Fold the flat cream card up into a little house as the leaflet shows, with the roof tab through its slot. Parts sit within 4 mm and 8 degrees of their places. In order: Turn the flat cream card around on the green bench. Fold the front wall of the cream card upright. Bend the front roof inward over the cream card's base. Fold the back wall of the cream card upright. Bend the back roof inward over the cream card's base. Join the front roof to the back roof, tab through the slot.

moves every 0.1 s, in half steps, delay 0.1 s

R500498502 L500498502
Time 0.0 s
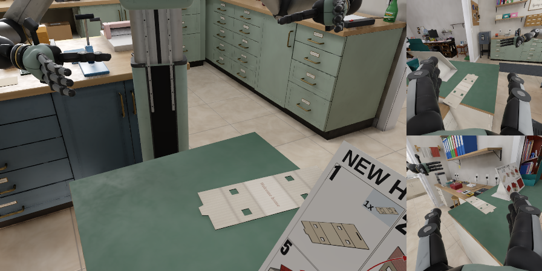C532 R432558419596506473472505404126t500425645i523574647m500574647r477574647e341561510 L564539457432507427429517568126t500576645i523426647m500426647r477426647e575552574

R520512490499502506500 L497518481503498494500
R553534467495504513500 L497546449505498487500
R572546451494506519500 L500566427505496483500
R579546448494506521500 L501570421508494481500
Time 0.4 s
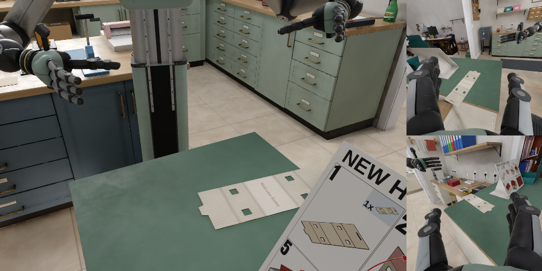C532 R440563414595512471471501404126t500425645i523574647m500574647r477574647e343562506 L563545450433513427430520568126t500576645i523426647m500426647r477426647e578551570

R578546452492506523500 L498570424508494479500
R578546456492506523500 L498568426508496479500
R576546455494506521500 L495568428508494481500
R576546453494506521500 L496568426508494481500
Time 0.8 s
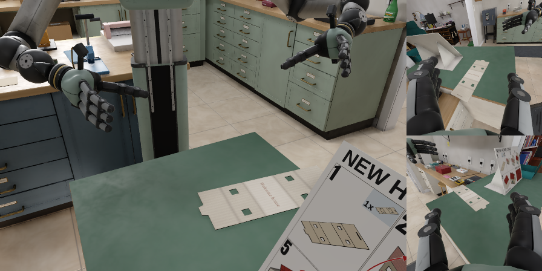C532 R458573403591526467468491406126t500425645i523574647m500574647r477574647e354566492 L564562432438527426431526567126t500576645i523426647m500426647r477426647e584549559

R578548452494508523500 L496570422508494479500
R579548450492508523500 L496568422508494477500
R578546452492506523500 L494566424508494479500
R578546454494506523500 L494564426506496481500
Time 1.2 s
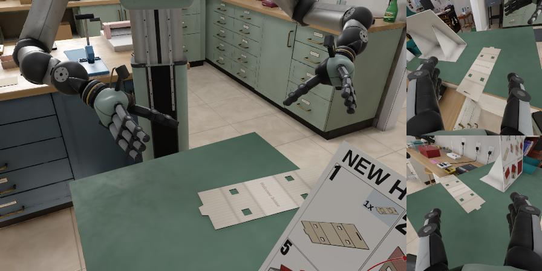C532 R475585391584538461466481408126t500425645i523574647m500574647r477574647e368569480 L564578415447540426432533566126t500576645i523426647m500426647r477426647e586549544

R576544455494506519500 L493562429505496485500
R569542458495506513500 L494558436504496489500
R562538461496504509500 L493554440503498493500
R562536463497502507500 L493550442501498492500
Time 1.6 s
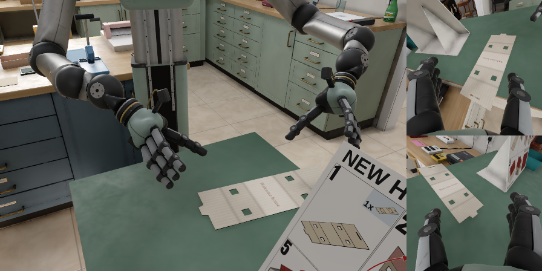C532 R492595381577547457466473410126t500425645i523574647m500574647r477574647e385569471 L564593400453548426434537566126t500576645i523426647m500426647r477426647e583552528

R556534464499502506500 L494540454501498494500
R553532467499504506500 L496528469
R537522478 L497514483
R513508494
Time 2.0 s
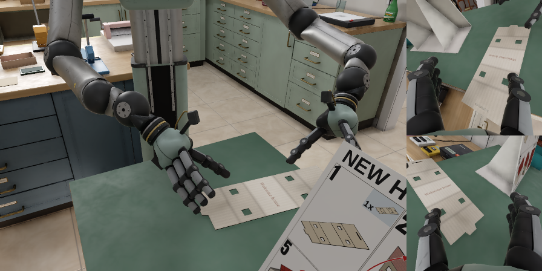C532 R505603373574550455466471411126t500425645i523574647m500574647r477574647e399566464 L564602390454550426435538566126t500576645i523426647m500426647r477426647e578554516

R498498502
hold
hold
hold
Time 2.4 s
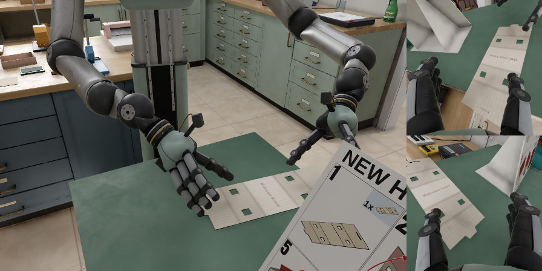C532 R505603373574550455466470411126t500425645i523574647m500574647r477574647e401566463 L564602390455550426435538565126t500576645i523426647m500426647r477426647e578554515

R510520502 L499524496
R518540501 L497544493
R512538502 L497540495
R502526502 L498526500
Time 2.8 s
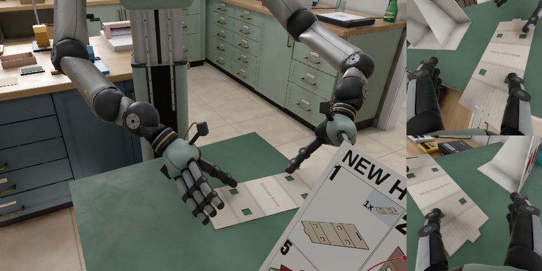C532 R508609373574550455466471411126t500425645i523574647m500574647r477574647e404565463 L564608389455550426435538565126t500576645i523426647m500426647r477426647e576555513

R497516504 L496514501
R495508507 L495508503
R486506518 L491508502
R478506532 L486506501
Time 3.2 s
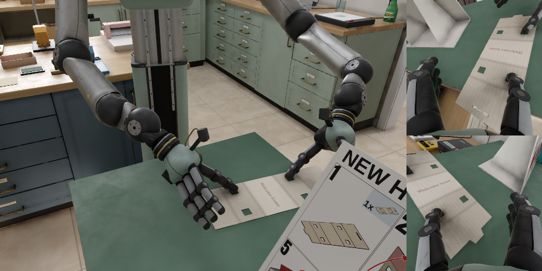C532 R508612373574550455465471411126t500426646i523574647m500574647r477574647e406566464 L564611389454549426434538565126t500575645i523426647m500426647r477426647e575555511

R473506548t500497499 L480506500
R471506558e453524536 L474506499
R474506562t500495498 L471506501t500502499
R478506565 L473506501t500503499
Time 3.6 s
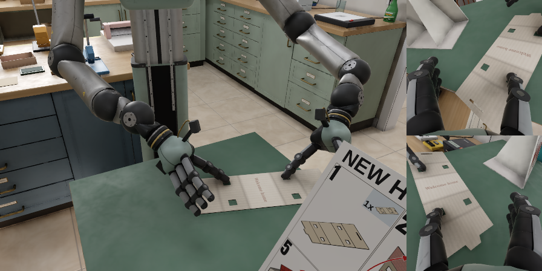C532 R503612383574550454464471411126t500427646i523574647m500574647r477574647e398571471 L561611389454550426435537566126t500574646i523426647m500426647r477426647e574556511

R484506566t500494497 L475506501
R489508567 L473506501t500504498
R498508567t500494497 L471506501t500504498
R506508568t500493497 L469506500
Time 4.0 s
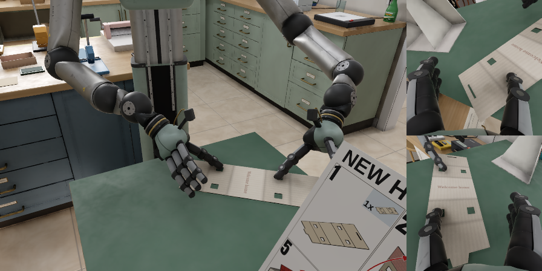C532 R500612397574549454464472411126t500427646i523574647m500574647r477574647e390575480 L557611388454550426434537566126t500574646i523426647m500426647r477426647e573558512

R512508565497496504500 L469506500t500505498
R518508565t500492497 L469506500
R529510562t500492496 L467506500t500505498
R536510558t500492496e514510523 L467506502
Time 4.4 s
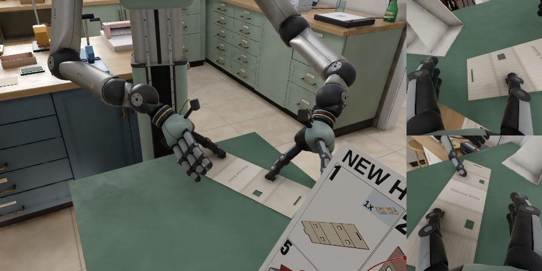C532 R504611409574549455465471411126t500426646i523574647m500574647r477574647e388579488 L551611388454550426434537566126t500575645i523426647m500426647r477426647e571559512

R544510549e522508514 L467506502
R550510540t500492496e532508512 L467506500
R549510530e535506509 L469506500
R541510522e532502504 L476504500
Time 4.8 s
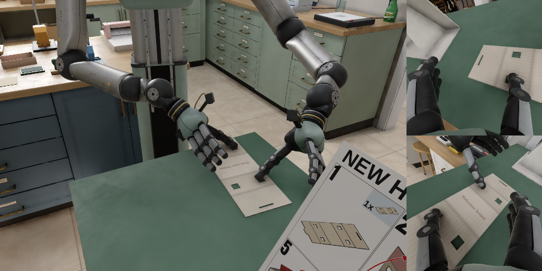C532 R513611418575550456466472410126t500423644i523574647m500574647r477574647e393580492 L545611387454550426434537566126t500577645i523426647m500426647r477426647e569561513

R522504512 L486500501t500502499
R505498507 L493494503
R494486501t500497499 L502480509
R483474493 L515466517499498496500t500499500
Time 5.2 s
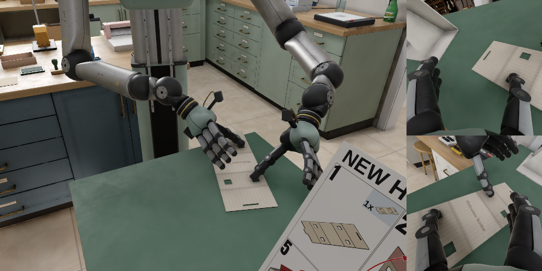C532 R517611420574550456466472410126t500420643i523574647m500574647r477574647e397581492 L543610387454550426435537566126t500578644i523426647m500426647r477426647e568562513

R467470471t500503502 L527458540497492493500t500498501
R458478453t500505503 L533462563495488493500
R455484445 L524470580496488491500
R457490445t500504502 L508478589496488491500e523494604
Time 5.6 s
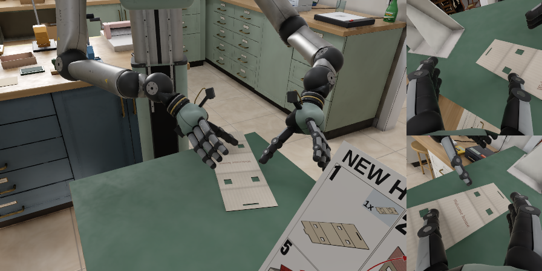C532 R510606412574550455466470411126t500421644i523574647m500574647r477574647e393580490 L549602397462550423432542561126t500577645i523426647m500426647r477426647e573562525

R463496450t500502501 L498486597496486491500e515490613
R469496460 L492490606496484491500
R480498478 L488492608494486491500
L482496607494486489500
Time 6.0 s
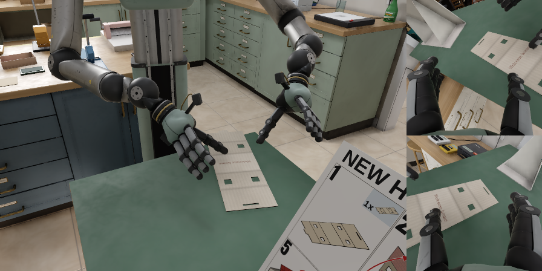C532 R503606402574550455466470411126t500424645i523574647m500574647r477574647e390577484 L548599419473550418430548552126t500576645i523426647m500426647r477426647e576559550

L469502602496486489500
L453508597496486491500
L442512591496486491500
L435512584496486491500
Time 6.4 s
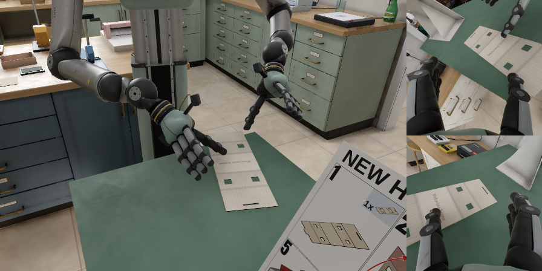C532 R503605402574550455466470411126t500424645i523574647m500574647r477574647e390577483 L541600441485549414429555544126t500576645i523426647m500426647r477426647e570556574

L438514572496488491500
L446518561495492493500
L454526550497494495500
L460530539499494496500
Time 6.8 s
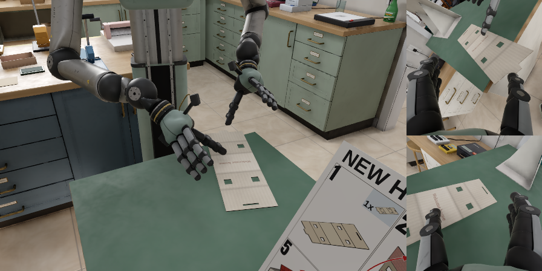C532 R503605402574550455466470411126t500424645i523574647m500574647r477574647e390577483 L529603456495547412429560536126t500576645i523426647m500426647r477426647e551558592

L475518524
L490504508
hold
hold
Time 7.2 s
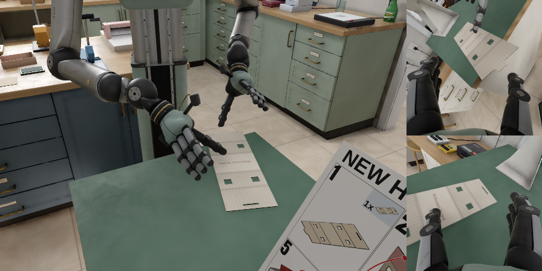C532 R503605402574550455466470411126t500424645i523574647m500574647r477574647e390577483 L525607460498547412429561535126t500576645i523426647m500426647r477426647e543558597

hold
hold
L497498504
R497496504
hold
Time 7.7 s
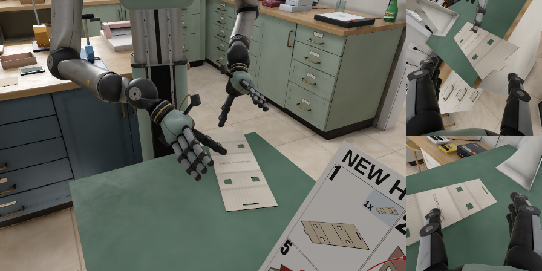C532 R503606402574550455466470411126t500424645i523574647m500574647r477574647e390577483 L525607460498547412429561535126t500576645i523426647m500426647r477426647e543558597

R498498502 L498498502
hold
hold
R502516498500502500500 L497522493498500500500
R505534497 L497540485496502501500
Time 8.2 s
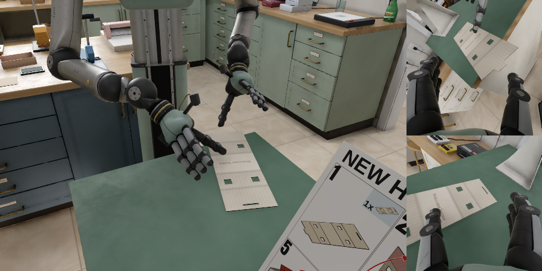C532 R503606402574550455466470411126t500424645i523574647m500574647r477574647e390577484 L525607460498547412429561535126t500576645i523426647m500426647r477426647e543558597

R504534499 L498528477
R502522500 L501508472498500500500
R500512502t500501500 L502500470
L504498470e511518472
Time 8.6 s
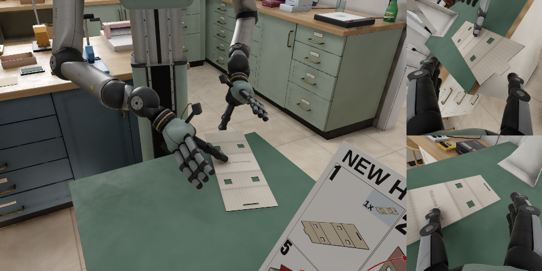C532 R504611401574550455465471411126t500424645i523574647m500574647r477574647e392577484 L525612455497545411429562534126t500576645i523426647m500426647r477426647e541562592

R500512502 L504492478e514510480
L502488490e507504493
Rt500501500e494500499 L500478498e504498501
L500470502
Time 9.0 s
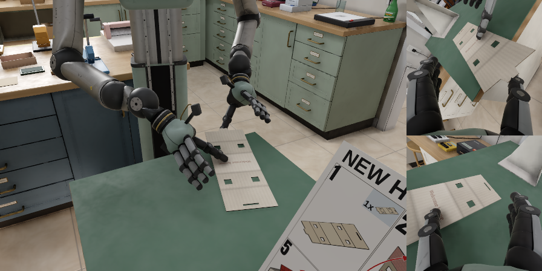C532 R504611401575550456465473410126t500424645i523574647m500574647r477574647e392577484 L525611451497545411429562534126t500576645i523426647m500426647r477426647e543565588

R499510504495502503500t500501500 L499466506t500499500
L499464506
L501460494502500500500
L504458480506500499500
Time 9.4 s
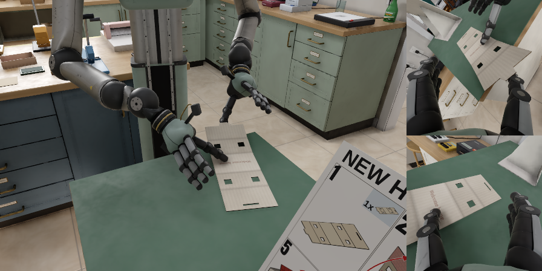C532 R504611401574550455465473411126t500424644i523574647m500574647r477574647e392577483 L525603451497546411429562534126t500575645i523426647m500426647r477426647e544563590

Rt500501501 L502458466506500499500
L500460455504500499500
L499470451506500501500
R500510502 L499478449506500501500
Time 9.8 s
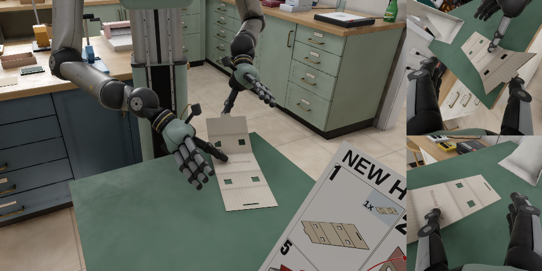C532 R504611401574550455465472411126t500424645i523574647m500574647r477574647e392577483 L526595443497549413429561537126t500576645i523426647m500426647r477426647e547567582

L500484447506500499500
Rt500502500 L500490447506500499500t500499501
L502498445506500499500
L504506448506500499500
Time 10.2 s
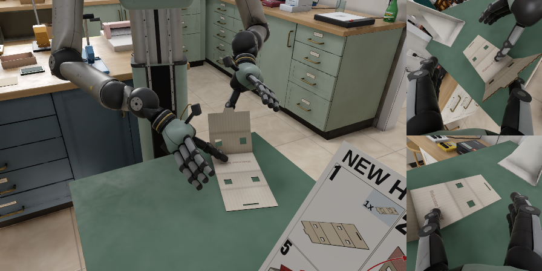C532 R504611401574550456465473410126t500424645i523574647m500574647r477574647e392577483 L526593431497554416430559540126t500576645i523426647m500426647r477426647e550573568

L503508452506500501500
Rt500502501 L504506456504500501500
L503504472
L500504488
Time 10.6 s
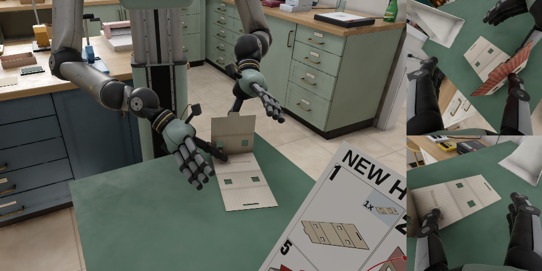C532 R504611401574550456465473410126t500424644i523574647m500574647r477574647e392577483 L527594421498557418429557542126t500576645i523426647m500426647r477426647e550576555

L498508510
Rt500502502 L497516528496500501500
L495526538487500502500t500498500e499488557
L495532540484500501500e492486566
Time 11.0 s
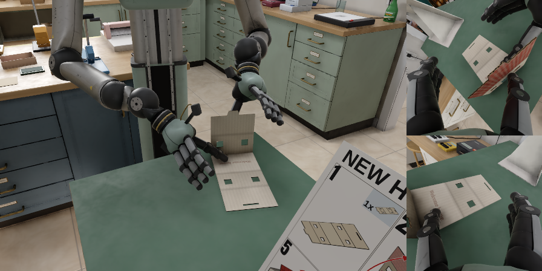C532 R504611401575550456465473410126t500424645i523574647m500574647r477574647e392577483 L526597424497555417429558541126t500576645i523426647m500426647r477426647e550576557

Rt500502501 L497530540478500500500t500499500
L497526540476500500500
Rt500502500 L499516526484498499500t500501500
L498504510t500501500
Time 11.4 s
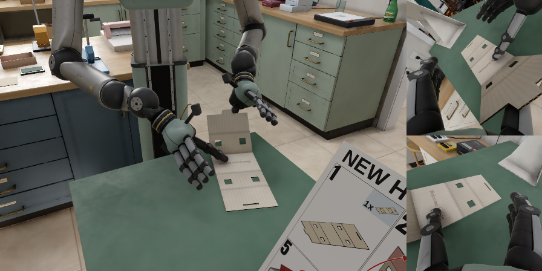C532 R504611401574550455465472411126t500425646i523574647m500574647r477574647e392577483 L526603432497542409429563532126t500574645i523426647m500426647r477426647e547573571

Lt500501500
L500500500
hold
hold
hold
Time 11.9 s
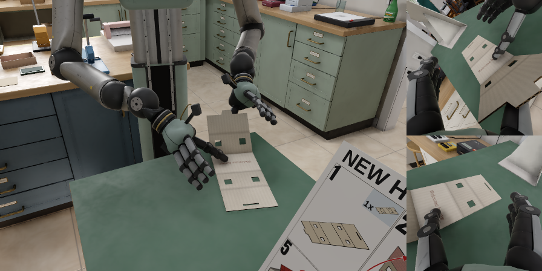C532 R504611401575550456465473410126t500424645i523574647m500574647r477574647e392577483 L526603433497541409429564530126t500576645i523426647m500426647r477426647e545572573

L502498500
hold
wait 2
R501496496 L500502500
R503482486 L502504500
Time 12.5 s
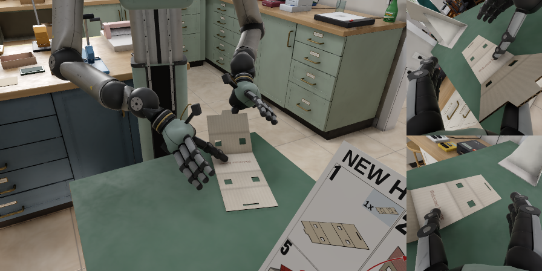C532 R504611401575550456465473410126t500424645i523574647m500574647r477574647e392577483 L526603433497541409429564530126t500576645i523426647m500426647r477426647e546572573

R509478465 L502506500
R512486447t500499500 L502504500
R515492434 L500502500
R513496429 L500502498
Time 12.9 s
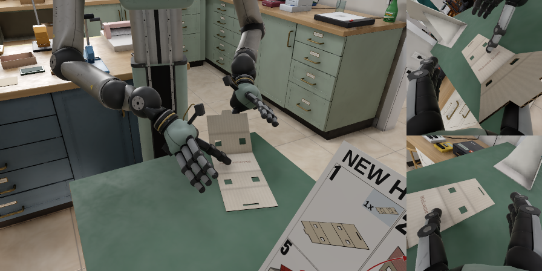C532 R506609394574550455465471411126t500426645i523574647m500574647r477574647e396575478 L527604432497541409429564530126t500576645i523426647m500426647r477426647e546572573

R511502441 L499502496
R508506455 L499500494
R504512476 L499498494
R502516490 L500498490
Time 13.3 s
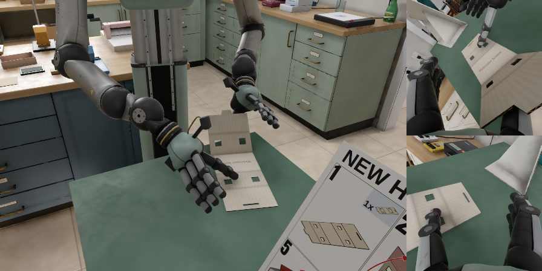C532 R509609380574550454465470411126t500424645i523574647m500574647r477574647e403570469 L527605431497541409429564530126t500576645i523426647m500426647r477426647e546573571

L501498482
R498508502500500500500 L502498476
L502490478502500500500
R498506502 L501482484504500501500
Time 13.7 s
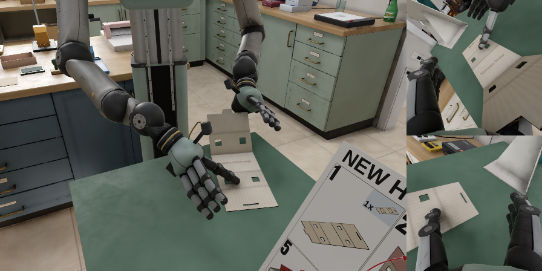C532 R510611379574550455465471411126t500424645i523574647m500574647r477574647e405569468 L527605427497541409429564530126t500576645i523426647m500426647r477426647e546574568

L502476488504500499500
L503470486504500499500
L501468482508500500500
Rt500501500 L502466478510500500500
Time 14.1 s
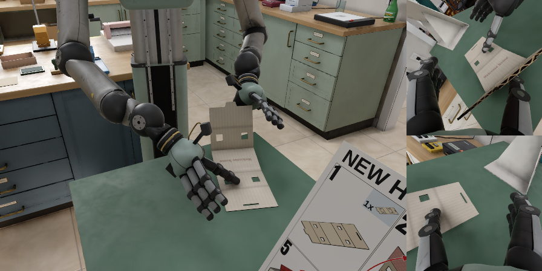C532 R510611379574550455465472411126t500424645i523574647m500574647r477574647e405569468 L528600424497544410429563533126t500577645i523426647m500426647r477426647e547575564

L501462472510500500500
L502460466512500500500t500498501
L504458458512500500500
L505462452513500498500t500497501
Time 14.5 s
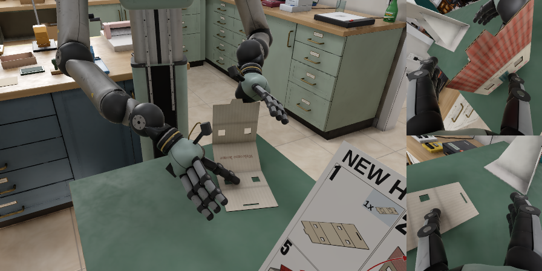C532 R510611379574550455465472411126t500424645i523574647m500574647r477574647e405569468 L528593417497551414429559538126t500577645i523426647m500426647r477426647e551576553

L506468446513500498500e506502405
L507474442512500500500e496500402
L507484440512500500500
L505494440512500500500t500499500
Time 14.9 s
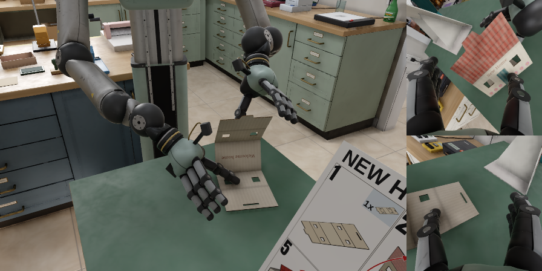C532 R510611379574550455465472411126t500424645i523574647m500574647r477574647e405569468 L530586406498559419429556543126t500575645i523426647m500426647r477426647e552577534

L505500442510500500500
Rt500502501 L504504446511502498500
L503510450511502498500
L502514456510500500500
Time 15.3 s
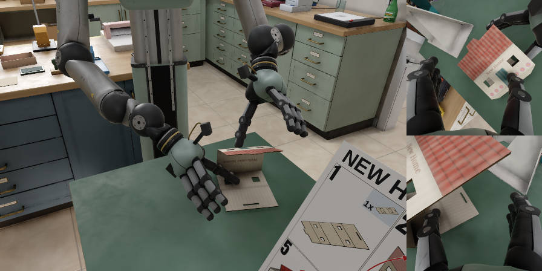C532 R510611379574550455465472411126t500424645i523574647m500574647r477574647e405569468 L532586393498566425430552548126t500575645i523426647m500426647r477426647e547575516

L501512474t500501500
L499502494
L498490522496500499500
L496482544494500499500
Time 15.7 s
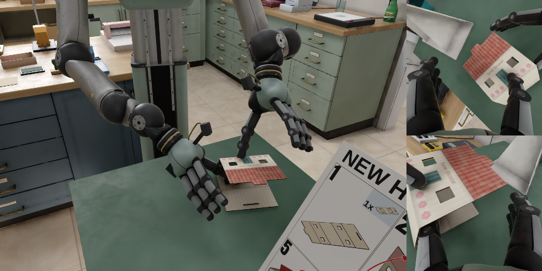C532 R510611379574550455465472411126t500424645i523574647m500574647r477574647e405569468 L533589386498569428430550550126t500575645i523426647m500426647r477426647e545573509

L494480564490500500500e513514559
Rt500502501 L492484574488498500500t500501500e524514580
L493496572486498501500e527508595
R497502504t500502501 L491508568486500501500e528502601
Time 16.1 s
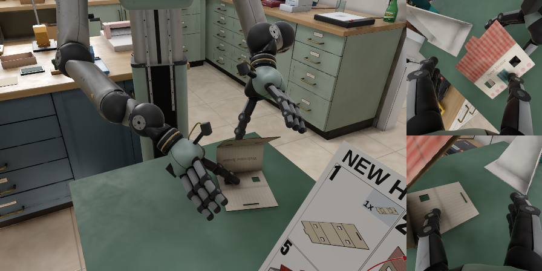C532 R510611379574550455465472411126t500424645i523574647m500574647r477574647e405569468 L531585399498564424429553547126t500576645i523426647m500426647r477426647e548577522

R497492506t500502501 L491514568488502500500t500499500e525496594
R493478513 L489514567492506499500e521492583
R490470531t500500499 L485512566498512498500e520486567
R487474546t500499499e467516524 L484512566503518496500e525482553
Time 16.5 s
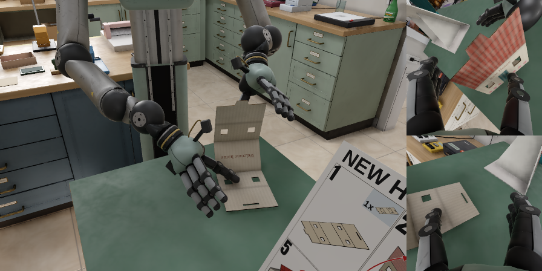C532 R509609380574550455465471411126t500426646i523574647m500574647r477574647e403570469 L529587413496558419430557544126t500575645i523426647m500426647r477426647e553576543

R483486556t500498499 L482512566503522496500e530478548
R483496558 L482512564503522496500e532474545
R487506557 L483512560505524497500
R490512553 L484512552505524497500
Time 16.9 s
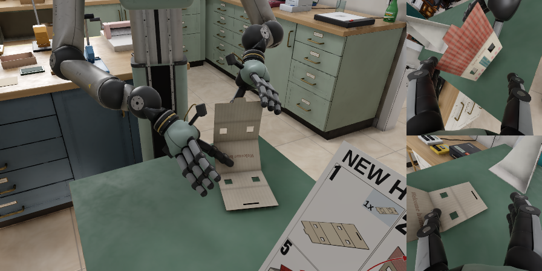C532 R506606391574550454465471411126t500425645i523574647m500574647r477574647e396574476 L525590428485559421439558555126t500575645i523426647m500426647r477426647e559571555

R490518541 L487510534502518498500
R493520527 L492506519502510498500
R497520516 L495502507
R496518509 L496498501500502500500
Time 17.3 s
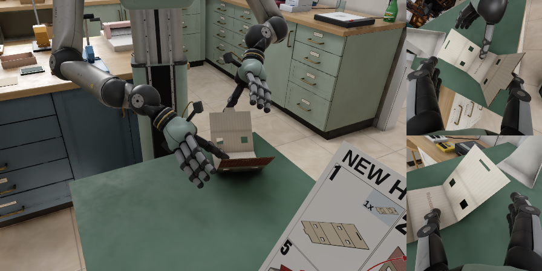C532 R505609400574550454465471411126t500424645i523574647m500574647r477574647e392577483 L522592436476561425448557564126t500575645i523426647m500426647r477426647e565567560

L498498502
hold
hold
hold
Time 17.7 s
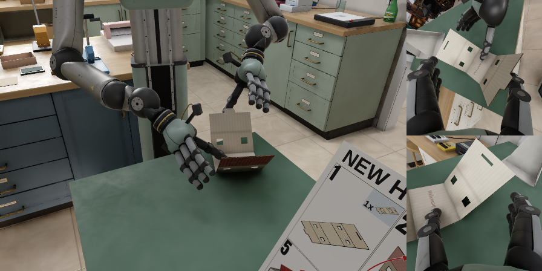C532 R504611401574549455464472411126t500426645i523574647m500574647r477574647e392577484 L522592436475561425449557564126t500575645i523426647m500426647r477426647e565567560

hold
hold
Rt500498499 L498498500
Rt500497499
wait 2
R498506510497504504500t500497499 L495480481500514498500
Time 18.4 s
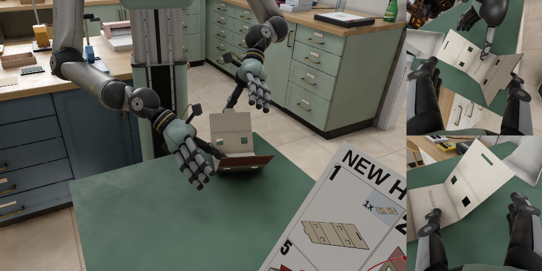C532 R504611401574549455464472411126t500425645i523574647m500574647r477574647e392577484 L522592436475562425449557564126t500575645i523426647m500426647r477426647e565567560

R497504514497508504500 L493464460503526496500
R498506512497506504500t500496498 L495464450505528497500
R499508508 L495468448505528497500
Rt500495498 L494474448505528497500
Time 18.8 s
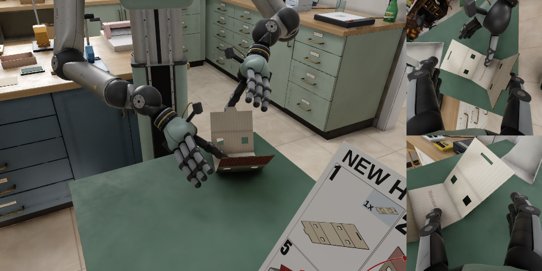C532 R504611402572550451461471413126t500426646i523574647m500574647r477574647e392578486 L521587428466563430460557572126t500575645i523426647m500426647r477426647e572564544

L492480446503526496500
Rt500495498 L490486443503524496500
L490490443503524496500
Rt500494497 L490494445503524496500
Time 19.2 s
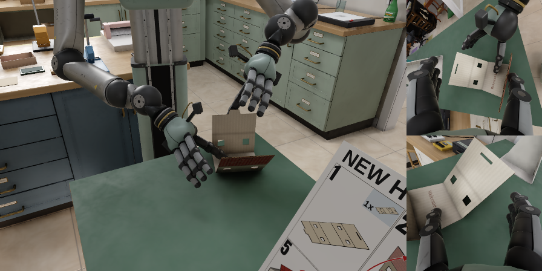C532 R504611402572550451460472413126t500426646i523574647m500574647r477574647e392578487 L519583416455566440476556579126t500576645i523426647m500426647r477426647e575560524

L489502449503522496500e494472422
L492506454505516497500e500468433
Rt500494497 L498510457504510499500e494474444
L501516464506504499500
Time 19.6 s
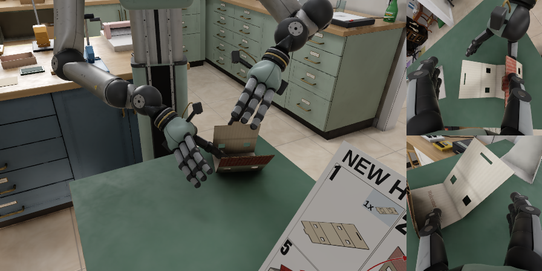C532 R504611402572550451460472413126t500425646i523574647m500574647r477574647e392578487 L518584404448569450491554584126t500576645i523426647m500426647r477426647e574554507

Rt500494497 L502520468506500499500
Rt500494497 L501524472508498500500
Rt500494497 L501528474510498502500t500499501
L500530480512500502500
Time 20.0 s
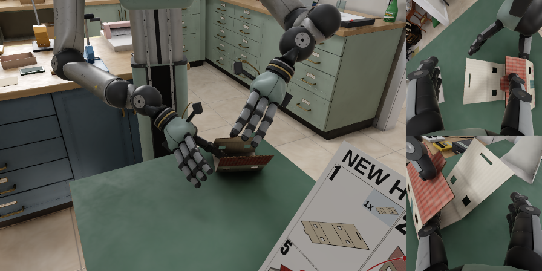C532 R504611402572549451460472413126t500424645i523574647m500574647r477574647e392578487 L519589397447571455492549587126t500577644i523426647m500426647r477426647e571551499

L499532486512500500500t500497502e488484467
Rt500496498 L498532491508500500500e496484477
L499528496506500499500e499488486
Rt500497498 L500524500t500497501
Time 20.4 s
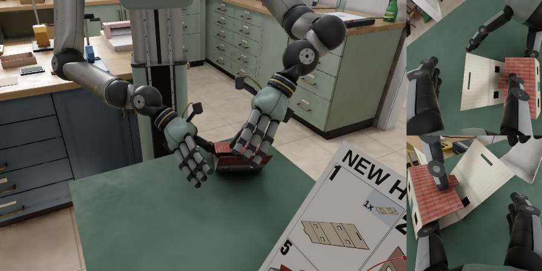C532 R504611402572549451460472413126t500423644i523574647m500574647r477574647e392578487 L519596393446574461491541591126t500577645i523426647m500426647r477426647e568548492

L498520502502500500500
L498514502
Rt500497499
L500500502
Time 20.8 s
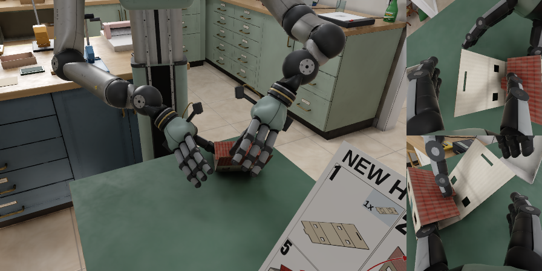C532 R504611402572550451460472413126t500423644i523574647m500574647r477574647e392579487 L519600393446575463491538592126t500574646i523426647m500426647r477426647e568548491

Rt500498499 Lt500501499
Rt500498499
Lt500502499
L499490508508500500500t500502499
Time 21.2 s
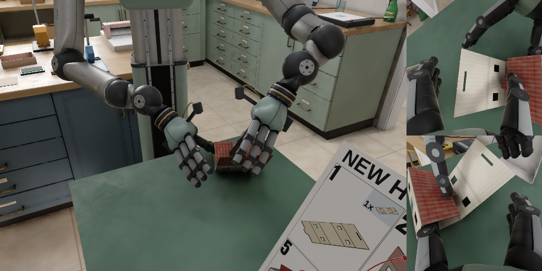C532 R504611402572550451460472413126t500424644i523574647m500574647r477574647e392579487 L519600393446575463491539592126t500574646i523426647m500426647r477426647e568548491

L501474518520504502500t500502499e503460464
L500470524530506502500e501440449
L501482527535504500500t500502499e492440446
L497500526536504501500t500502499e478446445
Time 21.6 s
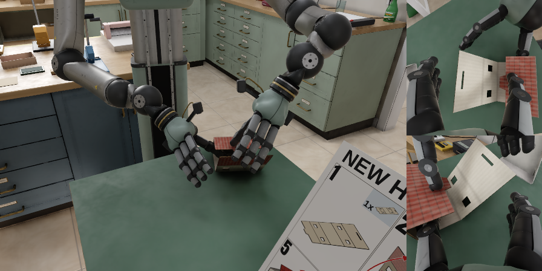C532 R504611402572550451460472413126t500424644i523574647m500574647r477574647e392578487 L519597396444579475493526596126t500575645i523426647m500426647r477426647e568541485

Rt500498500 L493512525536502503500e472448444
L493512527526500501500e488460467
L495504536514498499500e514482503
Rt500499499 L499496549e537498531
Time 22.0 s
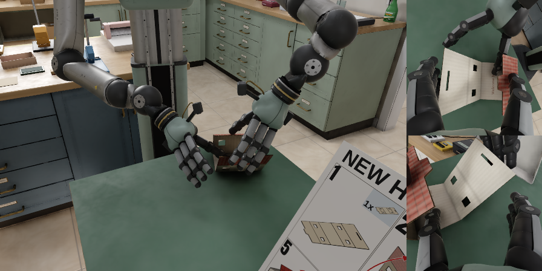C532 R504611402572550451460472413126t500424645i523574647m500574647r477574647e392579487 L518599402443582496494501600126t500577644i523426647m500426647r477426646e565531476

R499508506 L499488559498500500500e552498546
R498508502497500504500 L496486562496500501500t500497501i500501500m500501500r500502501e557492551
R497506493497504504500 L497484560496500501500t500492503i500503501m500503501r500505502e556484551
R499506484497506504500 L498484555496500501500e546480545
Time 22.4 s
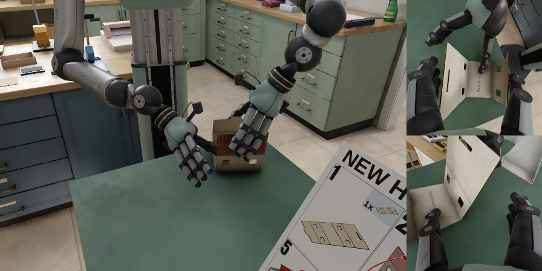C532 R504611402572550451460472413126t500424645i523574647m500574647r477574647e392578487 L518596414443582496493501600126t500576644i523426647m500426647r477425646e576529486

R500508478 L497486546496500501500t500493502i500503501m500503501r500504501e539478540
R498508479t500503501 L497490540t500495502i500503501m500503501r500503501e529484532
R496508489t500505502 L498494532t500495502i500503501m500503501r500503501
Rt500507503 L497498528t500495502i500503501m500503501
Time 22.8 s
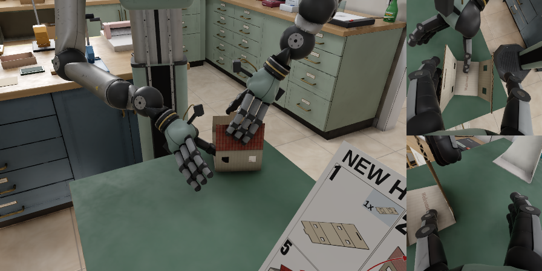C532 R504611399571550450459472413126t500418642i523574647m500574647r477574647e394578485 L517593424443582493493503600121t500569647i523429648m500429648r477430648e585525495

R496508497t500509504 L496500524502500500500t500495501r500503501
Rt500509504 L498498520t500495501i500502501m500502501
Rt500510505 L497498518502500500500t500495501i500503501m500503501r500503501
Rt500510505 L497500514t500495500r500504500
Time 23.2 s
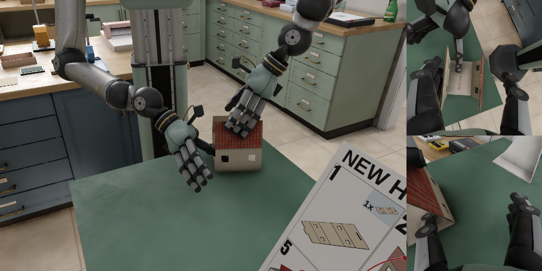C532 R504611398571550450459473413126t500420643i523574647m500574647r477574647e394578485 L517593429443582494493502600113t500563649i523432649m500432649r477431648e588525499

Rt500510504 L498500512502502500500t500495500i500503500m500503500
L498500510t500495500i500503500m500503500r500504500
Rt500509503 L499502508t500494500i500504500m500504500r500505501
L499506508t500493500i500504500m500504500r500506501
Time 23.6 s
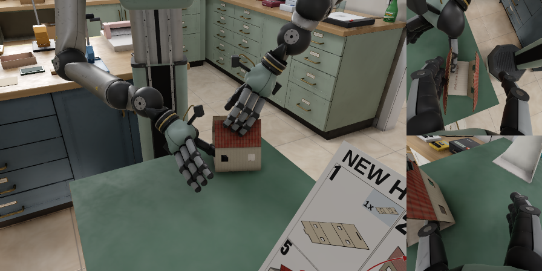C532 R505611399571550450459473413126t500424645i523574647m500574647r477574647e394578485 L516593432442582496494501600104t500558649i523436649m500436649r477435648e588525500

L499508508t500494500i500504500m500504500r500506501
L497510507t500495499i500504499m500504499r500506500
Rt500505502 L497510506t500495499i500504500m500504500r500505500
Rt500504502 L497510504t500498498i500503499m500503499r500504499
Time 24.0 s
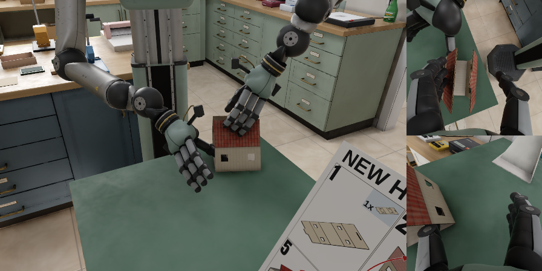C532 R505611398571550450458473413126t500427646i523574647m500574647r477574647e394578485 L517595433442582495494501600092t500551649i523441649m500441649r477440649e589526501

L497510504t500503498i500500499m500500499r500502499
Rt500503502 L497510504t500508498i500498499m500498499r500500499
Rt500502501 L498510502t500505499i500499499m500499499r500501500
L498510500t500502499i500501499m500501499r500503500
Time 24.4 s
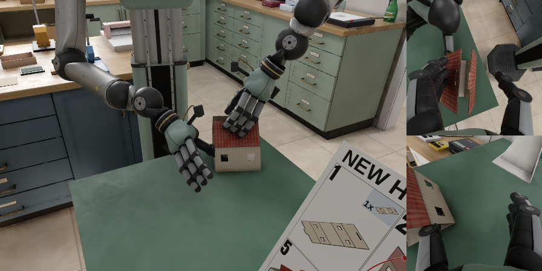C532 R504611398571550450458472413126t500427646i523574647m500574647r477574647e394578485 L516597434442582495494502600091t500552647i523443648m500443648r477441647e589527502

Rt500501500 L498512500
Rt500500499 L498514500t500499499i500502499m500502499r500505500
Rt500499500 L500514500
Rt500499500 L500512500
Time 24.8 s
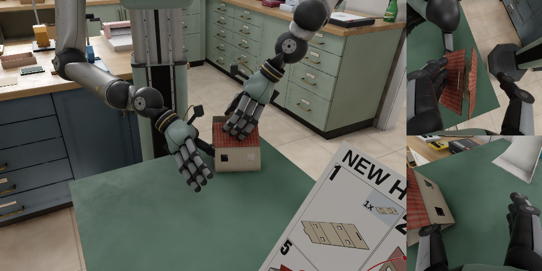C532 R504611398571550450458472414126t500427646i523574647m500574647r477574647e394578485 L516599434443582495494502600091t500553646i523444647m500444647r477441647e588528501

Rt500499500
hold
Rt500498499
hold
Rt500497499
hold
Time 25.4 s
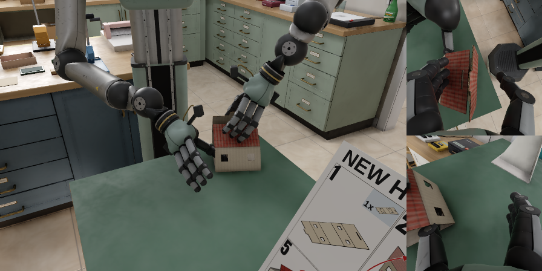C532 R504611398571549449458472414126t500426645i523574647m500574647r477574647e394578485 L516600433443582495494503600090t500553646i523445647m500445647r477442646e588528502

Rt500497499
hold
Rt500497499
Rt500496499
hold
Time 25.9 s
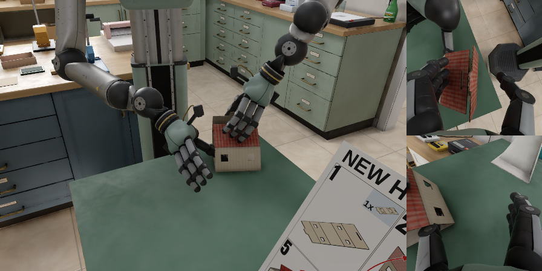C532 R504611398571549449458472414126t500426646i523574647m500574647r477574647e394578485 L516600433443582494494503600090t500553646i523445647m500445647r477441646e588528502

Rt500496498
Rt500497498
hold
Lt500497500i500502500m500502500r500506501
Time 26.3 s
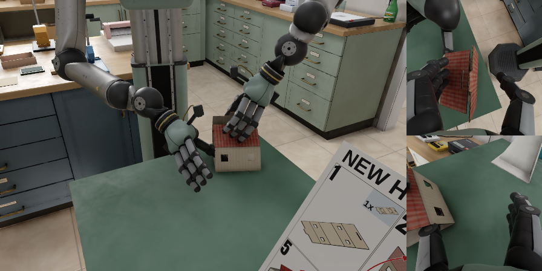C532 R504611398571549449458472414126t500424645i523574647m500574647r477574647e394578485 L516600433443582495494503600090t500553646i523445647m500445647r477441646e588528502

Lt500496500i500503500m500503500r500506501
Lt500495500r500507501
Lt500494500i500504500m500504500r500508501
Rt500499500 Lt500494500r500509501
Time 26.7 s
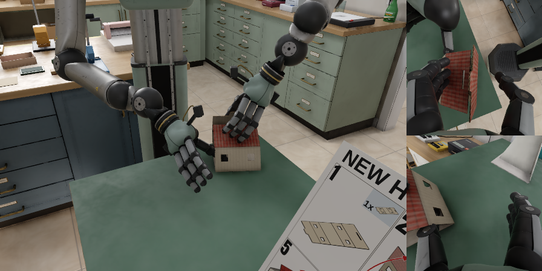C532 R504611398571549449458472414126t500423644i523574647m500574647r477574647e394578485 L516600433443582495494502600084t500549646i523448647m500448647r477442646e588528502

Lt500494500i500504501m500504501r500510501
Rt500499500 Lt500494500i500504501m500504501r500511501
Rt500499500 Lt500494499i500505500m500505500r500512501
Rt500499500 Lt500494499i500504500m500504500r500513501
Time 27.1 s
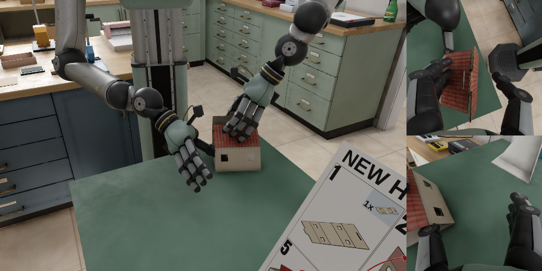C532 R504611398571549449458472414126t500424645i523574647m500574647r477574647e394578485 L516600433443582494494503600074t500543646i523452647m500452647r477443646e588528501

Lt500493499i500505500m500505500r500514501
Rt500499499 Lt500493499i500505499m500505499r500516500
Rt500499499 Lt500489498i500510499m500510499r500521500
Lt500488498i500511499m500511499r500523500
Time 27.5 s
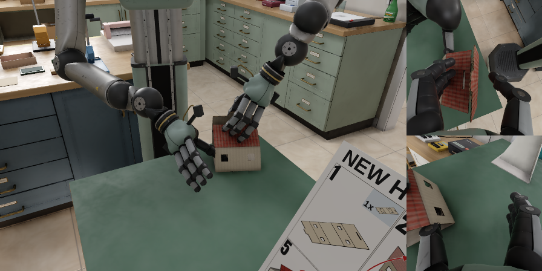C532 R504611398571549449458472414126t500424645i523574647m500574647r477574647e394578485 L516600433443582494494503600061t500536644i523458647m500458647r477445646e588528501

Lt500487497i500511499m500511499r500524499
Lt500487497i500510499m500510499r500523499
Lt500510502i500498500m500498500r500508500
Li500495501m500495501r500502501
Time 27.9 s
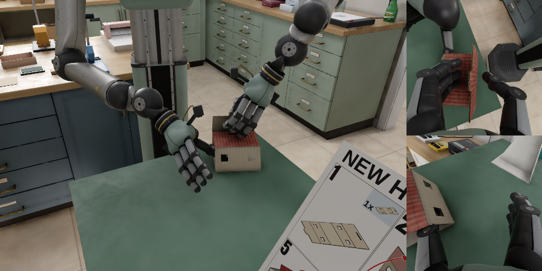C532 R504611398571549450458472414126t500423644i523574647m500574647r477574647e394578485 L517601433443582495494502600035t500523642i523470646m500470646r477467646e588528502

Rt500501500 Lr500498501
Lr500498501
Lr500498501
Rt500501501 L498506500r500497501
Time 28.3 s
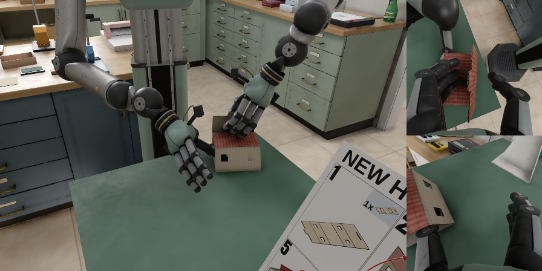C532 R504611398571550450458472414126t500423644i523574647m500574647r477574647e394578485 L517601434443582495494501600054t500536645i523464647m500464647r477466646e588528501

L498516502
L498522502
Rt500501501 L498518502r500497500
Rt500501501 L498512502
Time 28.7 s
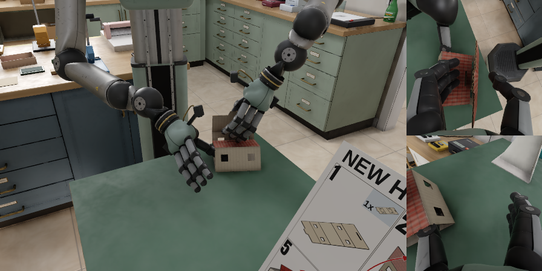C532 R504611398571550450458472414126t500424645i523574647m500574647r477574647e394578485 L517604434443582495494501600055t500537645i523464647m500464647r477464647e587530501

Lr500499500
Rt500502501 L498494500
L499478494496498499500
L501466486492498499500
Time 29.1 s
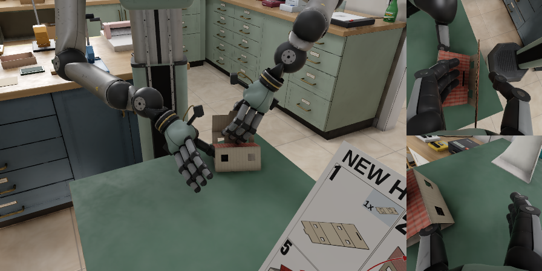C532 R504611398571550450458472414126t500424645i523574647m500574647r477574647e394578485 L517604433443582495494502600055t500537645i523464647m500464647r477463647e587530501

Rt500502500 L500460478486500499500
L502462470480500500500
L501474464472500499500
L500484459470500498500r500500499
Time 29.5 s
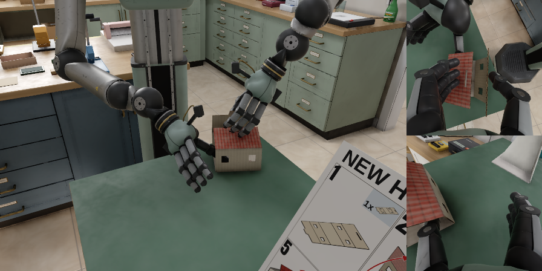C532 R504611398571550450458472413126t500424645i523574647m500574647r477574647e394578485 L517596427443581484493515599055t500537645i523464647m500464647r477463647e589528503

L501494460474500497500r500501500
L500502465482500499500
Rt500502501 L499506471490500500500
L499506482e494500489
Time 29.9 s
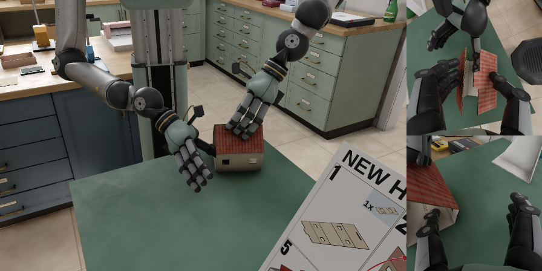C532 R504611398571550450458472414126t500424644i523574647m500574647r477574647e394578485 L518596419444578471494531595055t500537645i523464647m500464647r477464647e590529505

L497508493e497498493
L498506500
L498504502
hold
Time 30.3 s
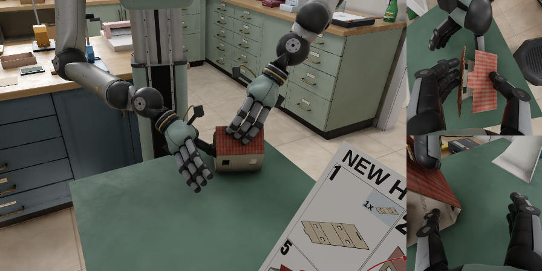C532 R504611398571550450458472414126t500424644i523574647m500574647r477574647e394578485 L518597417444578470494532595055t500537645i523464647m500464647r477464647e589529504

Rt500503502
hold
Lr500501499
Lt500501500
hold
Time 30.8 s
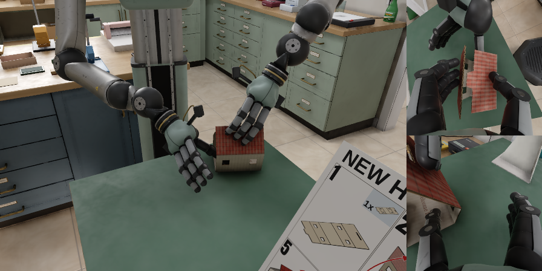C532 R504611398571550450458472414126t500424645i523574647m500574647r477574647e394578485 L518597417444578470494532595055t500537645i523464647m500464647r477464647e589529504

hold
L497500506
L499500508r500500501
L499500506
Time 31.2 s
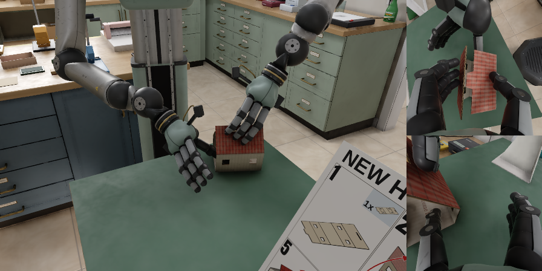C532 R504611398571550450458472413126t500424645i523574647m500574647r477574647e394578485 L518597418444578470494532595056t500538645i523464647m500464647r477464646e589529504

Rt500502500 L499500504
L497502504
L498504502
L498504502
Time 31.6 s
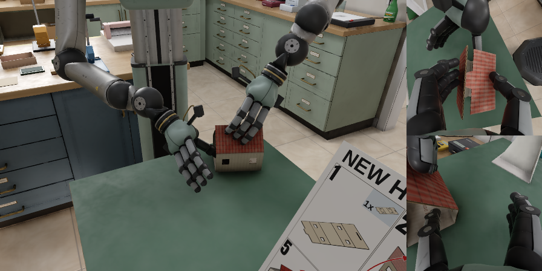C532 R504611398571550450458472413126t500424645i523574647m500574647r477574647e394578485 L518598418444578470494532595056t500538645i523464647m500464647r477464647e589529505

L497504504
hold
L499502504t500499500r500501499
Rt500503501 Lr500502499
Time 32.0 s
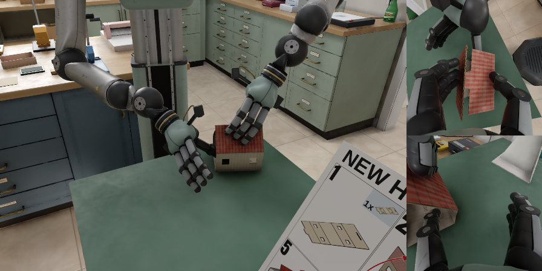C532 R504611398571550450458472414126t500424644i523574647m500574647r477574647e394578485 L518598419444578470494532595056t500538645i523464647m500464647r477463647e589529505

hold
Lr500503500
Lr500503500
Rt500503502
hold
Lr500504500
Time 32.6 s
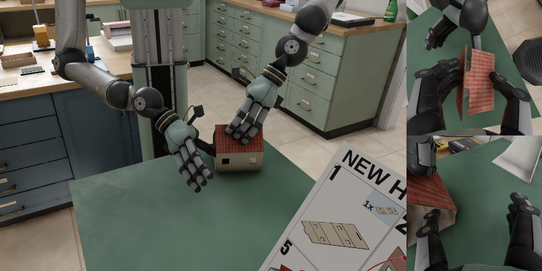C532 R504611398571550450458472413126t500424644i523574647m500574647r477574647e394578485 L518598419444578470494532595056t500538645i523464647m500464647r477463646e589529505

L498498498
L499496496
L498494498
L498492500
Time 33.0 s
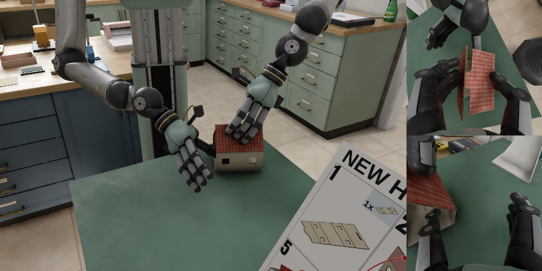C532 R504611398571550450458472413126t500424645i523574647m500574647r477574647e394578485 L518598418444578470494532595056t500538645i523464647m500464647r477464647e589529505

L498492500
L498494500r500499500
L498496502
Lr500498500
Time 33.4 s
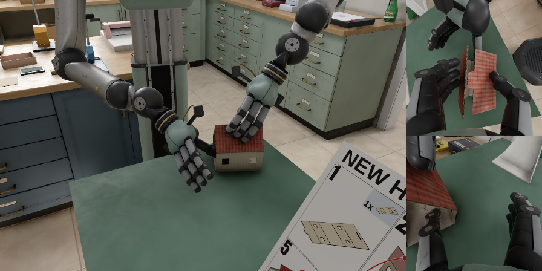C532 R504611398571550450458472413126t500424645i523574647m500574647r477574647e394578485 L518597418444578470494532595056t500538645i523464647m500464647r477466647e589529505

hold
hold
hold
Rt500502501 L498500500
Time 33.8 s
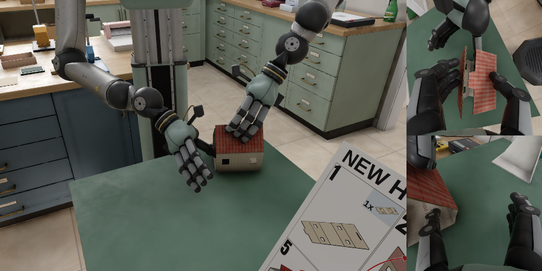C532 R504611398571550450458472413126t500424645i523574647m500574647r477574647e394578485 L518597418444578470494532595056t500538645i523464647m500464647r477464647e589529505

L498502498
Rt500502500 L498504498
L498504500
L498504502
Rt500503501 L500504502
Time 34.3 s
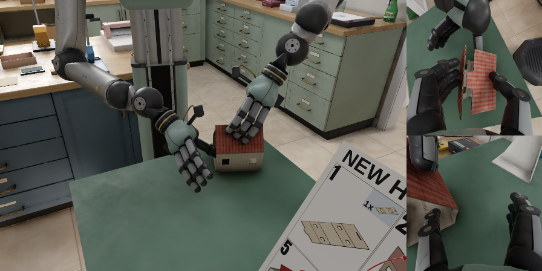C532 R504611398571550450458472413126t500424645i523574647m500574647r477574647e394578485 L518597418444578470494532595055t500537645i523464647m500464647r477464646e589529504

L499504504
L497502506t500501500
L497500504
hold
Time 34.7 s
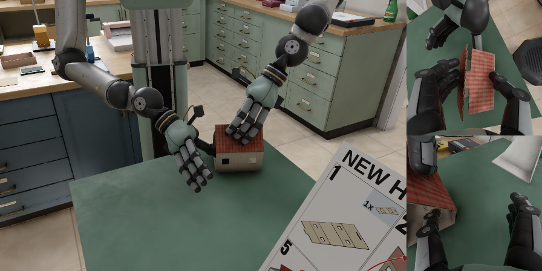C532 R504611398571550450458472413126t500424644i523574647m500574647r477574647e394578485 L518598419444578470494532595055t500537645i523464647m500464647r477464647e589529505

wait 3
Rt500503502 L498498498
L499496496
L498492498
L498490500t500499500
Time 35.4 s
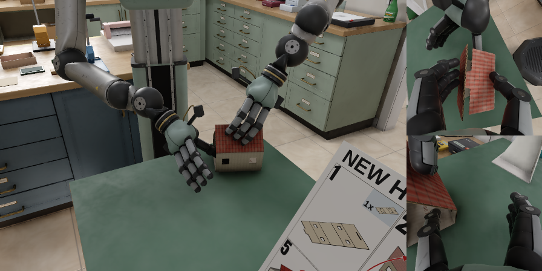C532 R504611398571550450458472413126t500424645i523574647m500574647r477574647e394578485 L518598418444578470494532595056t500538645i523464647m500464647r477464647e589529505

L498492500
L498494500
hold
hold
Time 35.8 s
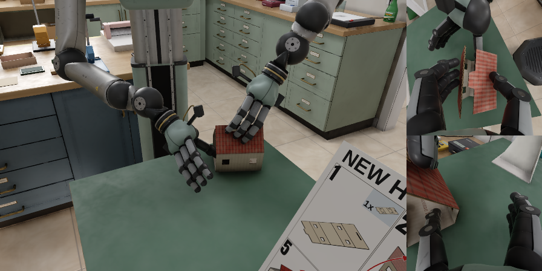C532 R504611398571550450458472413126t500425645i523574647m500574647r477574647e394578485 L518597418444578470494532595056t500538645i523464647m500464647r477464647e589529504

L498498502
hold
hold
Rt500502501 L498502502
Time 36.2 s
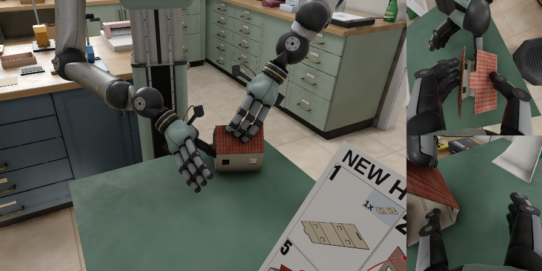C532 R504611398571550450458472413126t500425645i523574647m500574647r477574647e394578485 L518596418444578470494532595056t500538645i523464647m500464647r477464647e589529504

L498504502
Rt500502500 L500506502
L500506502
L498506502
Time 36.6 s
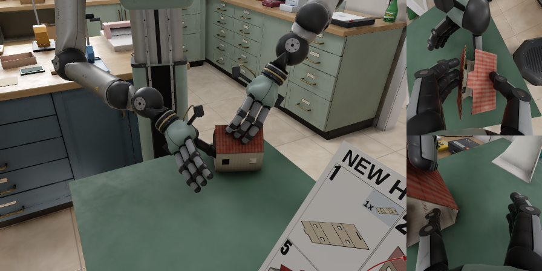C532 R504611398571550450458472413126t500424645i523574647m500574647r477574647e394578485 L518597418444578470494532595056t500538645i523464647m500464647r477464647e589529505

L498506502
Rt500503501
L497502504
L497500506
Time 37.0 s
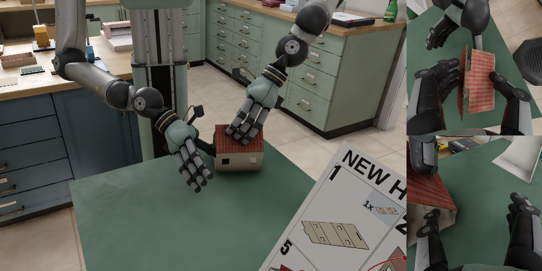C532 R504611398571550450458472413126t500424644i523574647m500574647r477574647e394578485 L518598418444578470494532595056t500538645i523464647m500464647r477464646e589529505

hold
Lr500501500
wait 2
Rt500503502 L499502504
L499504506
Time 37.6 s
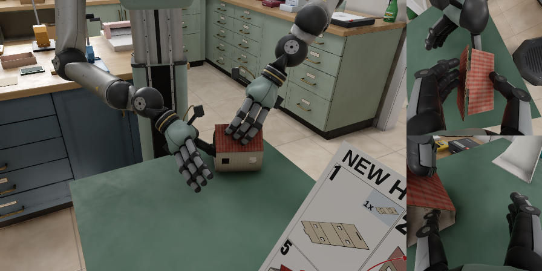C532 R504611398571550450458472413126t500424644i523574647m500574647r477574647e394578485 L518599419444578470494532595056t500538645i523464647m500464647r477464647e589530505

L497506507
L497506507
Lt500500501
L499500504r500501500
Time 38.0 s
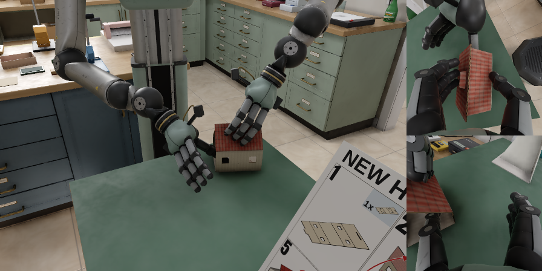C532 R504611398571550450458472413126t500425645i523574647m500574647r477574647e394578485 L518600420444578470494532595055t500538645i523464647m500464647r477463647e590530506

hold
hold
hold
L498484498t500504500i500496500m500496500r500499500
R494506501 L497468493498500500500t500503499i500498500m500498500r500501500
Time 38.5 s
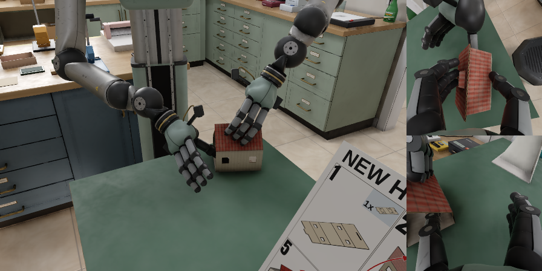C532 R504611398571550450458472413126t500424645i523574647m500574647r477574647e394578485 L518599421444578470494532595056t500538646i523464647m500464647r477462647e590530506

R485500505t500502501 L497456493496500499500t500505499i500495500m500495500r500497500
R473492511 L498452502494500499500t500501499i500499500m500499500r500499500
R461484513t500501500 L498446510488500500500t500504500i500496500m500496500r500495500
R451478511t500500499 L497442516482500499500t500501500i500499500m500499500r500498500
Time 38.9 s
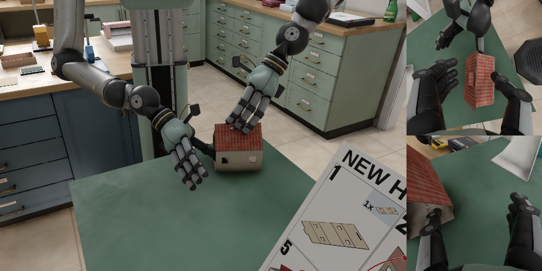C532 R501610399570551449458471414126t500426646i523574647m500574647r477574647e392578486 L518590419445577467494535593063t500541645i523461647m500461647r477461647e591527507

R443476512t500498499e450494507 L496444522478500498500t500505500i500495500m500495500r500495500
R438472515 L496448524476500500500t500501500i500499500m500499500r500499500
R440462525 L496454534474500499500t500505500i500495500m500495500r500496500
R445452545 L496456544472500499500t500502500i500499500m500499500r500499500e526466570
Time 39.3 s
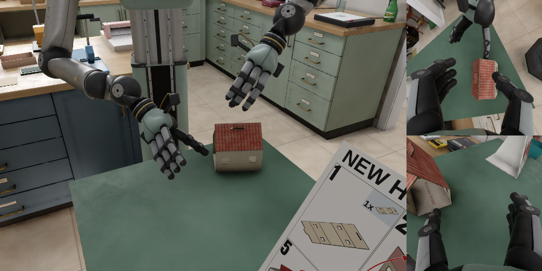C532 R488605402570550449458470414126t500425645i523574647m500574647r477574647e381577489 L517578424446571455494551586068t500544645i523458647m500458647r477458647e596523516

R450440560 L496460554470500498500t500505500i500495500m500495500r500495500
R460438564 L494466554470500498500t500507500i500493500m500493500r500493500
R476462542 L496480534482500501500t500510500i500490500m500490500r500490500
R492488513500498500500 L498494512t500512500i500489500m500489500r500489500
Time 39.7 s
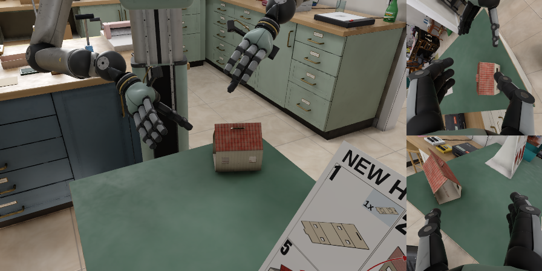C532 R478592415570550449458470414126t500424645i523574647m500574647r477574647e368576497 L516570435447560440495568573079t500549645i523452647m500452647r477452647e601515533

Lt500512500i500489500m500489500r500489500
L499502496500500500500
hold
hold
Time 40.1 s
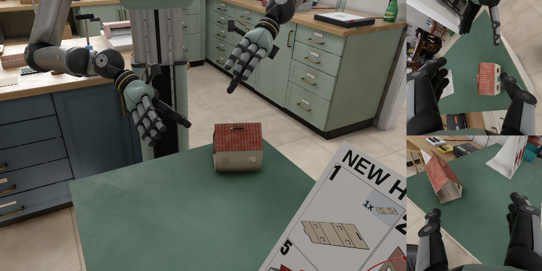C532 R478592414570550449459470414126t500424645i523574647m500574647r477574647e367575497 L517570434447559440495569573102t500561645i523440647m500440647r477441647e601514535

R497498506
R497498506 L497498506t500501500
hold
hold
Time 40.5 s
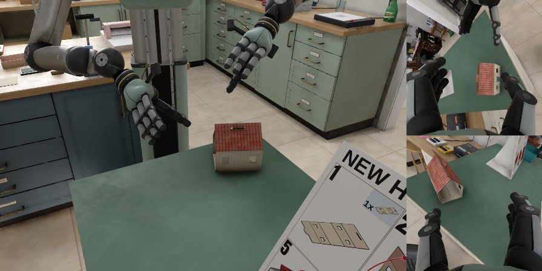C532 R478592415570550449459470414126t500424645i523574647m500574647r477574647e367575497 L516569435447559440495569572104t500562645i523440647m500440647r477440647e602514535

hold
hold
L499498504
hold
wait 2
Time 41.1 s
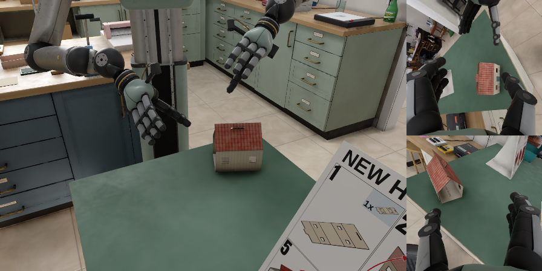C532 R478592415570550449459470414126t500424645i523574647m500574647r477574647e367575497 L517570435447559440495569573105t500562645i523440647m500440647r477440647e602513536

hold
hold
hold
hold
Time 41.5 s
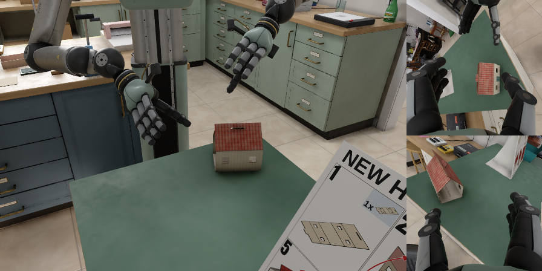C532 R478592415570550449459470414126t500424645i523574647m500574647r477574647e367575497 L517570435447559440495569573105t500562645i523440647m500440647r477440647e602513536

hold
hold
hold
hold
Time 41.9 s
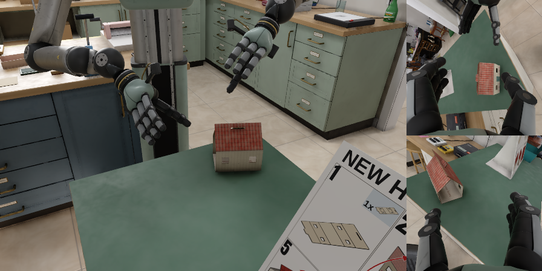C532 R478592415570550449459470414126t500424645i523574647m500574647r477574647e367575497 L517570435447559440495569573105t500562645i523440647m500440647r477440647e602513536

done
